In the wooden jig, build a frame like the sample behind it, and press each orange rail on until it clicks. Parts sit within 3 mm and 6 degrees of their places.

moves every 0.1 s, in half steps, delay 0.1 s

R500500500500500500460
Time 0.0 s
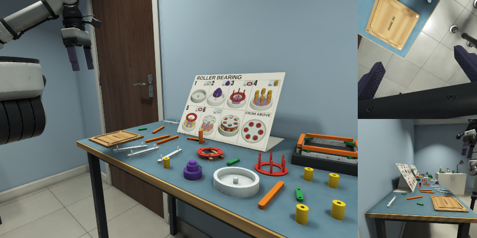C511 R416487443507599507500507400110e346479402

R511508496500496500460e499490492
R530522489498490498460e500486490
R552536482499482496500e505486497
R571550477499478494500
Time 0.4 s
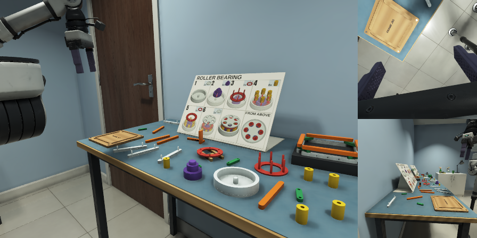C511 R422491440508599507508507401094e346476400

R579556472499474492460
R582558471499472492460
R581558473499472492460e522502530
R583558473500474490460
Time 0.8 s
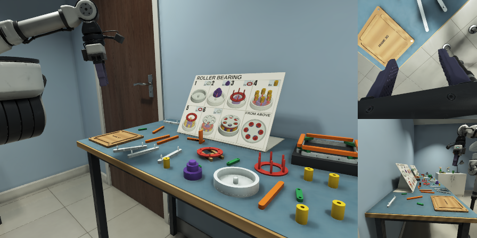C511 R439504435511599509528505404050e351475405

R583558473502472490472e533510544
R582558471501472492500e542510551
R581558473501474492500e549518559
R581558473501472492500e558516558
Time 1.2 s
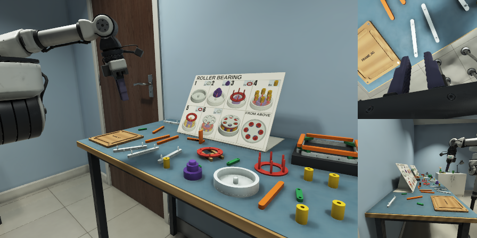C511 R457517429515598512547504412022e360477416

R581558473501472492500e565522561
R581558473503472492500e574516558
R581558473503474492500e579506551
R581558475503474492500e587516550
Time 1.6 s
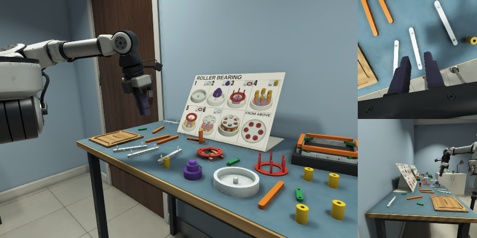C511 R475529423517597517565502424022e376479428

R579560474503472492500e592516545
R575562476505472493500e594502533
R560554479505478495500
R543544487503484494500
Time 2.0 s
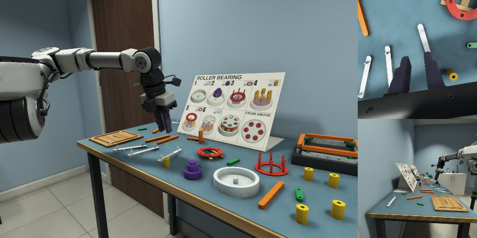C511 R491542417517596523578501438022e396481436

R523526496503490496500
R508510499
hold
R500500500
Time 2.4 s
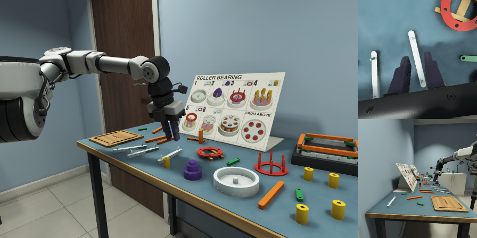C511 R494546417518595525581500441022e400481437

hold
R498514502500498500500
R497536508
R496552510
R497556508
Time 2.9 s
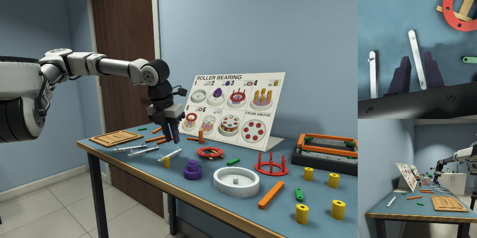C511 R494551418518595525581500442022e400484438

R498546502
R500528500
R500512500
hold
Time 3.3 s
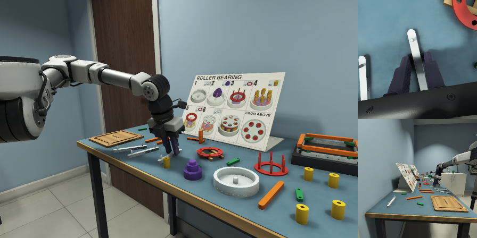C511 R493559419518595525581500442022e401487439

hold
R500500500498500500478
hold
hold
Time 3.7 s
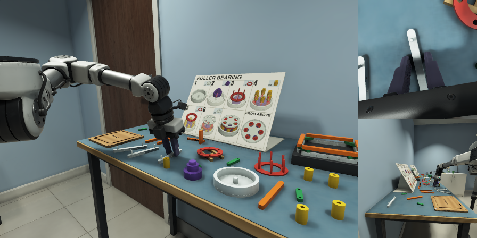C511 R493560419518595524582500442022e401487439

hold
hold
R500486502
R498464502
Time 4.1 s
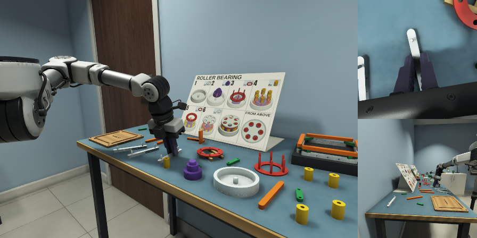C511 R493559419518595524581500442011e401487438

R493448505500494500500
R489444508502484500500
R484448514502474500500e489482492
R479456517500470500500e486506500
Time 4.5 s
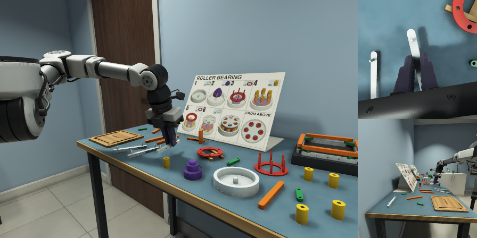C511 R492550420517595526584500447011e398482437

R472468520500468500500e482510499
R466478523500466502500
R461484526500466502500
R459490528500466500500
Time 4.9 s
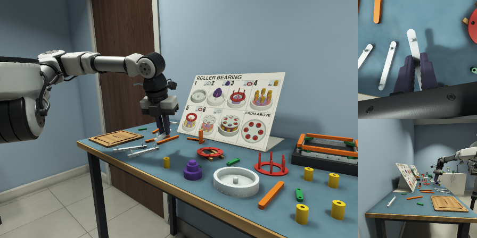C511 R485542424509595529596500471011e393482435

R459496528500466500500
R461500526500468500500
R466500523502474502500
R475500518502480502500
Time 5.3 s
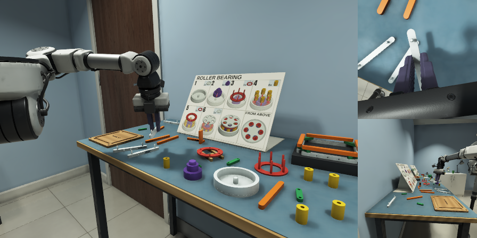C511 R477541430503595530600499493011e388480433

R484500510500488500500
hold
hold
hold
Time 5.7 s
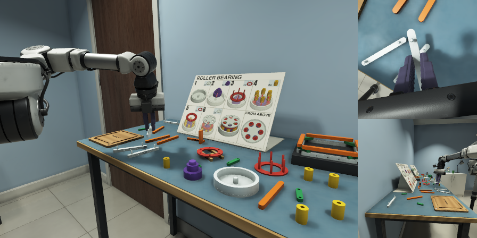C511 R473541432499595531600500503011e385480432

B501501501
B507506505
B516515512
B526524520
B533531525
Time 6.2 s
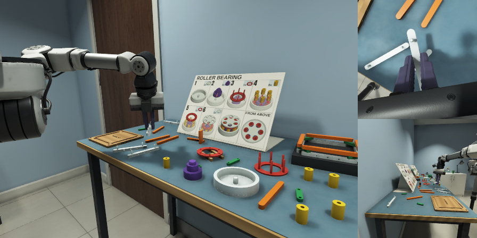C511 R471541440499595531600500505011e382480441

B537534527
B536534527
B532530525
B524523519
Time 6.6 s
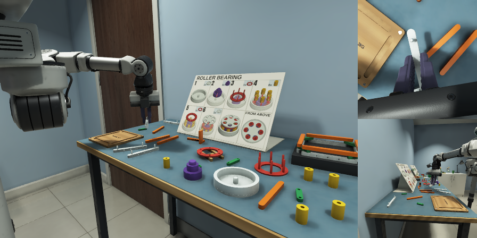C511 R463541470496595530599500513011e375480462

B515513511
hold
hold
hold
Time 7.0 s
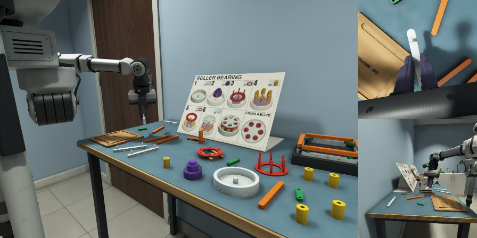C511 R460541480495595530599500516011e373480468

hold
hold
hold
R489500504500492500500
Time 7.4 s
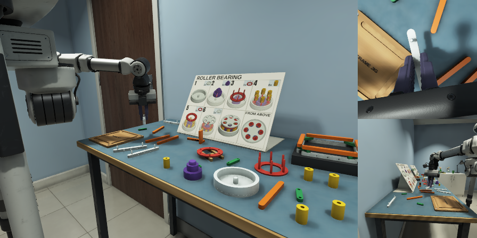C511 R460541479495595530599500516011e373480467

R478500509500484500500
R469500513500476500500
R463500518500470500500
R458502520500468500500
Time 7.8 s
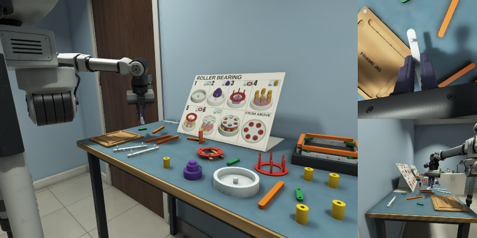C511 R455541482491595529596500529011e369479465

R457506517500468502500
R459512518500466502500
R461516518500466500500
R463522516500468500500
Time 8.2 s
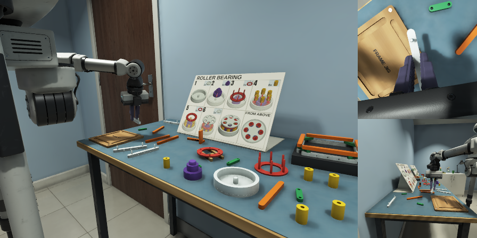C511 R446543486484595526585500552011e365479462

R468526513502468500500
R476526508502474502500
R485520506500482502500
R491512503500488500500
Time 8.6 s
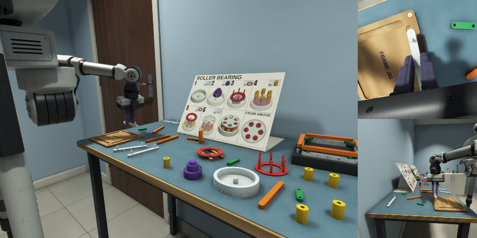C511 R440548488478595523572500569011e364480462

R496506501
R498502502500498500500
hold
hold
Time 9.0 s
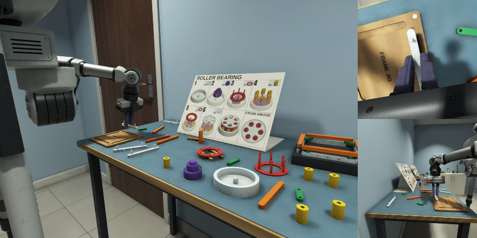C511 R439549489478595522569500572011e364480462

hold
R500516500501500494500
R498532502504498490500
R497536504506498491500
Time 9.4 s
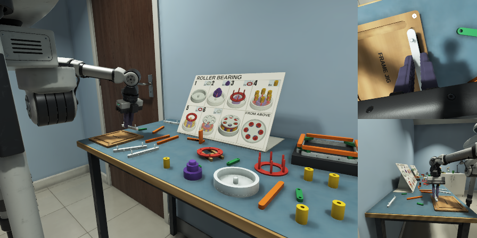C511 R439553489481596522569497573011e362482462

R498530502505500493500
R498520500503500494500
R498510498
R498504498
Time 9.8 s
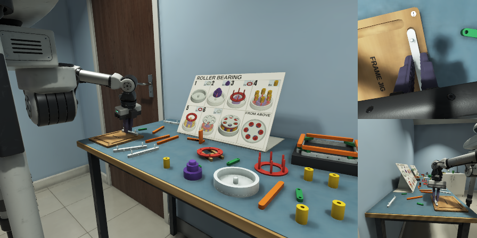C511 R438557489484596525568492573011e360485461

R496504497497500504500
R494504501495502507500
R489504506496502510500
R491506509498500510500
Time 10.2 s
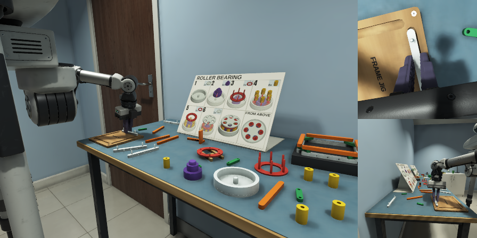C511 R438558490482596522569496572011e360485462

R493506507498498510500
R497506508
R499506508501496504500
R500504502504498503500
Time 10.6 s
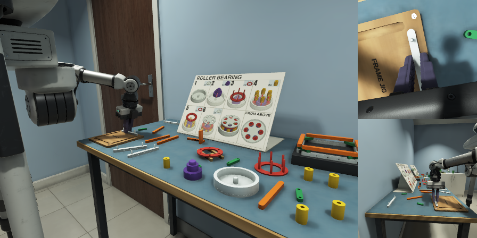C511 R438558490478595521568500573011e363484463

R500504498502502500500
hold
hold
R500500500
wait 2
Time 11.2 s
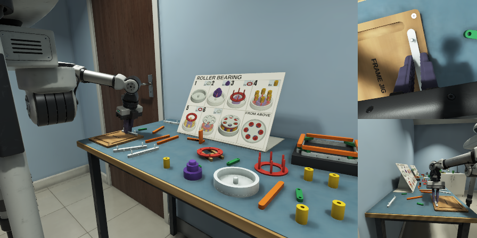C511 R438558490478595522569499573011e363484463

hold
R500500500500500500511
hold
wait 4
R502492500
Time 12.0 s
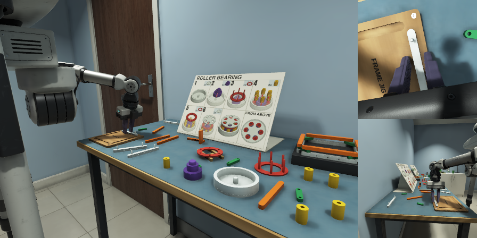C511 R438558490478595522569499573022e363484463

R504474501
R507452507
R517432521
R530430537
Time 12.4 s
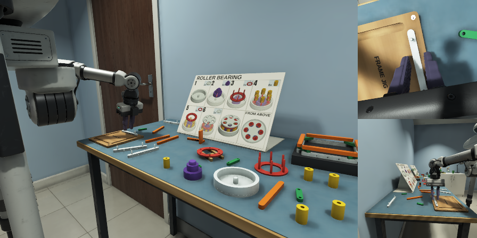C511 R439550491478595522569499573022e365480462

R546450556500498502500
R558474568
R565490575502498502500
R565498575
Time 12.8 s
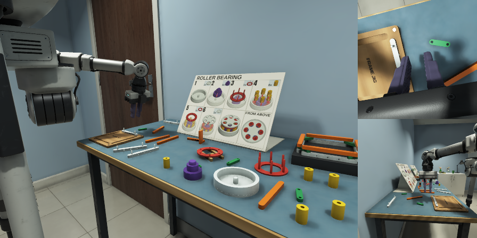C511 R450541503477595521568500573022e378478469

R565502575
R565502577504500501500
R565502577
R567502578502500502500
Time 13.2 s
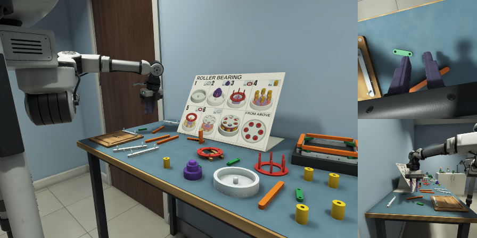C511 R464541520476595522567500574022e395481476

R567504578502498502500
R565506575
R561510575504500501500
R554518565
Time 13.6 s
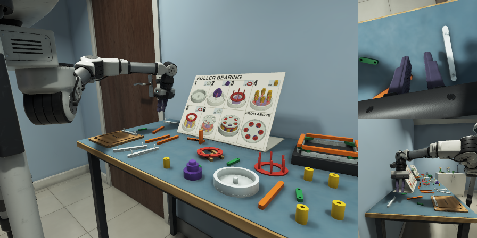C511 R478541536475594521566501575022e416486480

R541526547504500501500
R524524530
R508514513
hold
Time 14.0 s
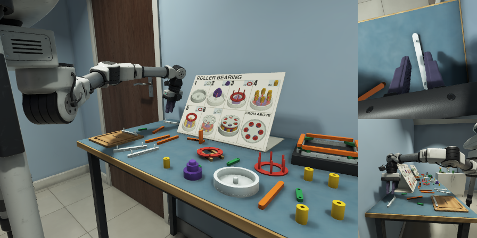C511 R485545545475594522566500575022e427491480

hold
hold
R501524496
R499546494
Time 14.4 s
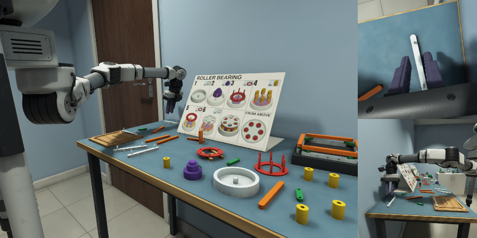C511 R485546545475594523566499575022e426492480

R499556494
R498550498
R498536498
R498520500
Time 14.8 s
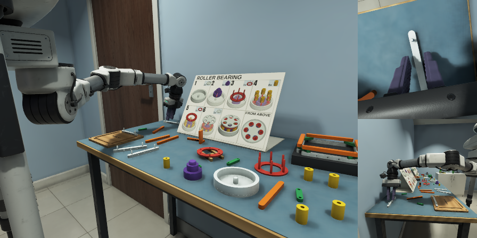C511 R485556544475594523566500575022e425495481

R500508500
hold
hold
hold
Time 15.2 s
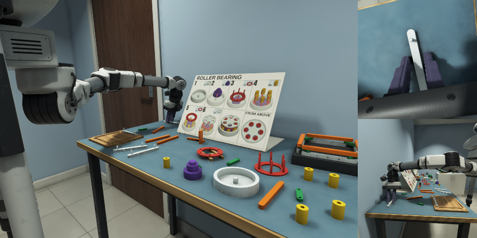C511 R485559544475594523566500575022e425497481

R500500500500500502478
hold
hold
hold
hold
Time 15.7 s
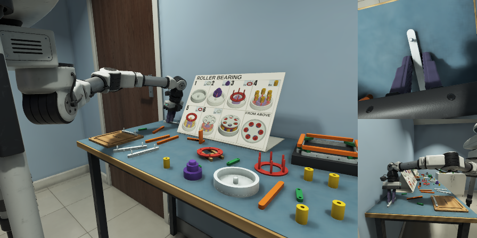C511 R485559544474594523566500575011e425497481

hold
R500488500
R498466498
R491442492
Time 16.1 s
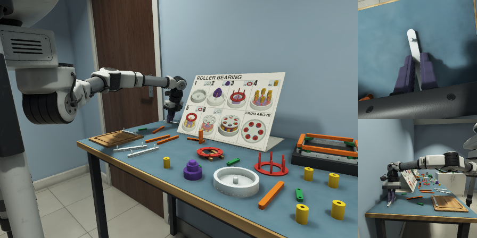C511 R485557544474594523566500575011e425495481

R482424483
R467430466
R452448448498498500500e426460492
R439472438e411468490
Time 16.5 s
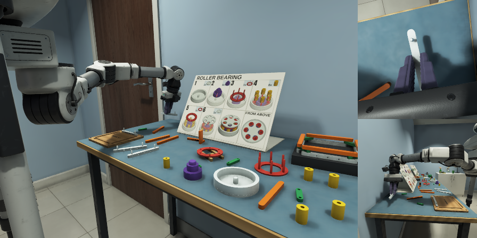C511 R481544540474594524567500575011e419488480

R434488431e407476487
R433498428
R434502429498500500500
R443502438
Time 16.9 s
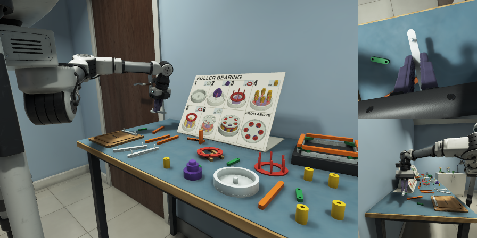C511 R468540525474594523566500575011e399482477

R457500455
R472502471
hold
R498500498
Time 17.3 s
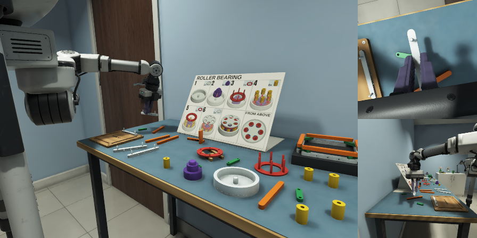C511 R458540515474594523566500575011e387479473

hold
R500500500
B496499500
B486496500
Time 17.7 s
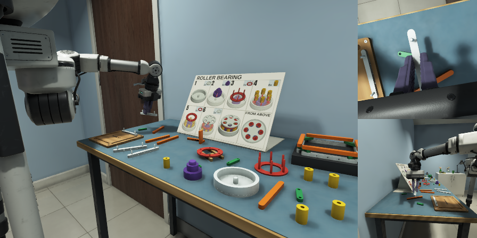C511 R458540515474594523566500575011e387479473

B472493500
B459489499
B450487499
B445485499
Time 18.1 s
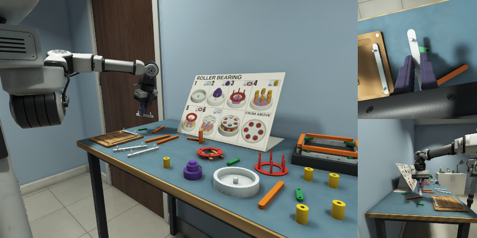C511 R452541505474594522566500575011e382479463

B444485499
B448486499
B456489500
B468492500
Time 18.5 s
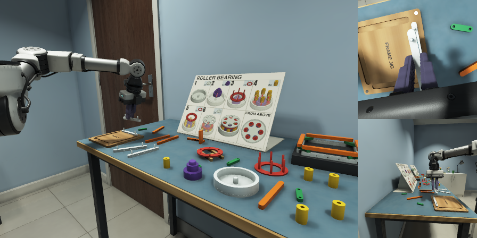C511 R440540481474594523566500575011e368479438

B482495500
hold
hold
hold
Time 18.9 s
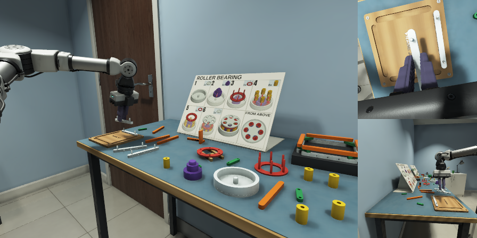C511 R437540475474594523566500575011e366479433

hold
hold
hold
R478500488
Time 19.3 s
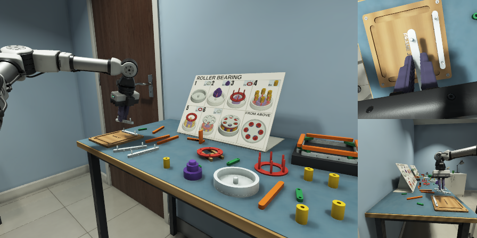C511 R437540475474594523566500575011e366479434

R450502472500502500500
R427508460
R418520454500502500500e412518466
R429534460500504500500e419542475
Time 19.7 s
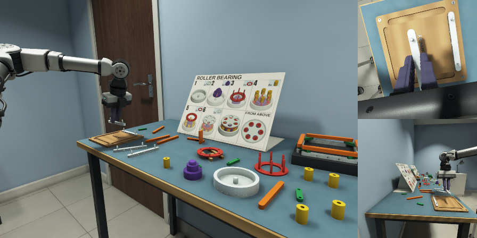C511 R425542469475594524567500574011e351479427

R450540472e442544485
R472532483e471522491
R487520492500500500500
R494508497
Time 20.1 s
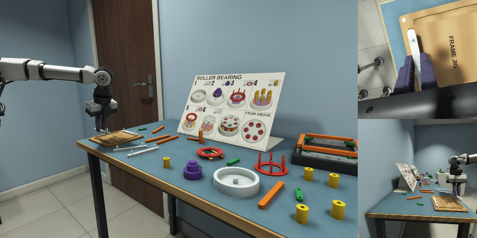C511 R415549463475594524569500573011e343485425

hold
hold
hold
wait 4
R499516504503500496500
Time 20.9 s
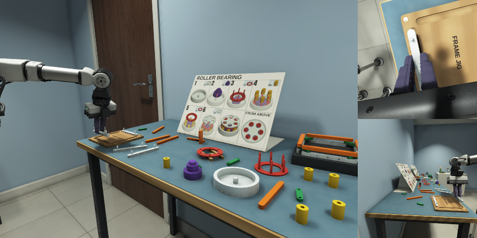C511 R415550463475594524569499573011e343485425

R497530506505502495500
R495534505505502493500
R496530501505500493500
R498520500503500494500
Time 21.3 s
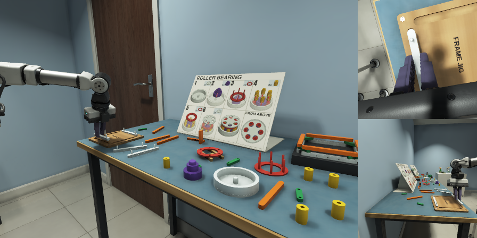C511 R414555464478594527569495572011e341488424

R500510500500500498500
R498506498
R494506497495500503500
R492506501493500505500
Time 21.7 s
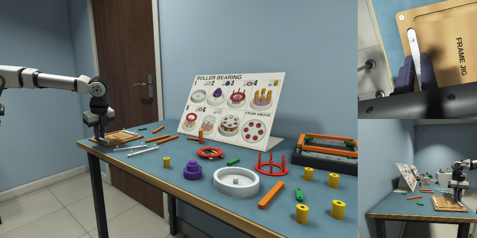C511 R414557464480594529569492572011e339489424

R491506507495500507500
R491506509498500510500
R494506509500500510500
R496506510501498508500
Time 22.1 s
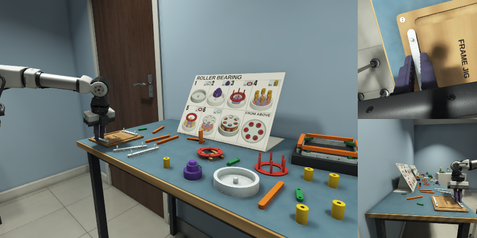C511 R413558465476594525569498572011e342489425

R499506508501496504500
R501506504
R502504500500502498500
hold
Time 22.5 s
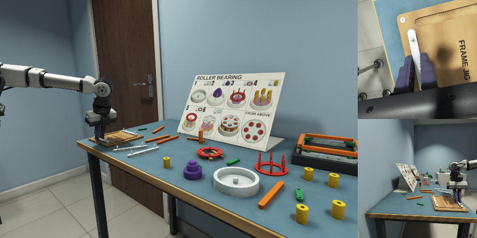C511 R413558465474593525568500573011e343489426

R500504500
hold
hold
R500500500500500500500
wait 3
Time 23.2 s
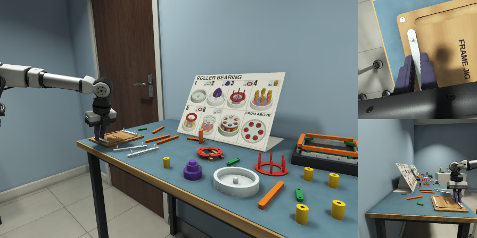C511 R413558465474593525569499573011e343488426

R500500500500500500511
hold
hold
hold
R502492500
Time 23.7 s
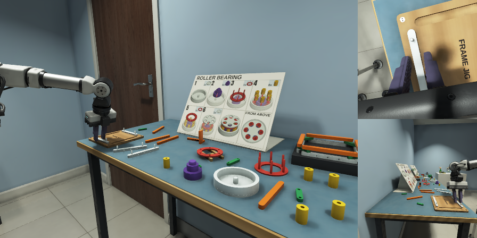C511 R413558465474593525569499573022e343488426

R504472499498500500500
R509454497498506500500
R513448496500520498500
R517452493500532498500
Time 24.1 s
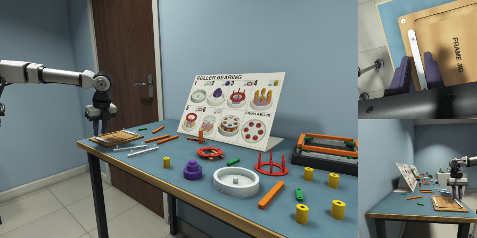C511 R415549464476594526574499568022e342485424

R524458488498536500500
R531464483498536500500
R540474478500536500500
R543484474500536500500
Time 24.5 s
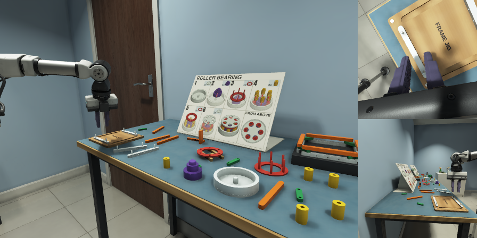C511 R421542461483594531588500548022e342482423

R545492473498536500500
R547498471498538500500
R549500471498538498500
R547500471498536498500
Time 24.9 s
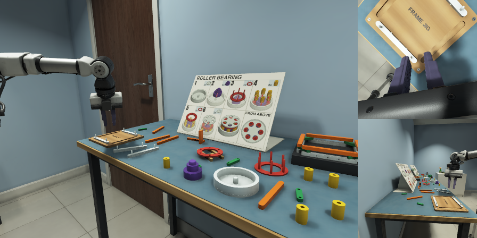C511 R431540455492594533598500522022e345482425

R547500471498536500500
R548500469500536500500
R548500469500536500500
R545500471498536500500
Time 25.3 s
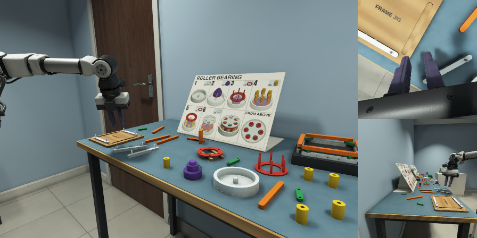C511 R441540448502594534600500495022e349483428

R547502471498536500500
R548502469498536500500
R546500469498536500500
R546500469500536500500
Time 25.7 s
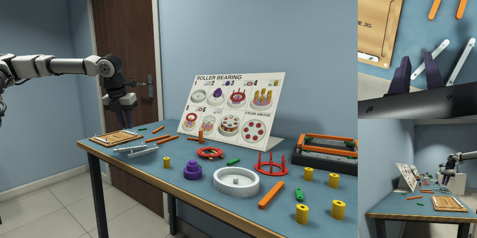C511 R453541441511595530594500465022e356485432

R546500469500536500500
R548500469498536500500
R548504469498538500500
R546508469500538500500e532522517
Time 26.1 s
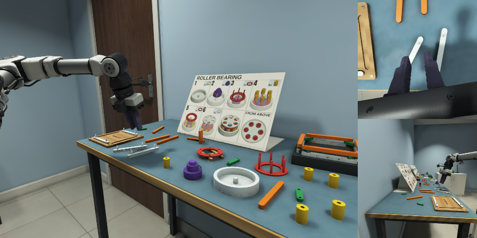C511 R461541435518595526582500443022e361487434

R541514470500536500500
R537518473498532500500
R527518482498524500500
R516516490500516500500
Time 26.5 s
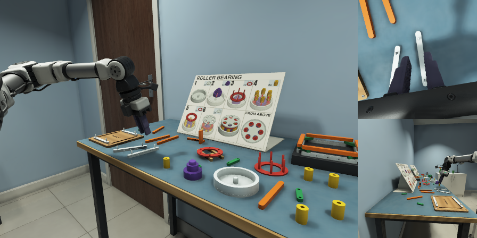C511 R471544428524595520564500423022e369492438

R505508495500508500500
R500502498
hold
hold
hold
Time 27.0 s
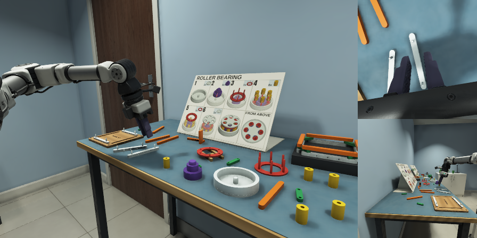C511 R471546428525595519561500421022e369493439

R497524504
R495546505
R495558505
R495554503
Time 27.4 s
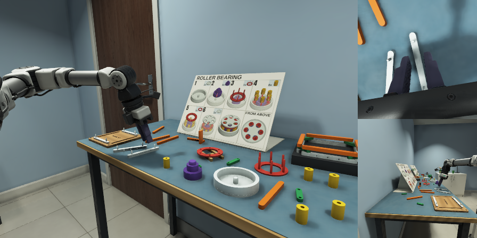C511 R471552429524595519561500421022e368495439

R498538500
R498522498
hold
R500502500
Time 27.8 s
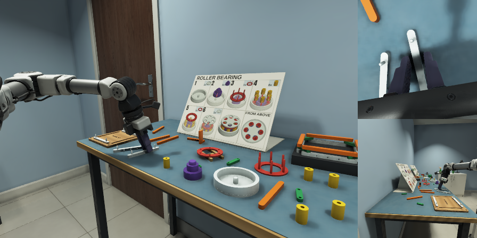C511 R470559429524595519561500421022e368499440

hold
hold
R500500500500500500478
hold
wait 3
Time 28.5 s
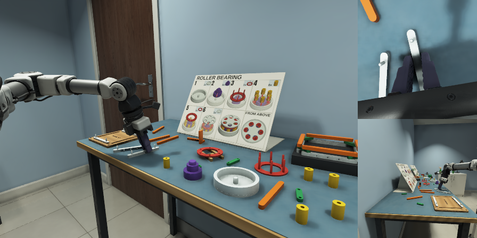C511 R470559429525595519561500421011e368499440

hold
R500486502
R497464504
R492440513500498500500
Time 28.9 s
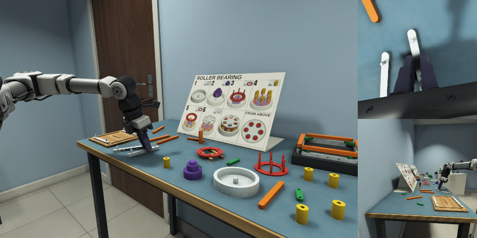C511 R470556429525595519561500421011e368497439

R482422525500494500500
R467428543500492500500
R451452565500492500500
R441478578500492500500
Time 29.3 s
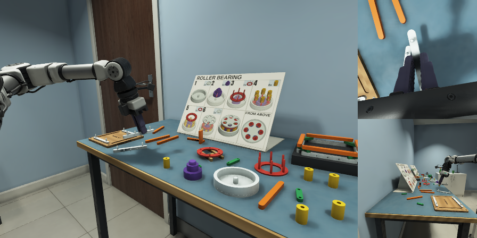C511 R463542438524595520565500424011e359492435

R436492583502490500500
R436504583502490500500
R438516581500492500500
R446528570500492500500
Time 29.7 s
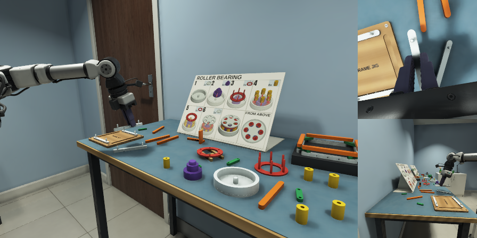C511 R451541454523595522569500428011e349494431

R461536551502494500500
R477532531502496500500
R487522516
R495512505500498500500
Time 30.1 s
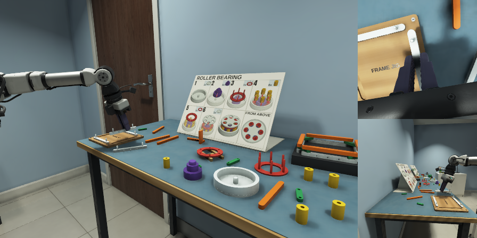C511 R443549464522595523572500431011e343499429

hold
R500500500
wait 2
R502516500496500499500
R502532502492500497500
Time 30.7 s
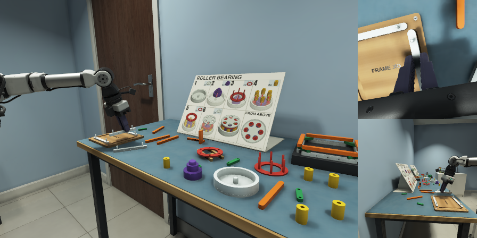C511 R443549464522595523573500431011e343500429

R502538502491500494500
R502530502493500495500
R502520502
R500510502498500500500
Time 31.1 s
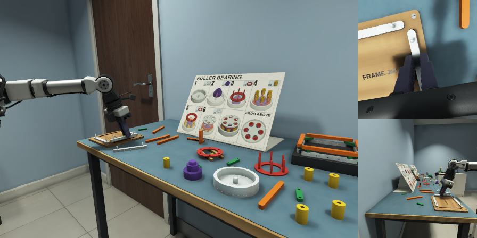C511 R443556465524595518573494431011e342505429

R498504502500500502500
R497504504504500503500
R501504506508500503500e502506502
R507504509510502504500e507502505
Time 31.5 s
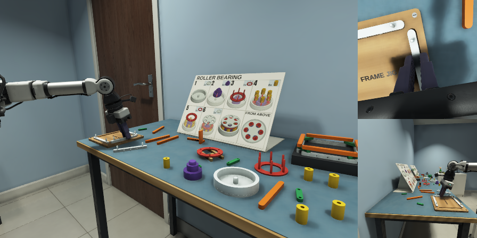C511 R443557465523596518573495432011e343505429

R509506509508500501500
R509506508508498499500
R509506506507496497500
R508506503505496497500
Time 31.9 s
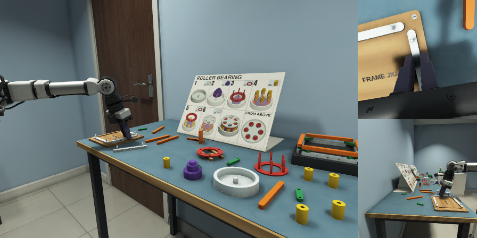C511 R444557466521595522573500432011e344505430

R504504503502500498500
R500504500
hold
R500502500
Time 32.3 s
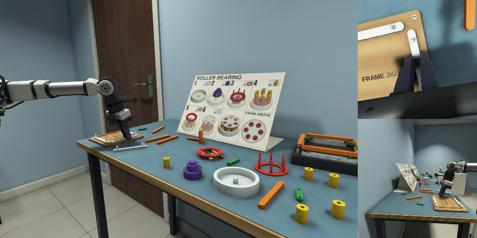C511 R444558466521595524573501432011e344505430

hold
hold
R500502500498502502511
hold
R500502500500500500500
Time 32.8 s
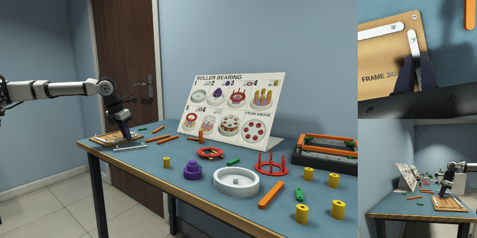C511 R444558466521595523573500431011e344505430

hold
hold
hold
R502488498
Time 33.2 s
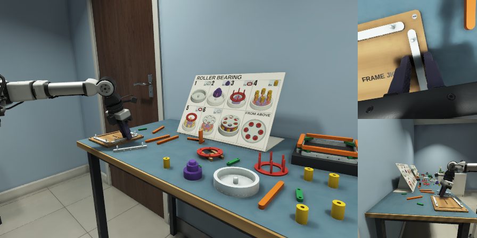C511 R444558466521595523573500432022e343505430

R503464496
R506440485500510500500
R515426468500524500500
R527434448500534500500
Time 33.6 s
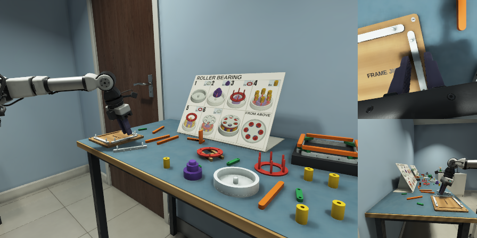C511 R444551464522595523571500429022e344501429

R534458426498538500500
R540486415498538500500
R542504414500536500500
R536516425500532500500
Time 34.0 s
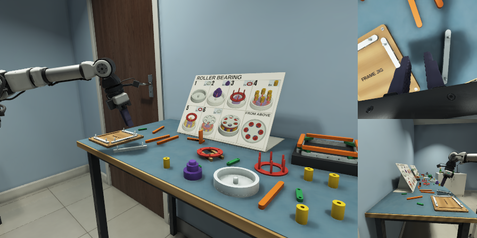C511 R453541447528595515546500411022e348498431

R525524445498526500500
R513522468498516500500
hold
R500502498500502500500
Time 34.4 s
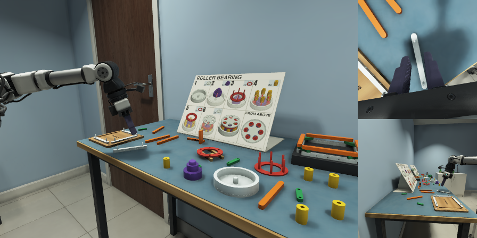C511 R457545437529595510532500405022e350500433

hold
hold
hold
R497524504
R497548508
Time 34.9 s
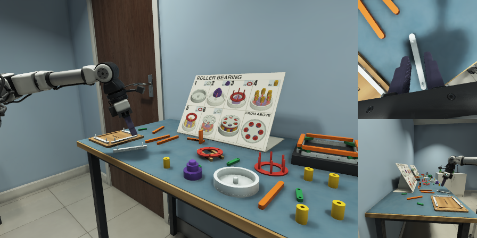C511 R457546437529595510531500405022e350500433

R497558508
R497554504
R498538502
R500520500
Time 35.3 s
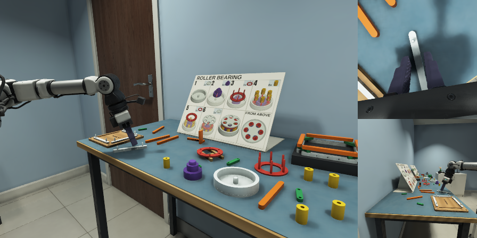C511 R457557438529595510531500405022e349506433

R500508500
hold
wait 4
R498500500
hold
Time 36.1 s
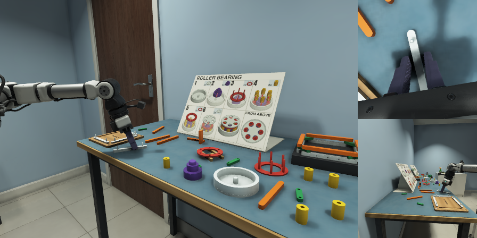C511 R456560438529595510531500405022e349507433

hold
hold
R500500500500498500478
hold
R500500500500500500500
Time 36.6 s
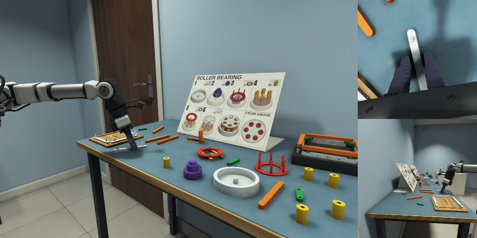C511 R456560438529595510532500405022e349507433

hold
hold
hold
R500488500
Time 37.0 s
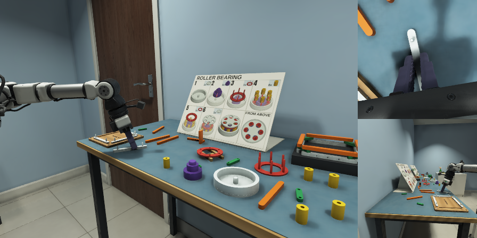C511 R456560438529595510532500405011e349507433

R498466502
R492442511500496500500
R484426522500492500500e489474492
R471430540500486500500e480472485
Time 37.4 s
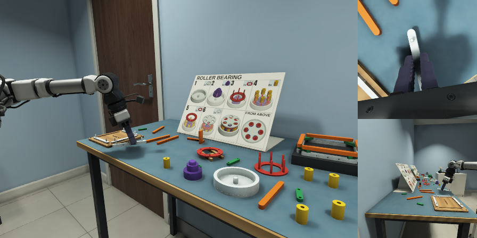C511 R455550440529595511534500406011e347502432

R454450559500482500500e471484479
R444472574500480500500e461496476
R439490579500480500500
R437500579500480500500
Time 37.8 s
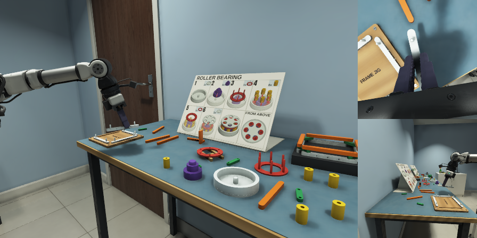C511 R447541451528595514544500410011e342500428

R439502579500478500500
R438500581502478500500
R436500581502480502500
R439508579502480502500
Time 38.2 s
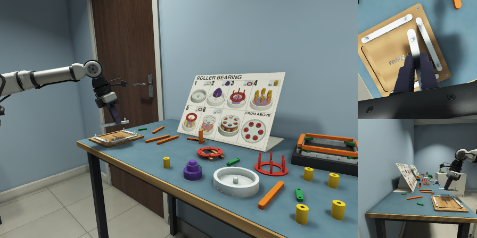C511 R431541470525595519559500420011e334501423

R441520578500480500500
R449528565500482500500
R462532545502486500500
R477530527502490500500
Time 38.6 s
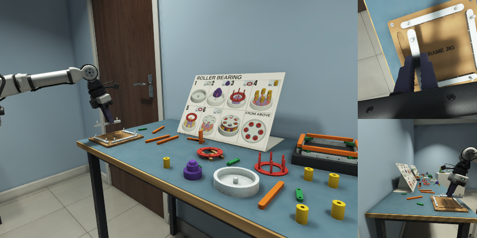C511 R419545486522595521570500429011e333504422

R490520515
R497510506500496500500
hold
R500500500
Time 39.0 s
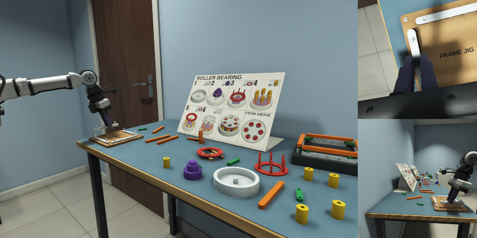C511 R417549488522595523573500432011e332505422

hold
hold
R502518500496500499500
R504534503492502497500
R503536505493502495500
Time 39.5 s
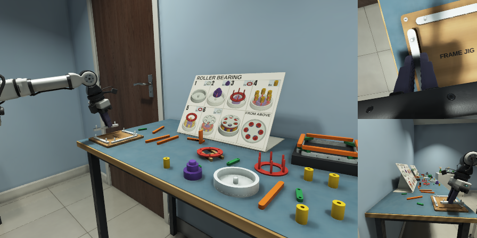C511 R417552488522595521573498432011e333507422

R502530502493500495500
R502520500
R502510502
R497504504
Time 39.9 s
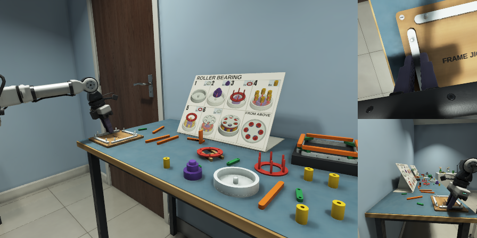C511 R418557489525595517573493431011e333510422

R497504506504500503500
R501506506508502503500
R505506509510502504500
R509506509510500502500
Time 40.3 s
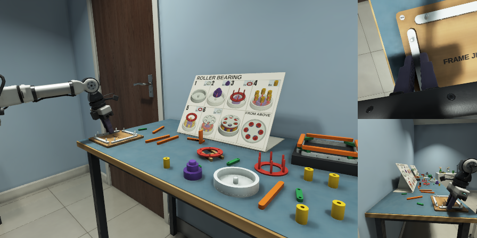C511 R418557489523596519572496431011e334510423

R509506508510498502500
R507506505506496499500
R508506503
R504506503
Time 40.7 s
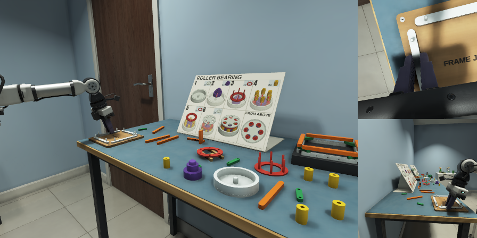C511 R418558490521595523573500432011e333509423

R500506502500502500500
R498504500
R500504500
hold
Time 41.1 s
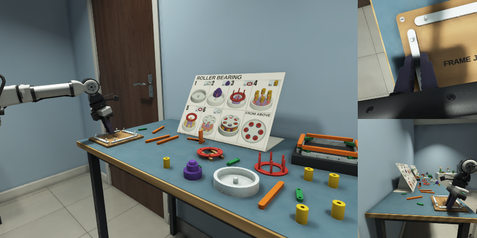C511 R418558489522595523573500431011e333510422

hold
R500500500500500500500
hold
hold
hold
R500500500500500500511
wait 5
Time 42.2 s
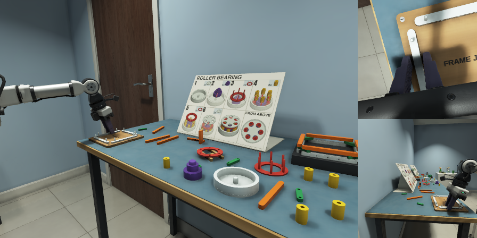C511 R418558489522595523573500431022e333510422

R500494500
R502474502500500502500
R509452508500504502500
R522434514500512500500
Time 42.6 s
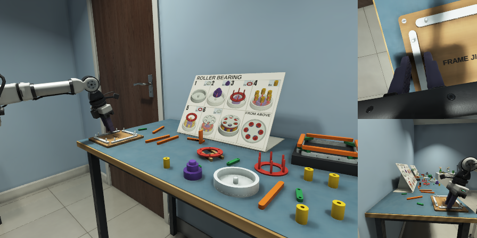C511 R418554490521595523572501431022e333508422

R541432525503518496500
R563450536503520496500
R578474545502522498500
R585490548502522498500
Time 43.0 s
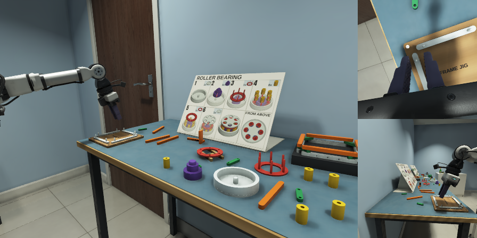C511 R431541497526594520561500421022e346502431

R585502548503522496500
R582514546503520496500
R571522540503518496500
R550528528503514496500
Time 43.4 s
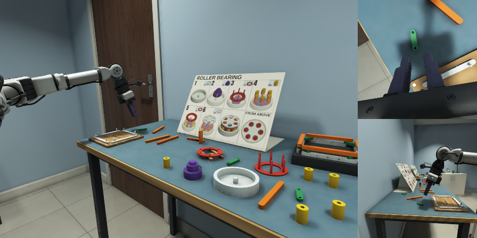C511 R449543507532593517548500412022e363504439

R530528517502510498500
R513516508
R504504503
hold
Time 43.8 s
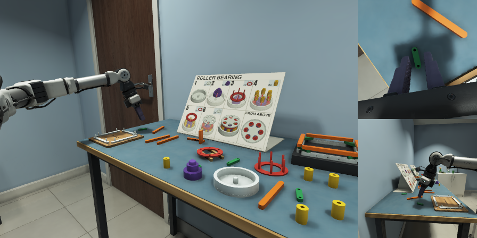C511 R453547509533593516544500410022e367506440

hold
R497524504
R495546507
R495556507
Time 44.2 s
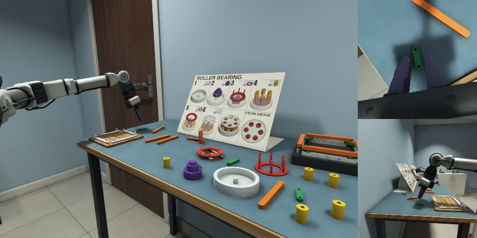C511 R452551510533593516544500410022e367509440

R497550504500498498500
R498536500
R500520500
R500508500
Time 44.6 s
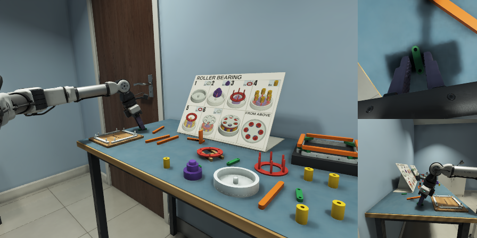C511 R452559511534593517545500411022e366513440

hold
hold
R500500500500500500478
hold
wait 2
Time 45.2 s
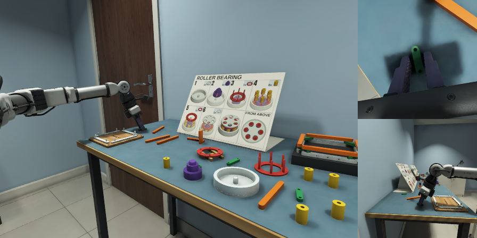C511 R452560511534593517545500411012e366513440

hold
hold
R500496500
R498478500
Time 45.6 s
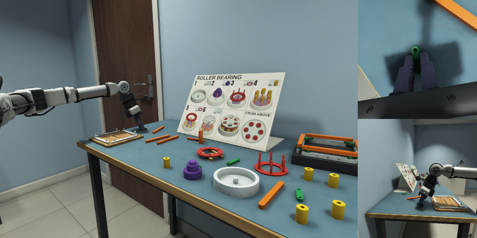C511 R452559511534593517545500411011e366513440

R494454497500502500500
R485428492500510500500
R474418484500520500500
R450434470500530500500
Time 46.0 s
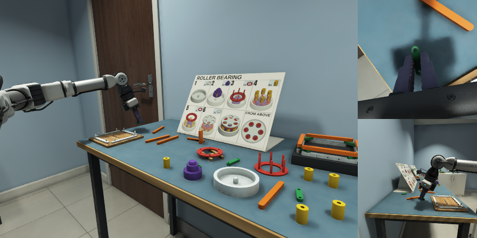C511 R449546508535593514538500407011e363507439

R430462456500534500500
R423498451500534500500
R429526452498532500500
R447536465498526500500
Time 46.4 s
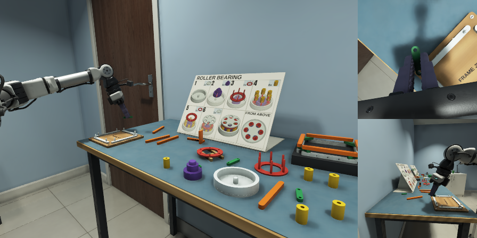C511 R433544499537593506514501401011e349509433

R467534478498518500500
R482526487498512500500
R491516494500506500500
R496508497
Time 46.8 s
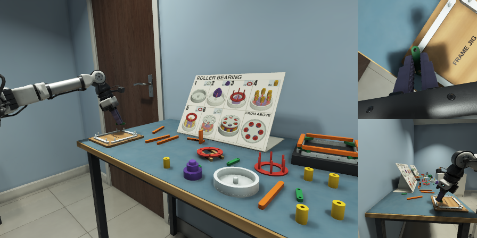C511 R428549495538593502504500400011e344513431

R498506500500502500500
R498504500
hold
hold
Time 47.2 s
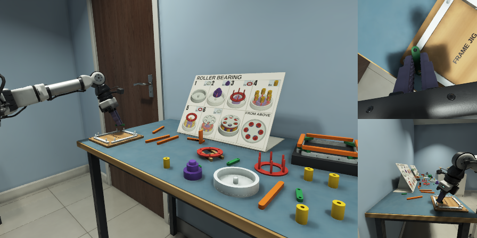C511 R428550495538593501503500400011e344513430

hold
R500502500
R502506498
R502510498500498500500
R500510500
R498508500
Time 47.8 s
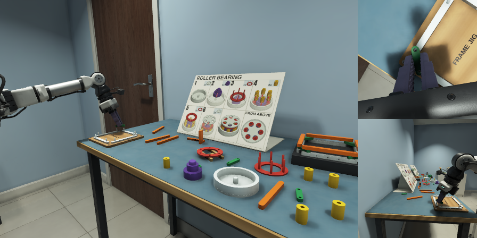C511 R428551495538593502504500400011e344514430

R498508500
R498508500
R500508500
R500508500
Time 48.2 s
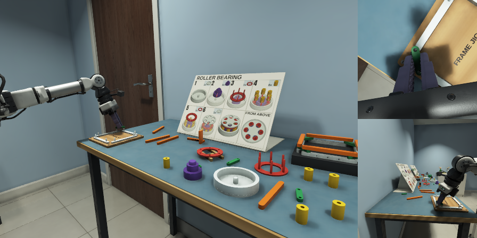C511 R428553495538593502504500400011e344515430

R500510500
R500510500
R500510500e504512503
R500510500
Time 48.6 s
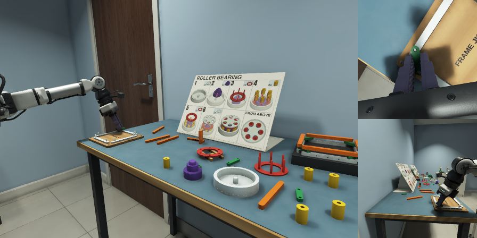C511 R428555495538593502504500400011e344516430

hold
hold
R500502500500500502511
hold
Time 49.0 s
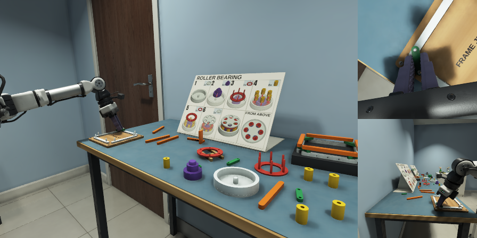C511 R428556495538593502504500400011e344517430

R500502500500500500500
hold
hold
hold
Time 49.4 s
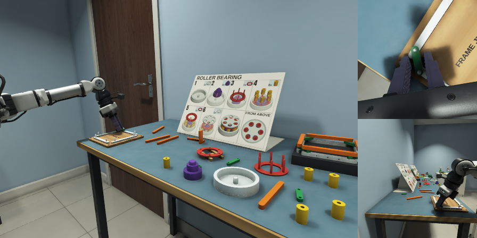C511 R428556495538593502504500400022e344517430

R500494500
R502472498
R510448489500504500500
R525432470500512500500
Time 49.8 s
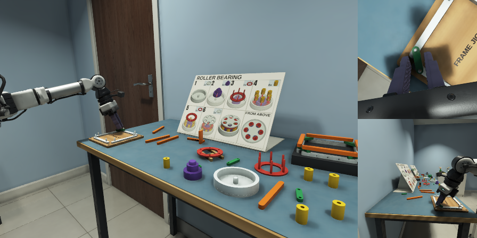C511 R429550494537593501503500400022e344514430

R540432452500518500500
R556458432500520502500
R563482421500522502500
R568496416500522502500
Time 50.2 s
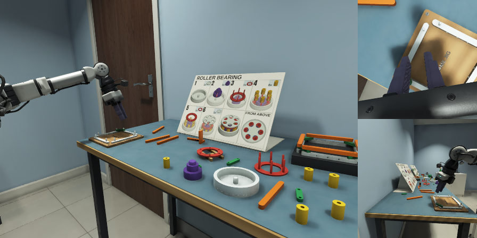C511 R440541480536593496488501401022e347509432

R568498416500522500500
R568500416498522500500
R566500415498522500500
R568500416500522502500
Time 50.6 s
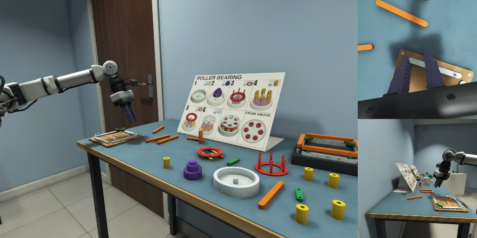C511 R455540462535593490472500404022e353508435

R568500416500522502500
R568500418500520500500
R566500417500520500500
R566500415500522500500
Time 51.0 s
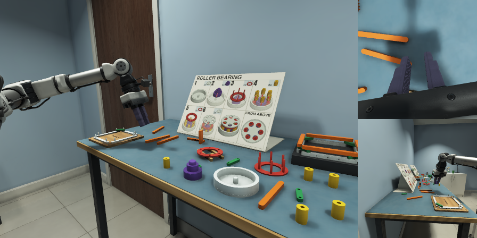C511 R468540446532594486459501409022e361507438

R568500416500522500500
R568500418500522500500
R566500417500522500500
R566500417500522500500
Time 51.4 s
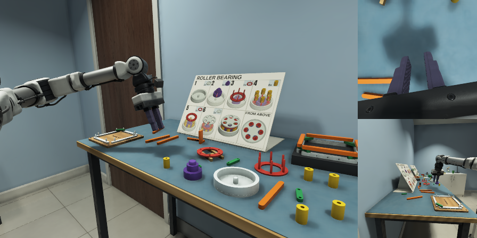C511 R484541425528594481443500418022e379505442

R566500417500522500500
R566500417500520502500
R566502417500520502500
R566510419500522500500
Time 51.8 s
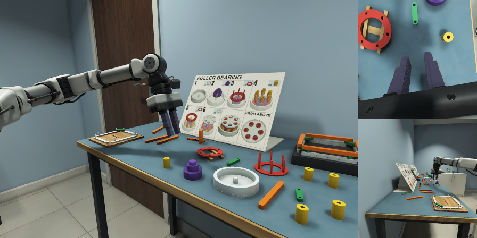C511 R499541407524594477431500428022e399503443

R558518428500520498500
R543526448500514498500
R525528468500510500500
R510516485
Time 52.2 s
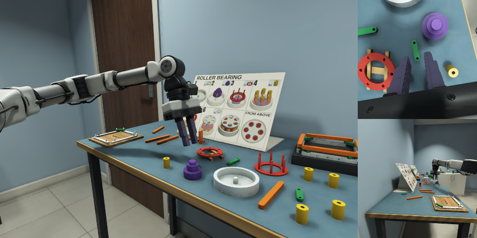C511 R508546395521594474422500437022e412504441

R503504496
hold
hold
R506524501
R510546504
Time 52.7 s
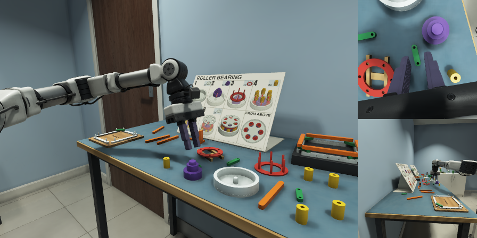C511 R509547395521594474422500437022e413505441

R508558503
R504554501
R502538498
R500520500
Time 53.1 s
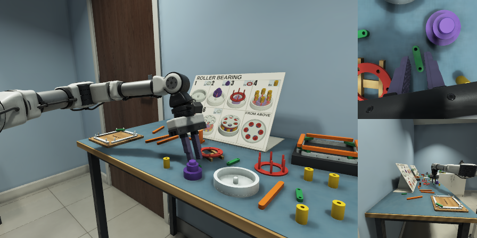C511 R510559395521594474422500437022e413511441

R500508500
hold
hold
R500500500500500500478
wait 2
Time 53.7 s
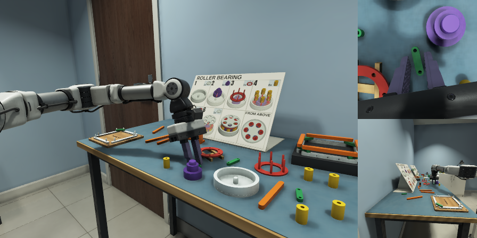C511 R510560395521594474422500437022e413511441

hold
hold
hold
R500496500
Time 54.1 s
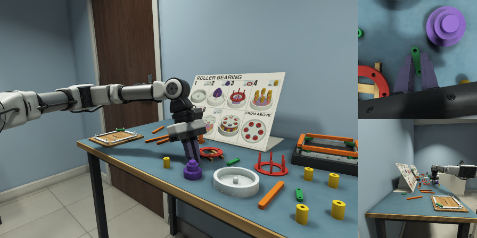C511 R510560395521594474422500437011e413511441

R498476502
R495450505500498500500
R486428512500490500500
R472418522500484500500e467462505
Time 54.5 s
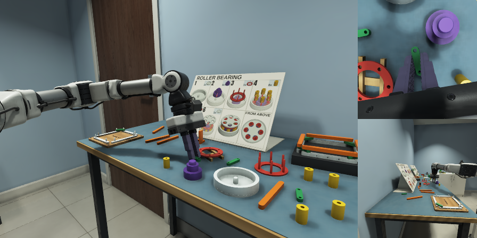C511 R509550396522594475424500435011e411506441

R449434538500478500500e440472509
R429460551500476500500e413484510
R419482560500474500500e399496508
R416494559500474502500
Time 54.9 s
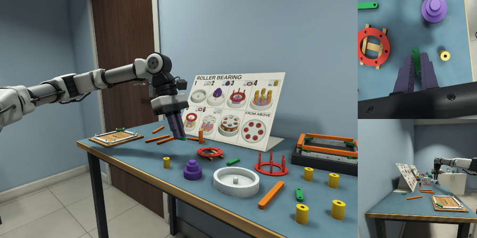C511 R495540407527594479437501422011e394502443

R416500559500476502500
R415502561500476500500
R415500561500474500500
R415500561500474502500
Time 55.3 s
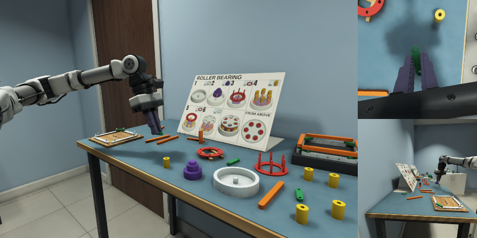C511 R476540420530594485453501412011e371504441

R417500562500474502500
R417500562500476500500
R415500561500476500500
R415500561500474500500
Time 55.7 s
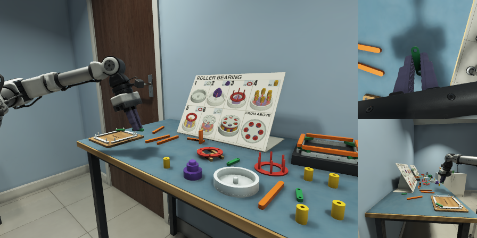C511 R458540434532594490471500404011e351506434

R415500561500474502500
R415504561500474502500
R417516560500474500500
R424528557500476500500
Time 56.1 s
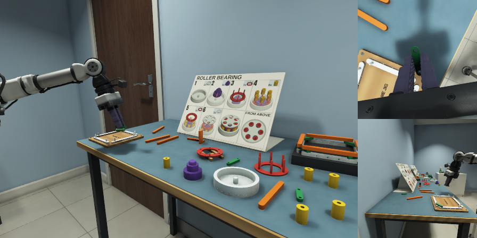C511 R439542447534594497490500400011e335508424

R442534543502480500500
R463534527502486500500
R482528513500492502500
R491516509500494502500
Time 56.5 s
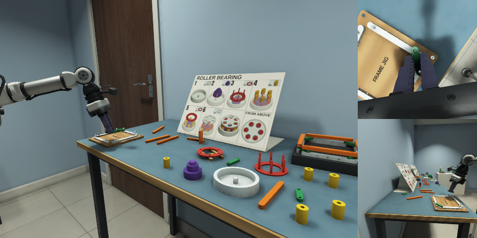C511 R430548453534594501501500400011e329512419

R495510505
hold
R500502500
hold
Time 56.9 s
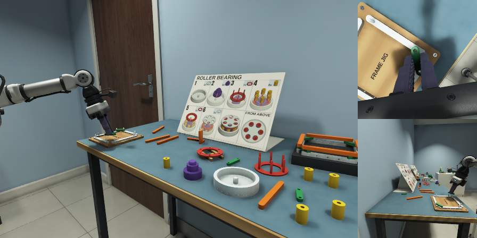C511 R430550454533594501503500400011e329513418

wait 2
R498502500
R498506498
R498510498
R498510500
R498508500
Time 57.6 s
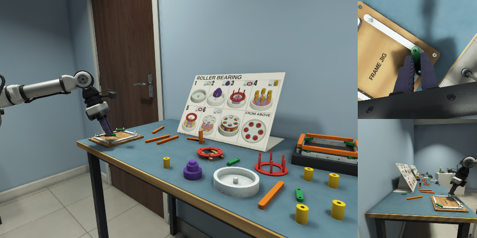C511 R429552454533594501503500400011e328514418

R500508500
R500508500
R500508500
R498510500
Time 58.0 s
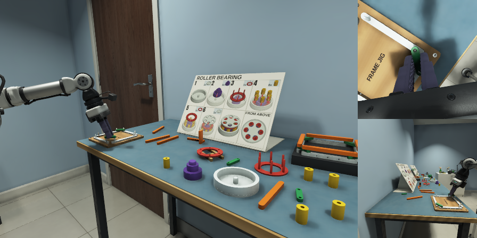C511 R429553454533594501503500400011e328514418

R500510500
R500510500
R500510500
R500510500
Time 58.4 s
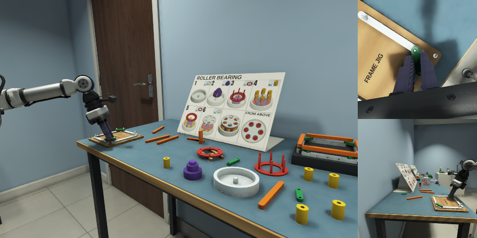C511 R429556454533594501503500400011e328516418

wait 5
R500502500
hold
hold
R502502500500500500511
hold
hold
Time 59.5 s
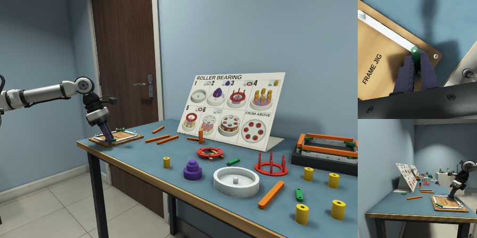C511 R429556454533594501503500400011e328516418

R500502500
hold
hold
R500496500500500500516
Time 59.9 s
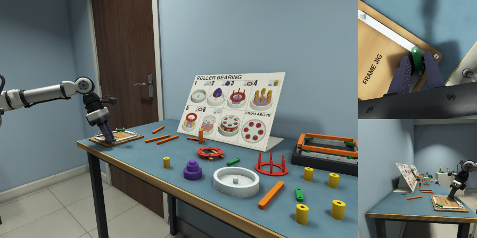C511 R429556454533594501503500400022e328516418

R504476503
R509450508500498498500
R525432522501492494500
R544430542501486492500
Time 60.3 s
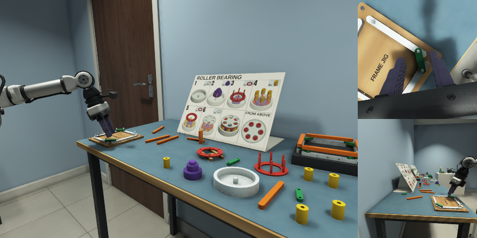C511 R432547456535594503505501400038e330511420

R564454557500484490500
R576480567500484488500e559498546
R580494572502484488500e564504545
R581498574504484488500e568508543
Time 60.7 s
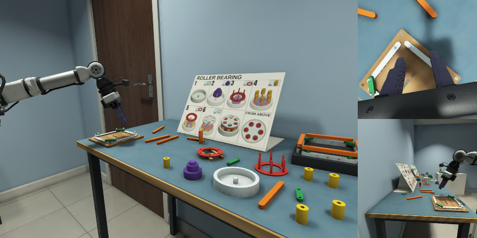C511 R447540470542591507517500401038e343509429

R581500574504484488500e569506539
R581502574504482488500
R581504576504482488500
R581502576506484489500
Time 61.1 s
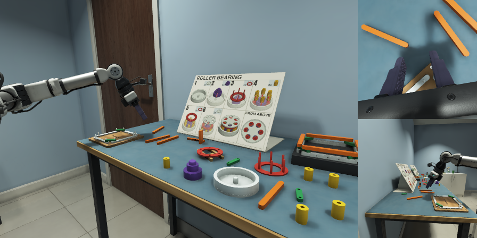C511 R465540486548587514529499404038e358510437

R581500576506484489500
R579500576506482491500
R579502576506482491500
R579504574508484489500
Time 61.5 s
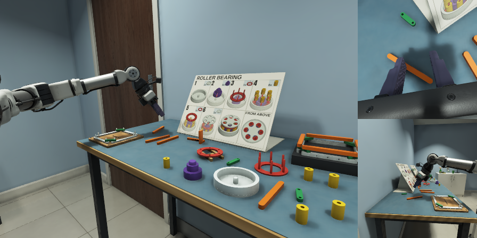C511 R482540502552583522541499409038e376509442

R577512573508484489500
R570520568508484491500
R553530549505486493500
R531532531505490495500
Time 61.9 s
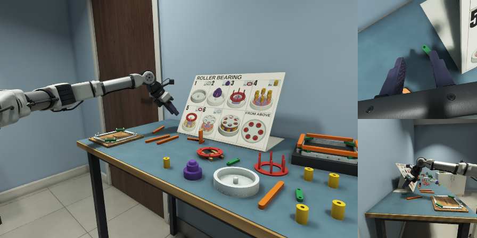C511 R496542514554578530549500413038e390510444

R512520516
R503508505
hold
hold
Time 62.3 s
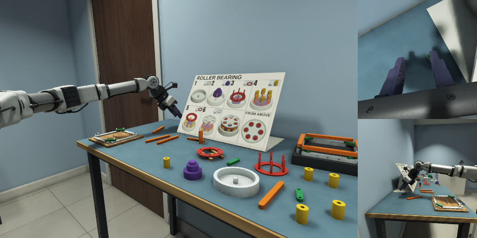C511 R499546517555577533552500415038e395512443

R507514493500500498500
R514528486
R519538483
R519538485
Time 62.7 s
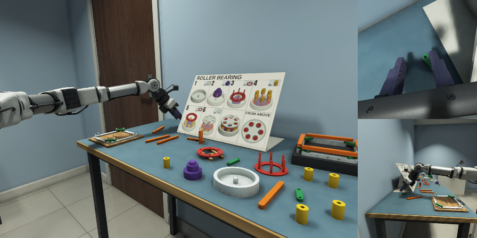C511 R501551515555576533552500415038e395515443

R512540488
R507536493
R503526496
R500516498
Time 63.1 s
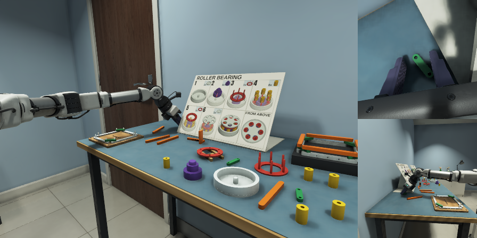C511 R503558513555576533552500415038e396519443

R500508500
hold
hold
R500502500500500500462
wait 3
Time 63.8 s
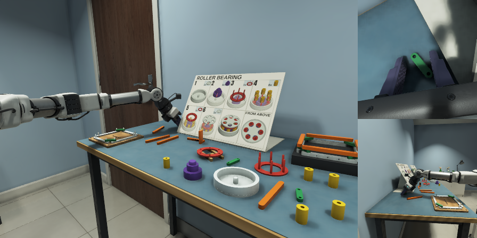C511 R503559513555576534552500415038e396519443

hold
hold
hold
hold
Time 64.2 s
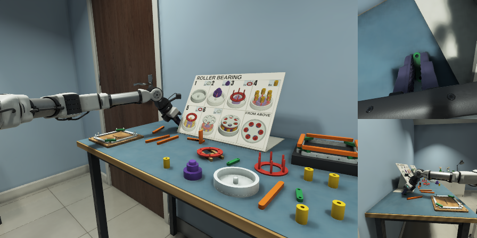C511 R503559513555576534552500415011e396519443

R500490502
R497468506
R486440512
R472422522
R453424515500498500500
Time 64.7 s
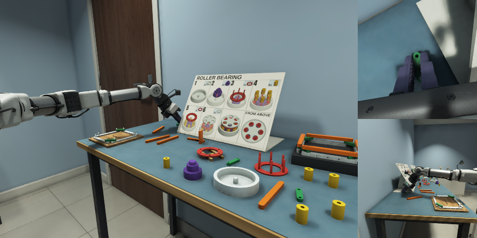C511 R501550515555576534552500415011e395514443

R433442487500492500500
R418464467500484500500
R407484459500474500500
R402498456498468500500
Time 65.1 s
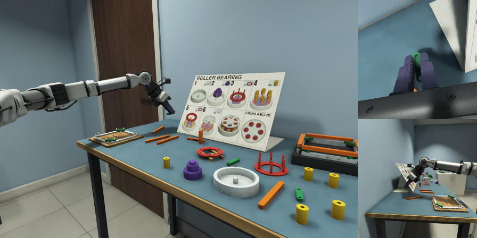C511 R486539512552576539559500420011e376508442

R398502455498466500500
R398502455500466500500
R400502454500466502500
R400502454498466502500
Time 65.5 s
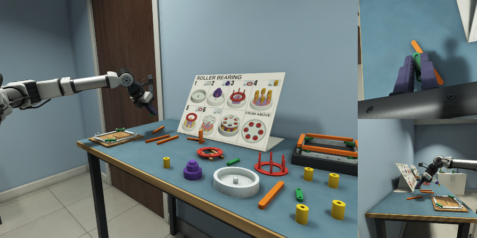C511 R464539502541576551578500437011e355505436

R398502455498464500500
R398500455500464500500
R398500453500466500500
R398502453498466500500
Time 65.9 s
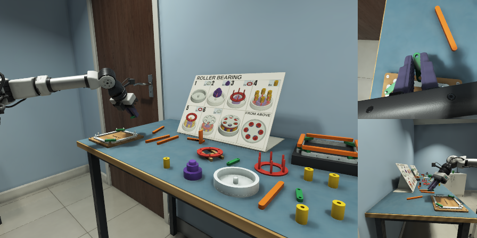C511 R442539492527576560591500459011e339503427

R398502453498464502500
R400508454500464502500
R402522456500466500500
R417534462500468500500
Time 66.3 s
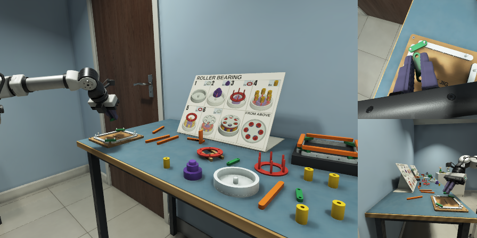C511 R423540483512576564598500481011e329502418

R442540472500474500500
R464536482498482502500
R481526491498490502500
R490514496500494500500
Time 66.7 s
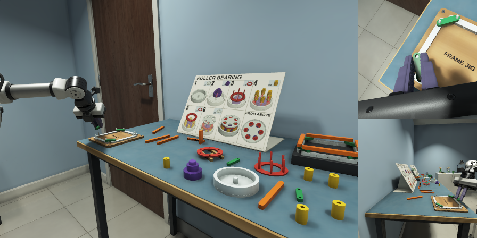C511 R408548477500576565600500500011e322506412

R496508497
R498504500
R498502500
hold
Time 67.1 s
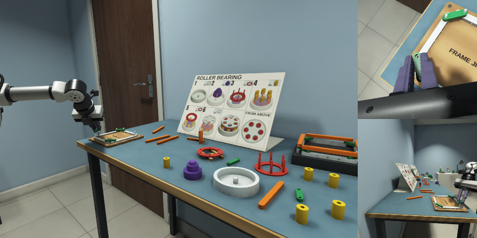C511 R407550476499576565600500502011e322507411

hold
hold
R502502502
R502506502502498500500
R500510502
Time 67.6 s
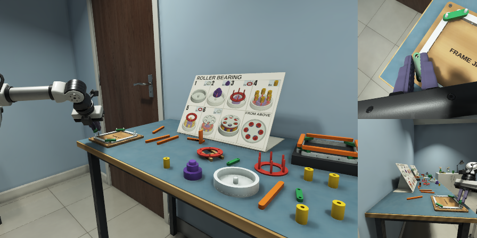C511 R407550477498576565600500502011e322507411

R500510502502498500500
R500508502
R500508500
R500508500
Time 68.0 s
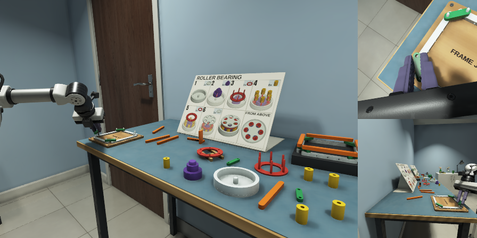C511 R407552477497575566600500504011e322508412

R500508500
R500508500
R500510500
R500510500
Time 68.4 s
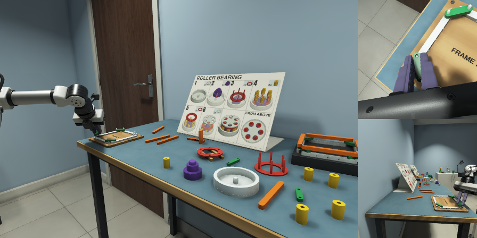C511 R407554477497575566600500504011e322509412

R500512500
R500510500
hold
hold
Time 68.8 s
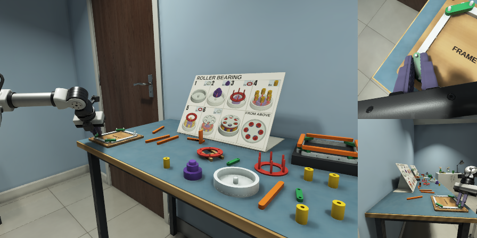C511 R407555477497575566600500504011e322510412

R500500500
hold
hold
hold
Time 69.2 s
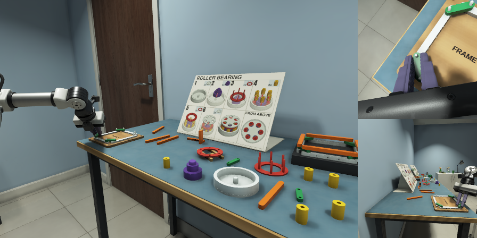C511 R407555477497575566600500504011e322510412

R500502500500500500511
hold
hold
hold
hold
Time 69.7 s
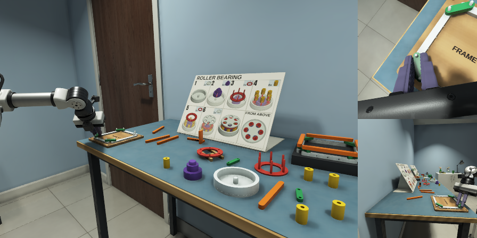C511 R407556477497575566600500504018e322510412

hold
R500494500
R502476498
R509454495
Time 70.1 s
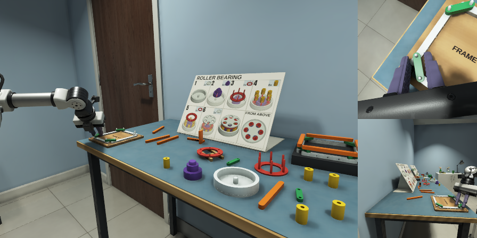C511 R407555477497575566600500504022e322509412

R525436484498504500500
R542430468496506501500
R563448451494506501500
R577476439494508499500
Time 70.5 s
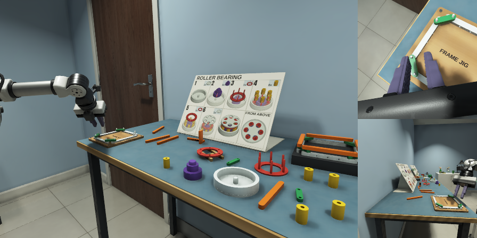C511 R414541472499576565600500501022e328502417

R583494434494508499500
R583498434496506501500
R585500435496506501500
R586502433494508501500
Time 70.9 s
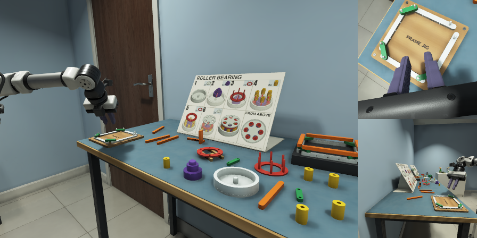C511 R432539457502579562600500496022e343498429

R584502432494508499500e591460541
R584502432494508499500e592440531
R583500434494508501500
R585500435494508501500
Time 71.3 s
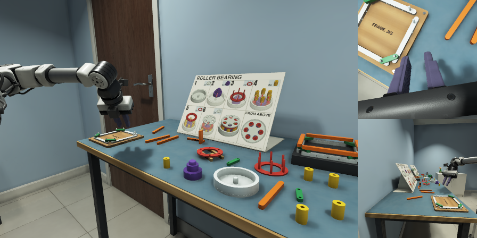C511 R449540444506581559600500490022e358491435

R585502435494508501500
R584502432496508501500
R584500432496506501500
R585502435494506501500e609462491
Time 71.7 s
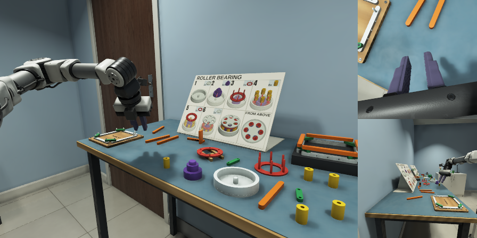C511 R470540428508583555599501484022e389487441

R585502435494508499500e602460482
R583500434496508499500
R584500432494508501500
R586502433494508501500
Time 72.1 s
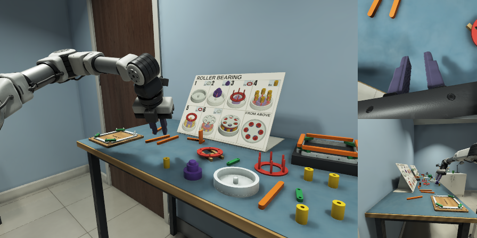C511 R486540415510585552598500480022e407482437

R586500433496508499500
R583500434496508499500
R583502434494508501500
R586502433494508501500
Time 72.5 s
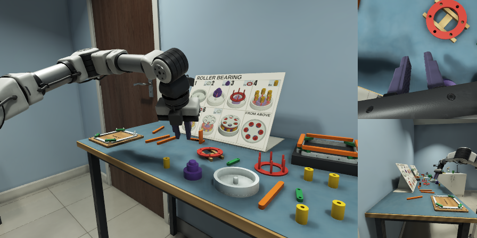C511 R504540400512587548597500474022e428483431

R586502433496508501500
R585500435496508499500
R585500435496508499500
R583500434496508501500
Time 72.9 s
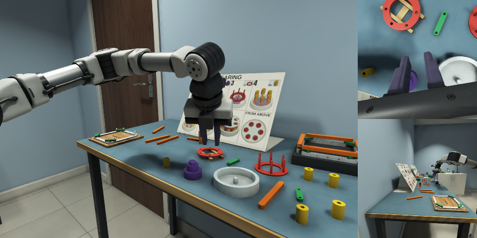C511 R525540384514589543595500468022e451486416

R586502433496508501500
R586502433496508499500
R585500435496508499500
R585500435496508499500
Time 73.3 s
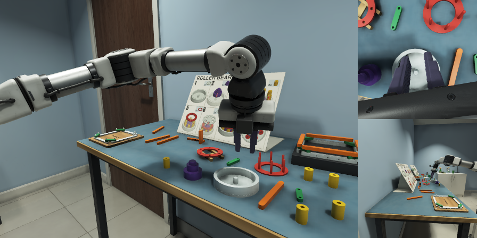C511 R541541371514591539593501464022e462488404

R583508436496508499500
R578518442496508501500
R560526455496506499500
R537530472498504500500
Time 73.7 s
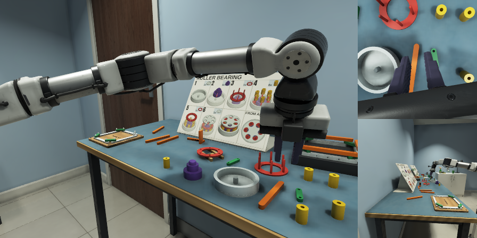C511 R561543355515593535591501458022e475494381

R518520489
hold
hold
hold
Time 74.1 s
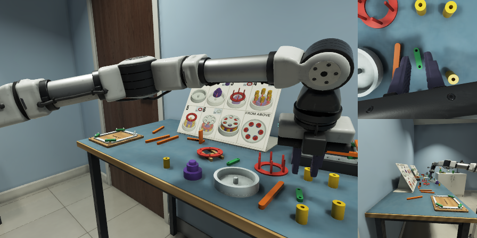C511 R564547353515593534590501457022e477496378

hold
R498522500498500498500
R494544499498502498500
R494556501
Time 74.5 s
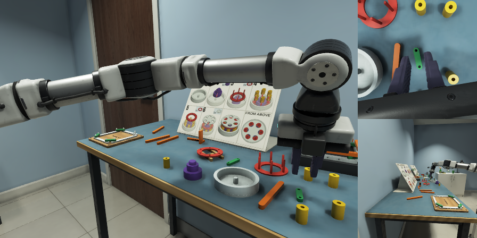C511 R564550353517593533590499457022e476498380

R496552501
R498538500
R500520500
hold
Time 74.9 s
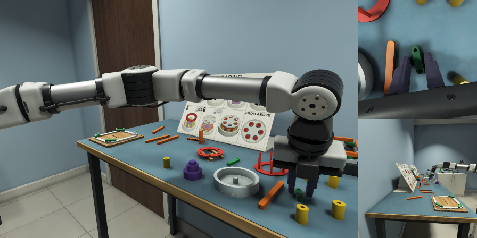C511 R563559353517593533590499456022e477501381

hold
R500500500
hold
R500500500500500500478
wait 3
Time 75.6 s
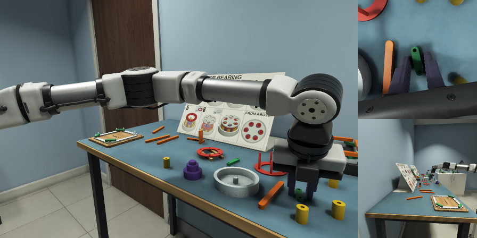C511 R563560353517593533590499456012e477501381

hold
hold
R500496500
R498474502
R495448507
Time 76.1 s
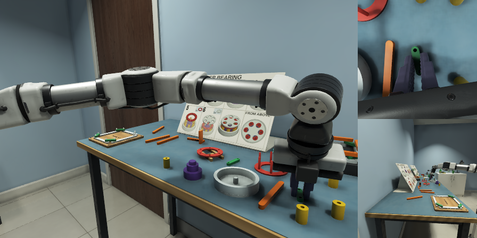C511 R563559353517593533590499456011e476500381

R485424518500496500500
R470416534500494500500
R451438553500492502500
R434468570500492502500
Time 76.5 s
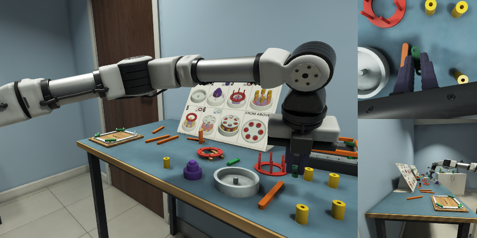C511 R558543358517593534591499459011e472491390

R426488579500490502500e444490594
R424496583500490502500
R424500581500490502500
R424500581500492500500
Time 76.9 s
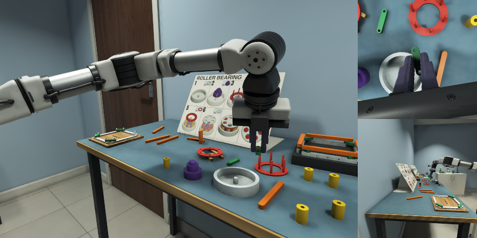C511 R544540373514593535593499464011e462490405

R424502581500492500500
R424502583500490502500
R424502581500490502500
R424500581500490502500
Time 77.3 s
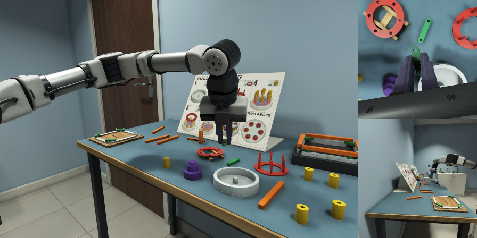C511 R526540393512593536596499471011e442487424

R424500581500490502500
R424500581500492502500
R424500581500492500500e410506542
R424500581500490500500
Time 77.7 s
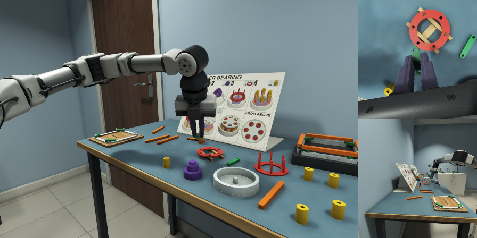C511 R512540408509593536597500477011e428487432

R424500581500490502500
R426500579500492502500
R426500579500492500500
R424500579500492500500
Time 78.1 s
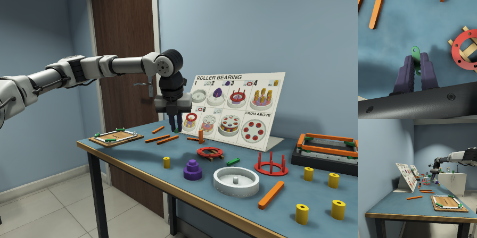C511 R493540428506593537599500484011e403488440

R424500581502490500500
R426500581502490500500
R426500579500492502500
R424500579500492502500
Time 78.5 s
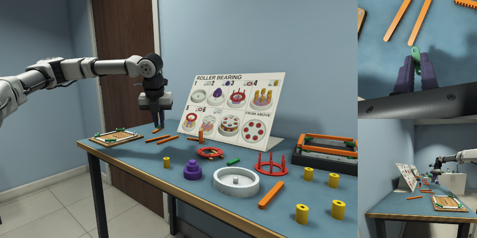C511 R479540444504593538599500490011e388488441

R424500581500490500500e424514492
R426502581500490500500
R426510579500492500500
R431522574502492500500
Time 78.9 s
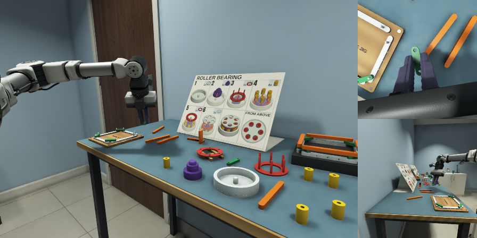C511 R460541463501593537600500497011e368491438

R444532558502492500500
R461538540500494500500
R478532525
R490520513
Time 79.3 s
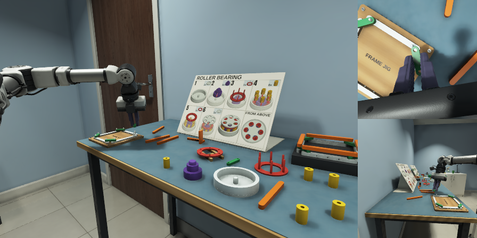C511 R449548475499593537600500502011e361495437

R495512505502498500500
R498506502
R498502500500500500500
hold
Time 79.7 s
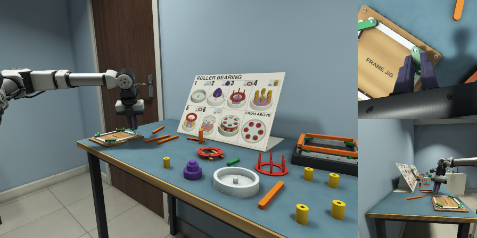C511 R448550476499592538600500503011e360496437

R500500500
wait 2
R502504498
R505508497
R505510497
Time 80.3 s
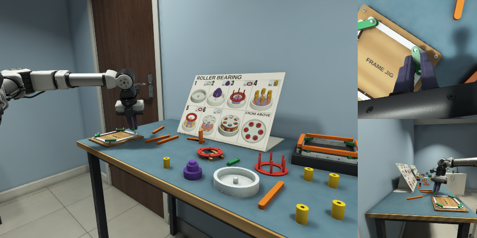C511 R448550476499592538600500503011e360496437

R500508498
R500508498
R500508498
R500508500
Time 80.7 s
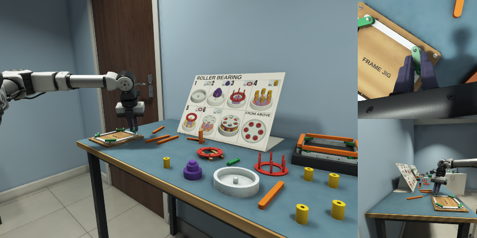C511 R449552475499592538600500503011e361497437

R500508500
R500510500
R500510500
R500510500
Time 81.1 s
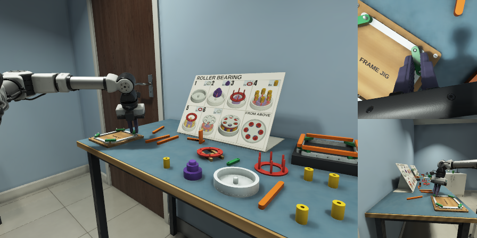C511 R449555475499593538600500503011e361498437

R500510500
hold
hold
R500502500500500500511
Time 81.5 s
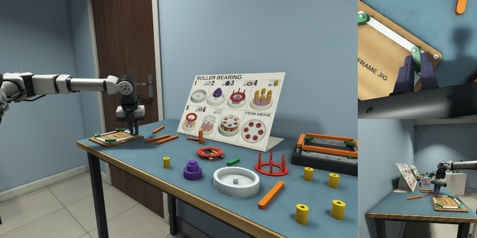C511 R449556476499592538600500503011e361499437

hold
hold
hold
R500500500
R504480499
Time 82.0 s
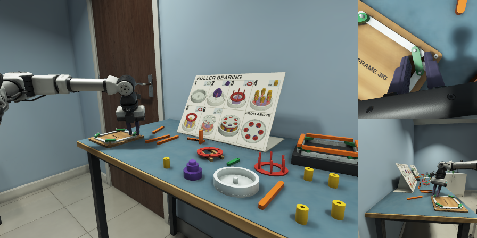C511 R449556476499592538600500503022e361499437

R509454497500502500500
R521438495500514500500
R536438490498528500500
R555452485498536500500
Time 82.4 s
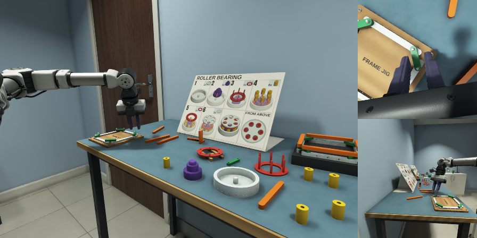C511 R452546474502593538600500496022e363494437

R570470481498538500500
R579486476498538500500
R581496477498538500500
R579502474498536500500
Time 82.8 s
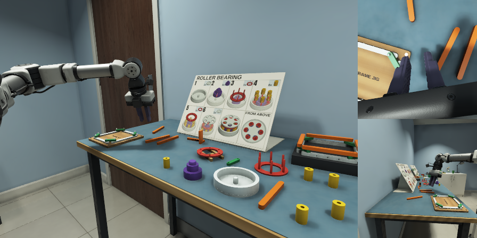C511 R468540470512593534595500467022e372493440

R579504474500536500500
R577510476500536500500
R573520477498536500500
R555526483498530500500
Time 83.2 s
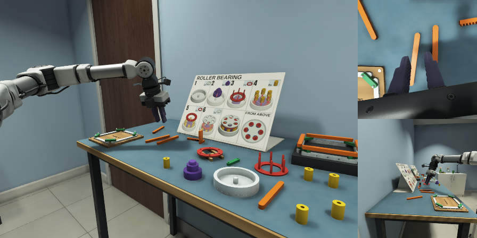C511 R483541465519593530584500446022e381495442

R534526487500522500500
R515516492500512500500
R504506499
hold
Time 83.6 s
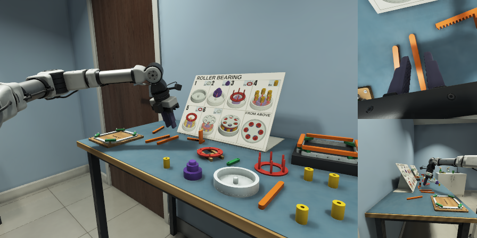C511 R491546462523594525574500432022e387498443

hold
R495522503
R493546507
R493556507500498500500
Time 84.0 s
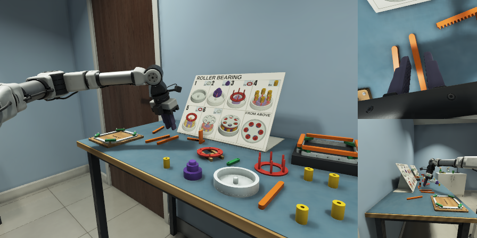C511 R490551463524594525574500432022e386501443

R495552503
R500538500
R500522500
hold
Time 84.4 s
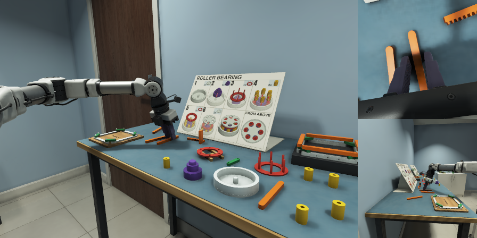C511 R490559464523594526574500433022e386504443

hold
R500500500
hold
R500500500500500500478
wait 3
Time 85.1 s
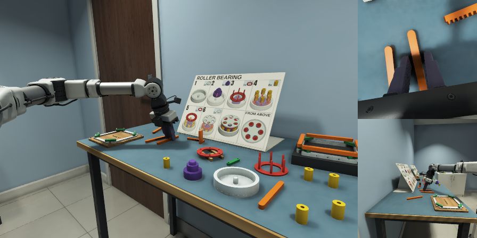C511 R490560463523594526574500433011e386505443

hold
hold
R500496500
R498474500
R492448501e488484498
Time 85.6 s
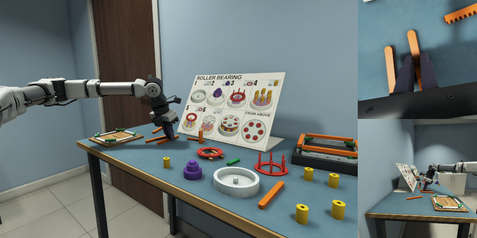C511 R490560463523594526574500433011e386505443

R477426502
R459418504
R431436503500502500500
R406464503
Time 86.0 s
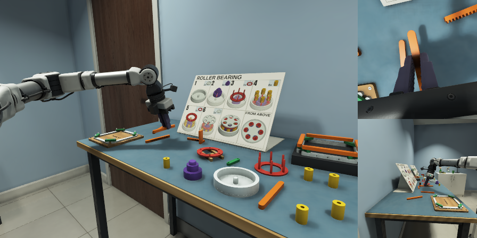C511 R483543464524594526574500433011e377497441

R394486505
R394498505
R394512503500502500500
R400522504
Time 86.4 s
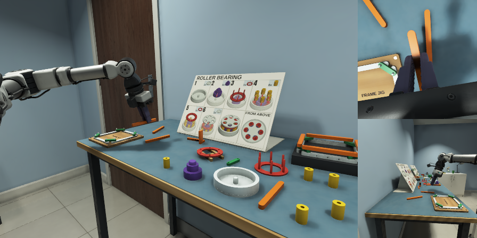C511 R460541465524594526573500432011e355499435

R422532504
R449536502
R474530500
R486518500
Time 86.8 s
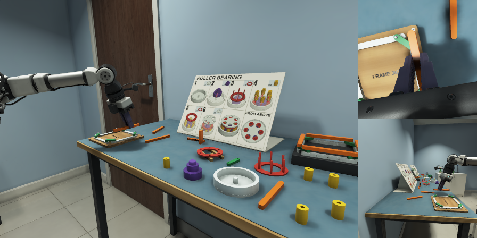C511 R446547465524593526573500432011e344502430

R492510501
hold
R500502500
hold
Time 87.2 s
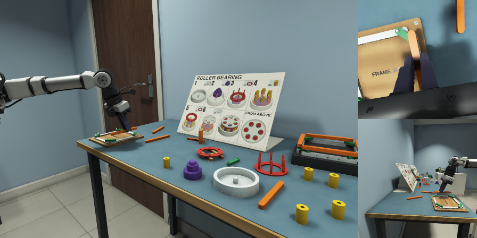C511 R444549465524594526573500432011e343504429

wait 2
R500502500
R498506500
R498510500500502500500
R500510500
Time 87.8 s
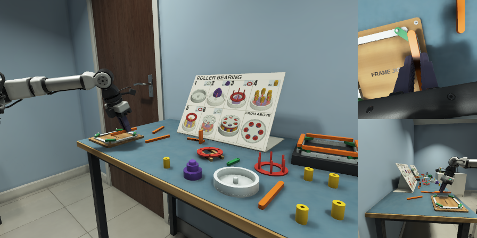C511 R444550465524594526573500432011e342504429

R500510502
R500510502
R500508500
R502508500
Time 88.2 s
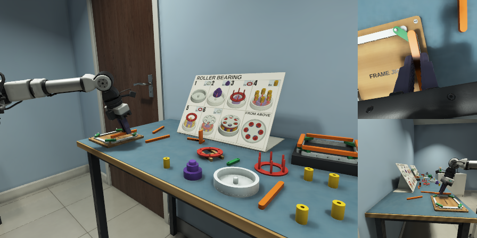C511 R444553466524594526572500431011e342506429

R502510500
R500512500
R500512500500500500500
R500516500
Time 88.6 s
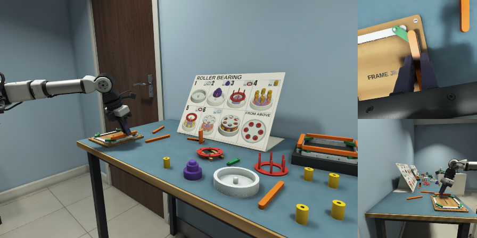C511 R444554466524594526573501431011e342506429

R500520500
R500524500
R500526500
R500526500
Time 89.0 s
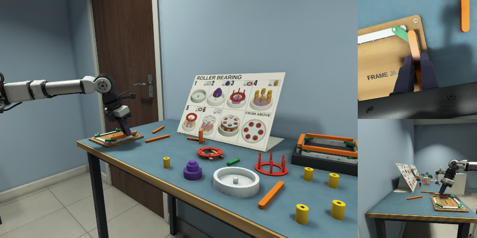C511 R444554466524593527573501431011e342507429

hold
hold
R500516500
R500506500498500502511
hold
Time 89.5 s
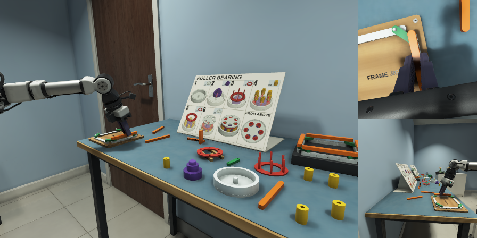C511 R444554466524593527573501431011e342506429

R500504500
hold
R502496500
R504476501
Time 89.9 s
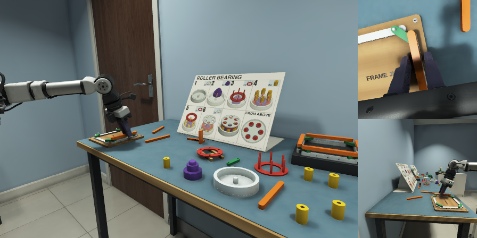C511 R444554466524593526573501431022e342506429

R512452500
R536438502500504500500
R564438502500508502500
R588460504498510502500
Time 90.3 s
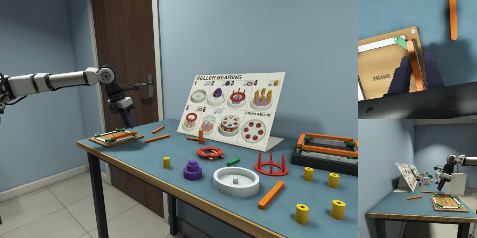C511 R452542466524594525571501429022e350500433

R601486504498510500500
R605508505500510500500
R599518504500510500500
R575526502500508500500
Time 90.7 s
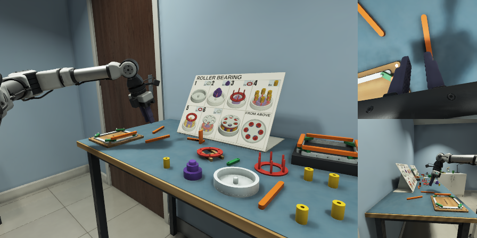C511 R474542467526594522565500424022e370498440

R548530502500506498500
R522520502
R506508501
hold
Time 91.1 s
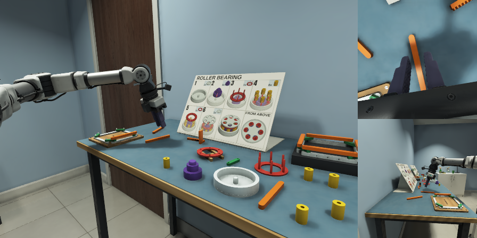C511 R480546467527594521563500422022e376500442

hold
hold
R495524503
R493546507
R495558505
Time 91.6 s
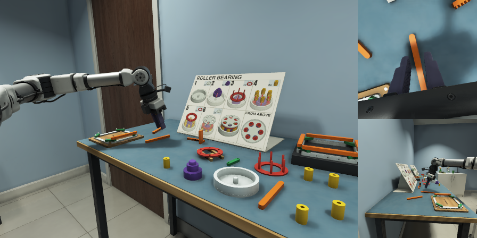C511 R480551468527594522563500422022e375503442

R498554502
R498538502e497528504
R498520502
R500508500
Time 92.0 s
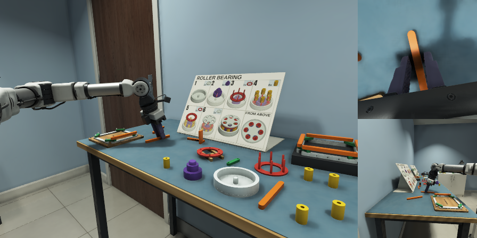C511 R479559468527594522563500422022e374508442

hold
R500500500
hold
R500500500500498500478
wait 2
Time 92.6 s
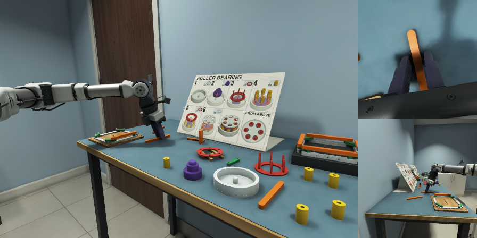C511 R479560468527594522564500423022e374508442

hold
hold
hold
R500496500
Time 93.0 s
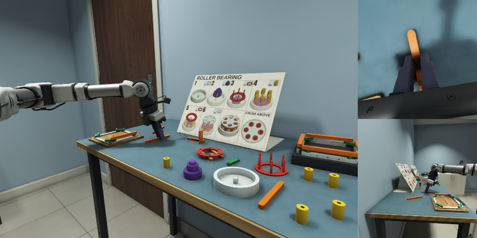C511 R479560468527594522564500423011e374508442

R498476500
R493452503
R483428507
R466420513500498500500
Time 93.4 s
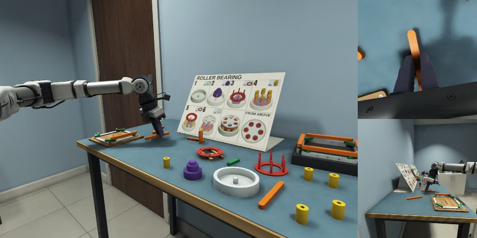C511 R478553469527594522564500423011e373504441

R440434521500494500500
R420460530500494500500
R407482534500494500500
R404496533500494502500
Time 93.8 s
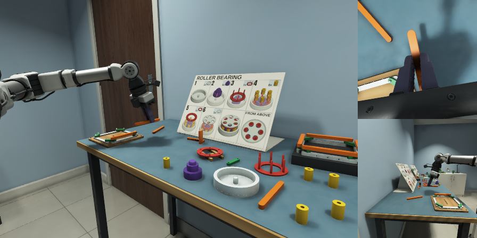C511 R464541474526594523566500425011e360499437

R403500535500494502500
R401500535500496500500
R402500533500496500500
R404502533500494500500
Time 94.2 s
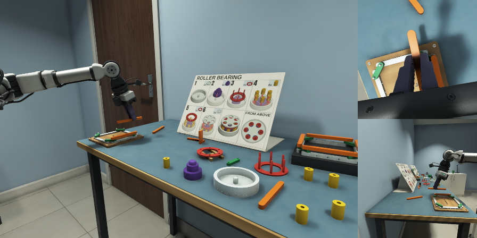C511 R442540481525594524569500428011e344501430

R407514534502494500500e445522465
R414528531502494500500
R436534522
R459532514500496502500
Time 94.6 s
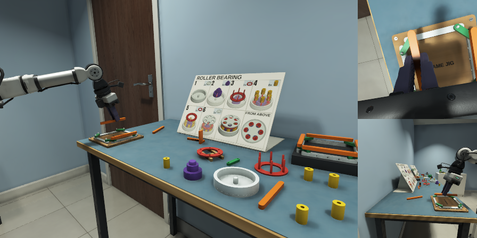C511 R423544488524594526572501431011e334506423

R479524507
R489516502
R494508501
R496504501
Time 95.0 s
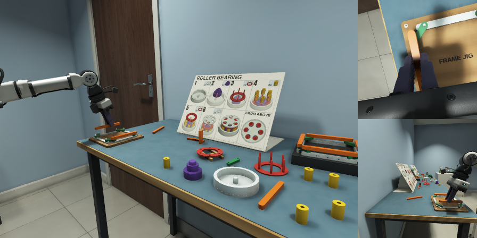C511 R419549489523594526573501432011e332508422

hold
hold
hold
R500502500500500498500
R500508500
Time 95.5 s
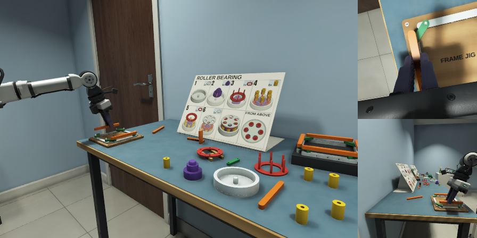C511 R418549490523594526573501432011e332508422

R500510500500500498500
R502510500
R502508502
R502508502
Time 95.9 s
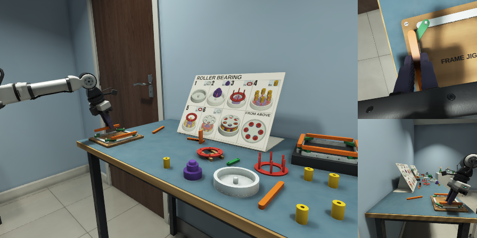C511 R418552490524593526573500432011e332510421

R500510500
R500510498
R500512500
R500512500
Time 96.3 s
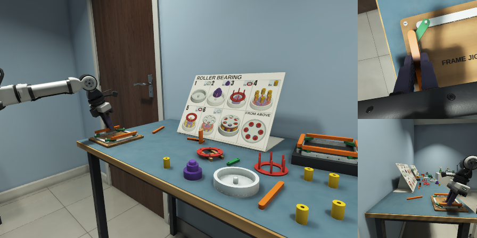C511 R418553490524593526573500432011e332510421

R500512500
R500516500
R500520500
R500524500
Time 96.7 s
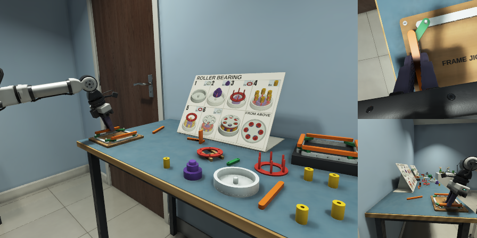C511 R418554490524593527573501432011e332511421

R500526500498500500500
hold
hold
hold
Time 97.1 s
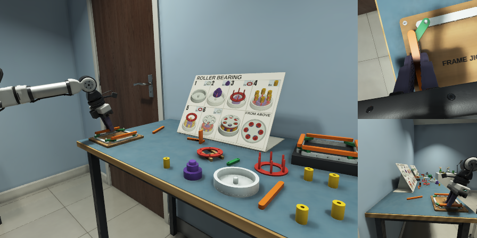C511 R418554490525593527573500432011e331511421

R502514500
R502506500498500502511
R500504500
hold
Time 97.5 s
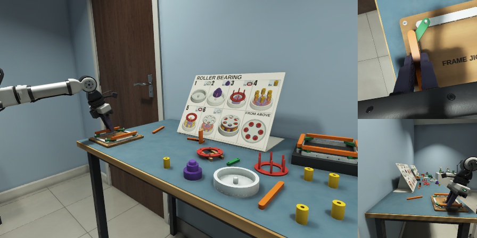C511 R418554490525593527573500432011e331511421

hold
hold
hold
R502494500
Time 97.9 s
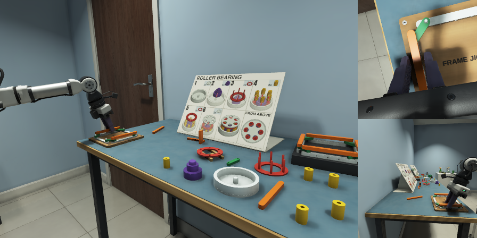C511 R418555490524593526573500432022e332511421

R506474503
R512452504500498500500
R535438512500490500500
R561438522500484500500
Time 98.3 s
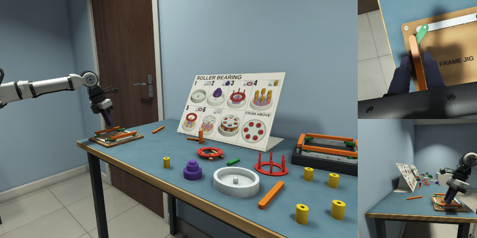C511 R422545491524593527575500434022e335506424

R585462528500482500500
R598488530502480500500
R602500531502480500500
R604500533502482500500
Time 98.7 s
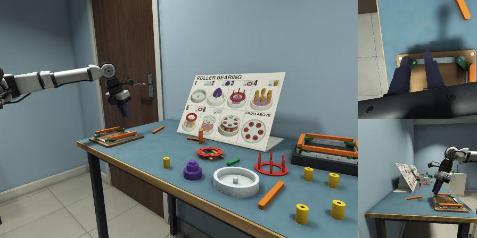C511 R440540496520593530583500444022e348501432

R604502533502480500500
R604502533502480498500
R600510532502482498500
R593518529502482500500
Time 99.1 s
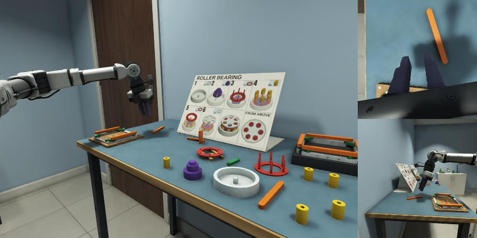C511 R465541504516593533591500458022e377498442

R571526524502484500500
R546530516502490500500
R521522507
R506510503502498498500
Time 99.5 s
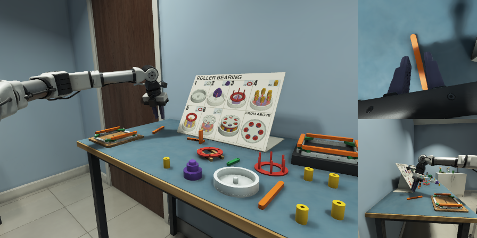C511 R476546507512593534594500465022e390500443

hold
R498500500
R498504500
R496522501
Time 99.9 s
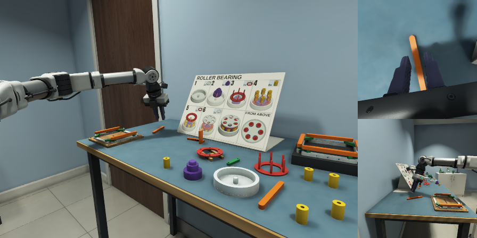C511 R476547508513593535594500466022e389500443

R491544503
R491554503
R496554499
R498538498
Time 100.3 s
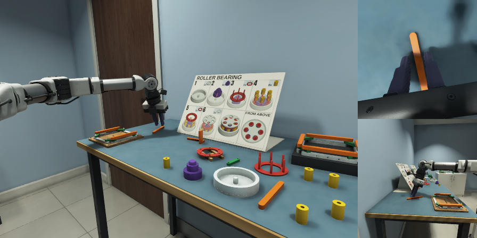C511 R474557508513593535594500466022e388505443

R500520500
hold
R500502500
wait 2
R500500500500500502478
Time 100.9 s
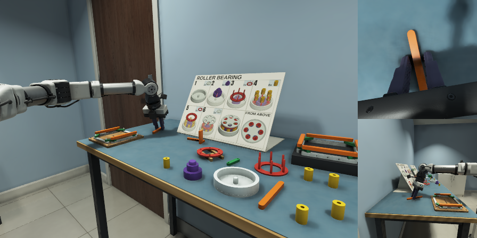C511 R474560508513593535594500466022e388506443

hold
hold
hold
hold
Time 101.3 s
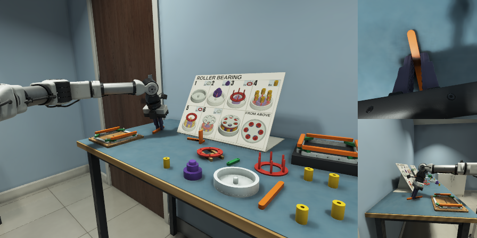C511 R474560508512593535594501466011e388506443

hold
R498488500
R496464499
R492446497500494500500
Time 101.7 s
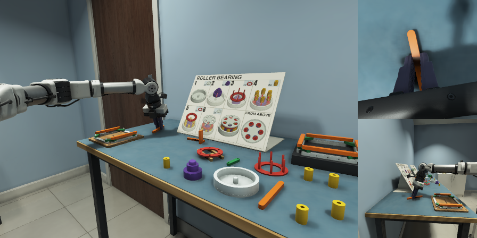C511 R474556508512593535594501466011e388504443

R488440496500482500500
R481446493500472500500e496478497
R473456490500466500500e492480497
R466464486500464500500
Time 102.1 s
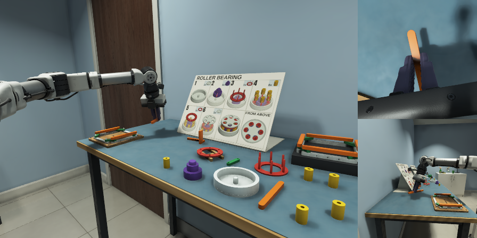C511 R470545506506593537599500484011e387499443

R460472483500464500500
R456484481500464500500
R455492479500464500500
R453496478500464500500
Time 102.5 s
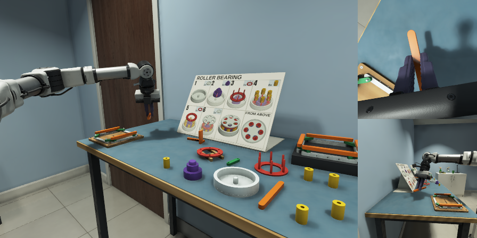C511 R462541503498593538600499508011e383496442

R451498476500464500500
R451502476500464502500
R453504476498464502500
R455508477498464500500
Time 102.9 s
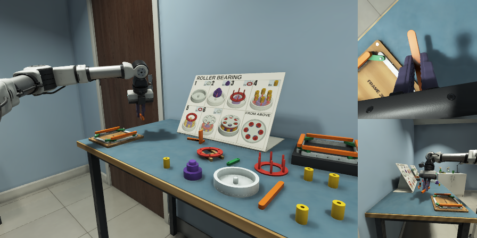C511 R450541497486593535593500537011e376494441

R455514479500464500500
R457520479500464500500
R461526480500464500500
R468528483500468502500
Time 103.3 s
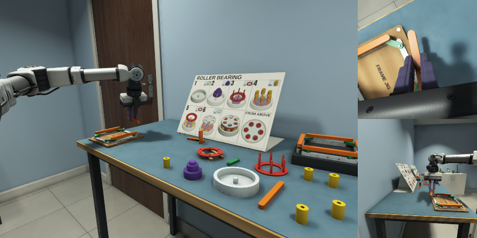C511 R441545492478593530579499561011e371495440

R478524488500474502500e494504499
R485518492500482500500e494490497
R491510494500490500500e500484498
R496506497e500488498
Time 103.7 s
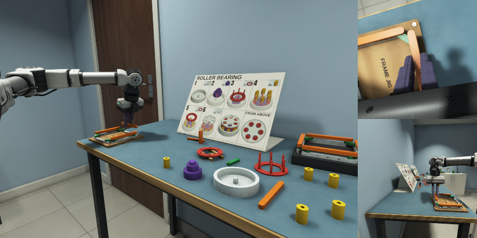C511 R437549490473592527570499572011e370495440

R500504500500498500500
hold
hold
hold
R500504500
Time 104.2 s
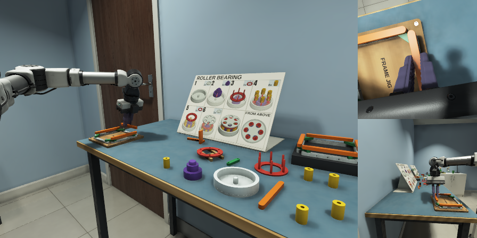C511 R437549490473592527569499573011e370494440

R500508498498500500500
R500510498
R500510500
R500510500
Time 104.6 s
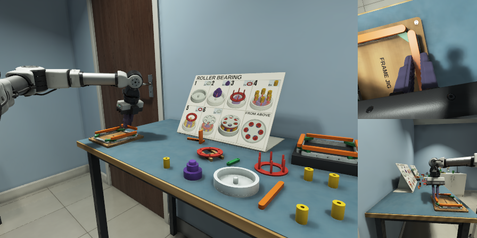C511 R437551490473593526569500573011e370495440

R500510500
R500510500
R500510500
R500510500
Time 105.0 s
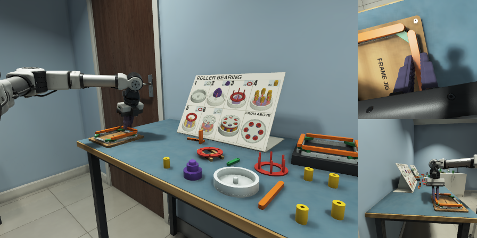C511 R437553490473593526569500573011e370496440

R500510500
R500516500
R500520500
R500522500
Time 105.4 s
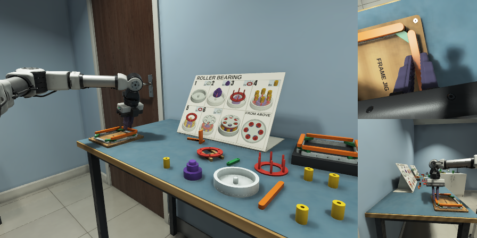C511 R437554490473593526569499573011e370496440

R500526500
R500528500
hold
hold
R500516500
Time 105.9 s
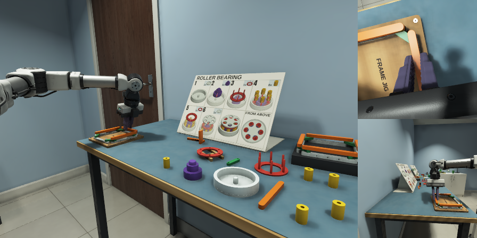C511 R437554490473592527569499573011e370496440

R500508500498500500511
R500506500
hold
R500506500498500500500
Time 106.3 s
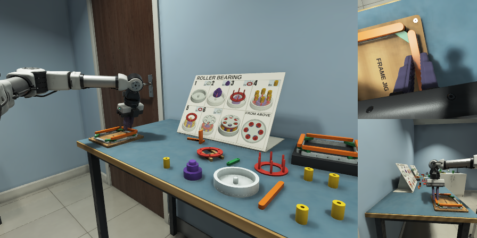C511 R437554490472592526568500573012e370496440

hold
hold
R500496500
R502476498
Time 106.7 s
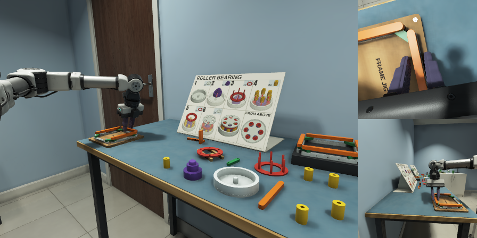C511 R437555490472593526568500573022e370496440

R507452493500502500500
R525436474500512500500
R540438454500522500500
R557460436500526500500
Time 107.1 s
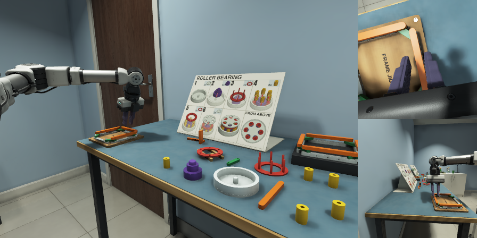C511 R441544486474593527573500569022e371490439

R566484428500526500500
R569498422498526500500
R570500420498526500500
R570500418498528500500
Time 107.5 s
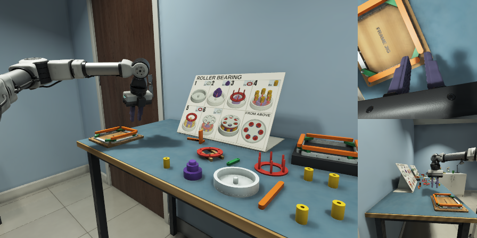C511 R455540470480593532585500553022e378487440

R572500420500528500500
R572500420500526500500e552504506
R570500420498526500500
R570502420498528500500
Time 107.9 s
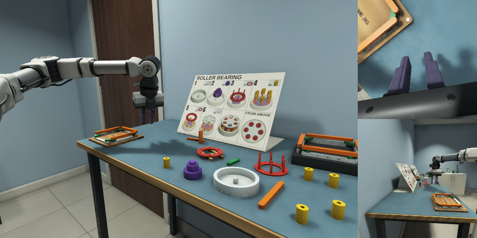C511 R471540452487593535594500534022e390487441

R570502420500528498500
R570500418500528498500
R570500420498526500500
R572500420498526500500
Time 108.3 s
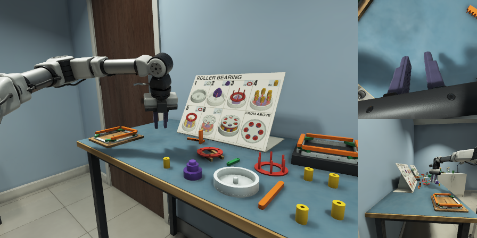C511 R486540435495593537599500514022e405487440

R572500420500528500500
R570500418500528500500
R570500418498526500500
R570502420498528500500
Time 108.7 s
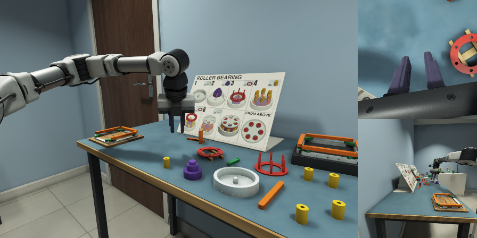C511 R501540417502593537600500493022e421486435

R570502420500528500500
R570500418500528500500e577508464
R572500418500526498500e573510461
R572500418500526498500
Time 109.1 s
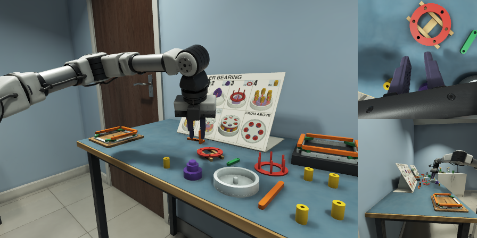C511 R517540399509593535596501473022e438487427

R570500418498528500500
R570500418498528500500
R570500418500528498500
R570500418500528498500
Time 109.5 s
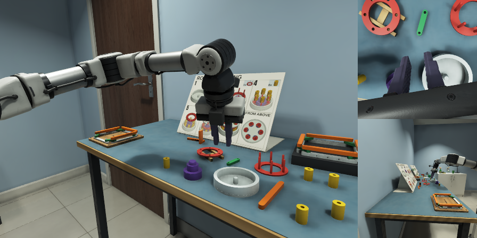C511 R532540381516593532589500454022e453488416

R570502418500526500500
R568510420500526500500
R563518425498526498500
R548526443498522498500
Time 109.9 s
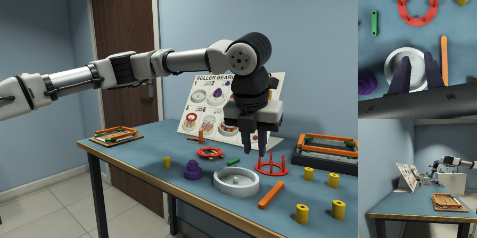C511 R545541365521593529579501439022e463489405

R532528465500516498500
R515520484
R505508497500502500500
hold
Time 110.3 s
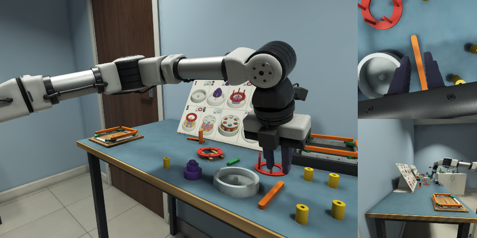C511 R553546356525593526572500430022e468493398

hold
R496524501
R493546503
R493556503498500500500
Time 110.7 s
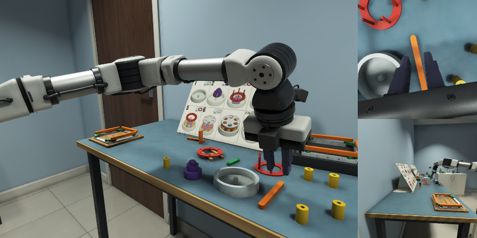C511 R552550357525593526571500430022e468495399

R496552501
R498536500
R500520500
R500508500
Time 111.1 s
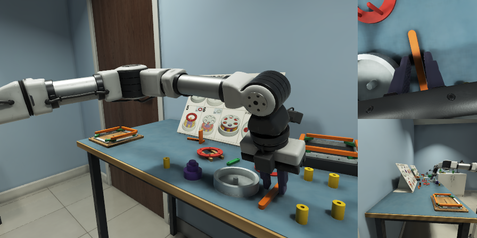C511 R552559357525593525571500430022e468499400

hold
hold
R500500500500500500478
hold
hold
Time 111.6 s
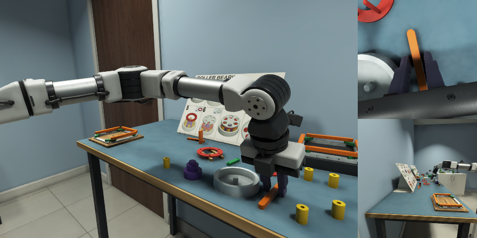C511 R552560357525593525571500430020e468499400

hold
hold
hold
R500486502
R497460504
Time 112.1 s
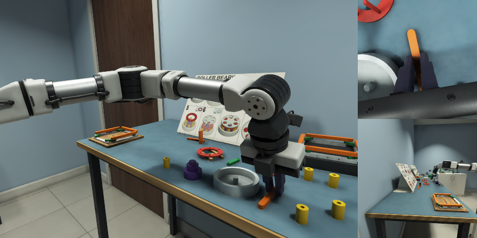C511 R552560357525593525571500430011e468499400

R486434510500494500500
R472416522500484500500
R453424539500476500500
R430452558500472500500
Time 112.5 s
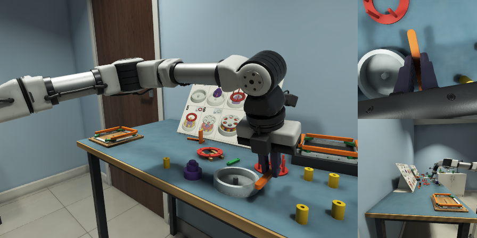C511 R548547359524593526575499434011e465493402

R416478568500472502500e443486566
R410494571500472502500e439496567
R410500571500470502500
R409502573502470502500
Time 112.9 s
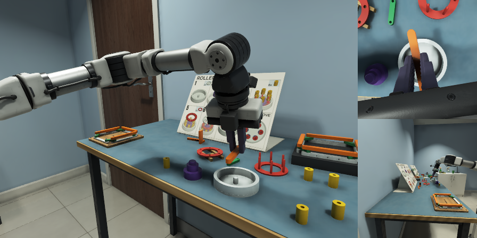C511 R529540375518593531588499453011e450488419

R409500573500470502500
R408500570500472502500
R408502570500472502500
R410502571500470502500
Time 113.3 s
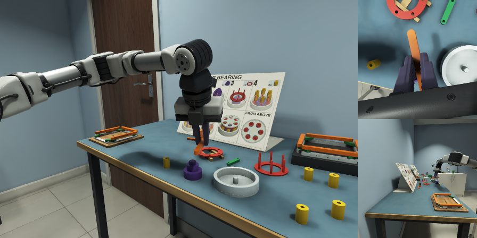C511 R510540390510593534596499473011e433486430

R410500571500470500500e407482536
R410500571500470500500e401466527
R408500570500472502500
R410500569500472502500
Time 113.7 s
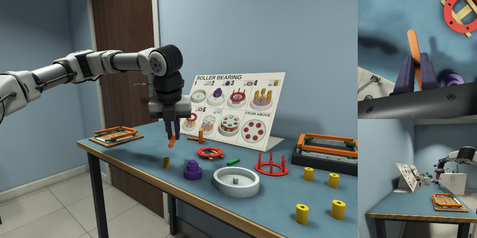C511 R490540406503593536600499495011e411481437

R412500569500470502500
R410500569500470502500
R410500569500472500500
R410500571500472500500
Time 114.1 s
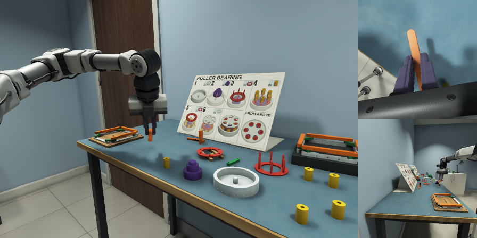C511 R470540421494593535599500516011e389481439

R410500569500472502500
R412500569500472502500e407508487
R412500569502472500500e408512483
R410500569502470500500
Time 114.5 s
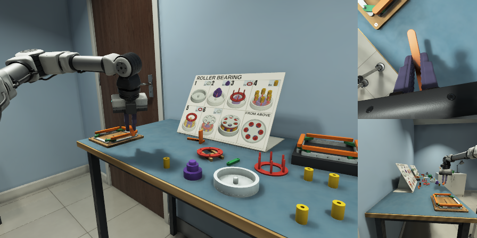C511 R453540434488594533594500534011e373482438

R410500567500470500500
R412500567500472502500
R412504569500472502500
R412512567500472500500
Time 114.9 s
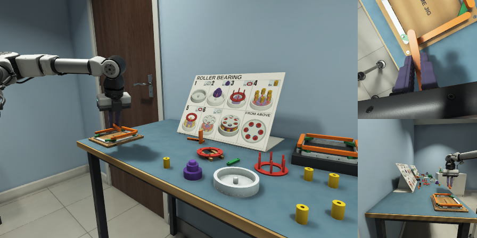C511 R431541451480593529583500556011e351484430

R424522559500474500500
R440534545502478500500
R461536528502484500500
R479528515500490500500
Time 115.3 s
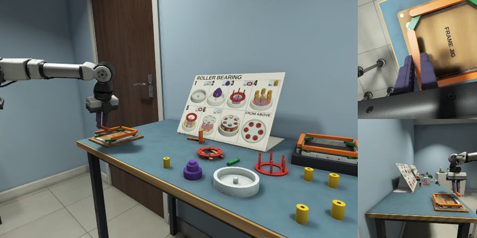C511 R417545462475594525572500569011e343486427

R491516509
R495508503500498500500
R498504500
R500502500
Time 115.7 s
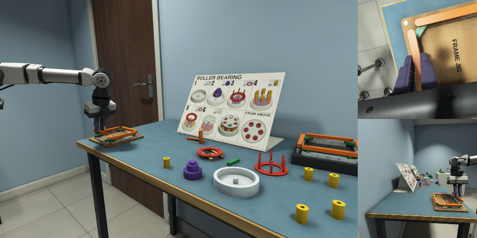C511 R414549464474594524568500573011e342488426

hold
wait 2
R500502500
R498506500502500502500
R498510500
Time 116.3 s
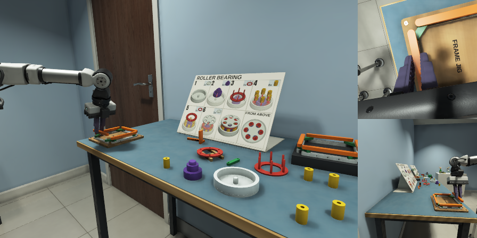C511 R414550464474593524568500573011e342488426

R500508500
R500508500
R500508502
R500510502
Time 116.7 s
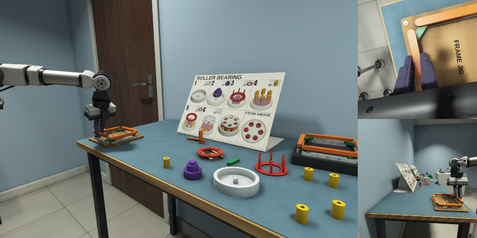C511 R414552464473593525569500573011e342489427

R500512500
R500512498
R500510500
R500512500
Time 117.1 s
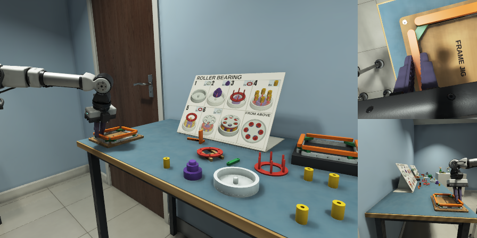C511 R413554465474593525569500573011e342490427

R500516500
R500520500e503516505
R500522500
R500524500
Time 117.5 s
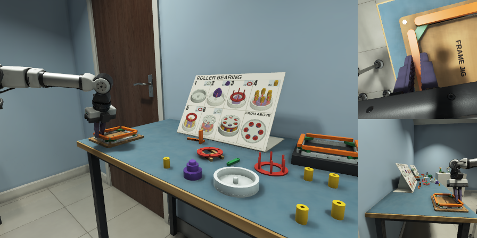C511 R413554465473593525568500573011e342491427

hold
hold
R500512500
R500504500498500500511
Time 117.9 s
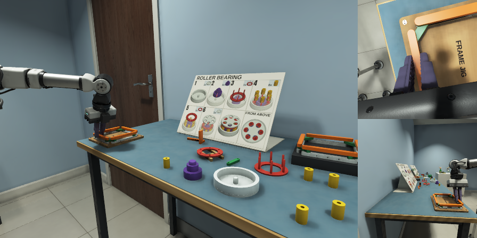C511 R413554465473593526569500573011e342491427

R500502500
hold
hold
hold
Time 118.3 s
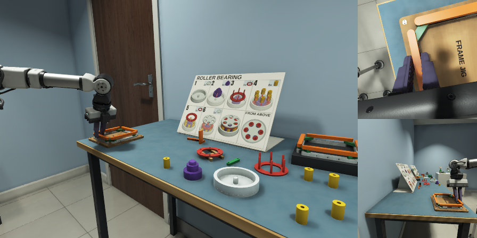C511 R413554465473593525569500573022e342491427

hold
R500496500
R500476500
R500452498
R496428487
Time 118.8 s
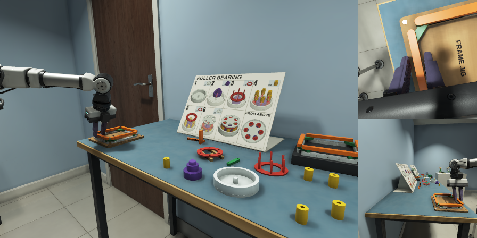C511 R413552465473593525569500573022e342490427

R494414475
R489416456
R487428443
R488448447
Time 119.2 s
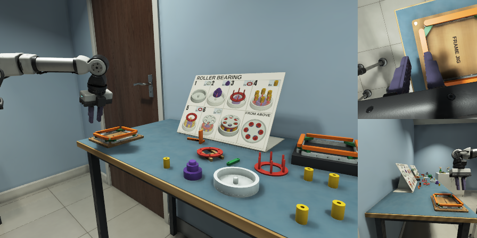C511 R412533457474593525569500573022e339479421

R490466460
R495484479
R499494494
hold
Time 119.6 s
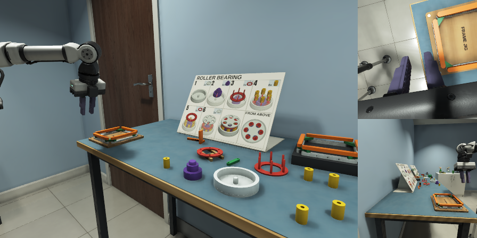C511 R410527450473593525569500573022e337477418

hold
hold
hold
hold
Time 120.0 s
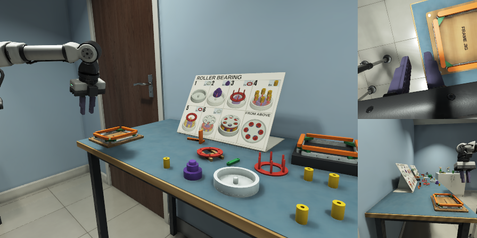C511 R410527450473593525569500573022e337477418

hold
hold
hold
hold
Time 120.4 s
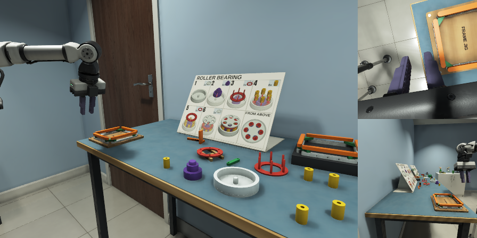C511 R410527450473593525569500573022e337477418

done
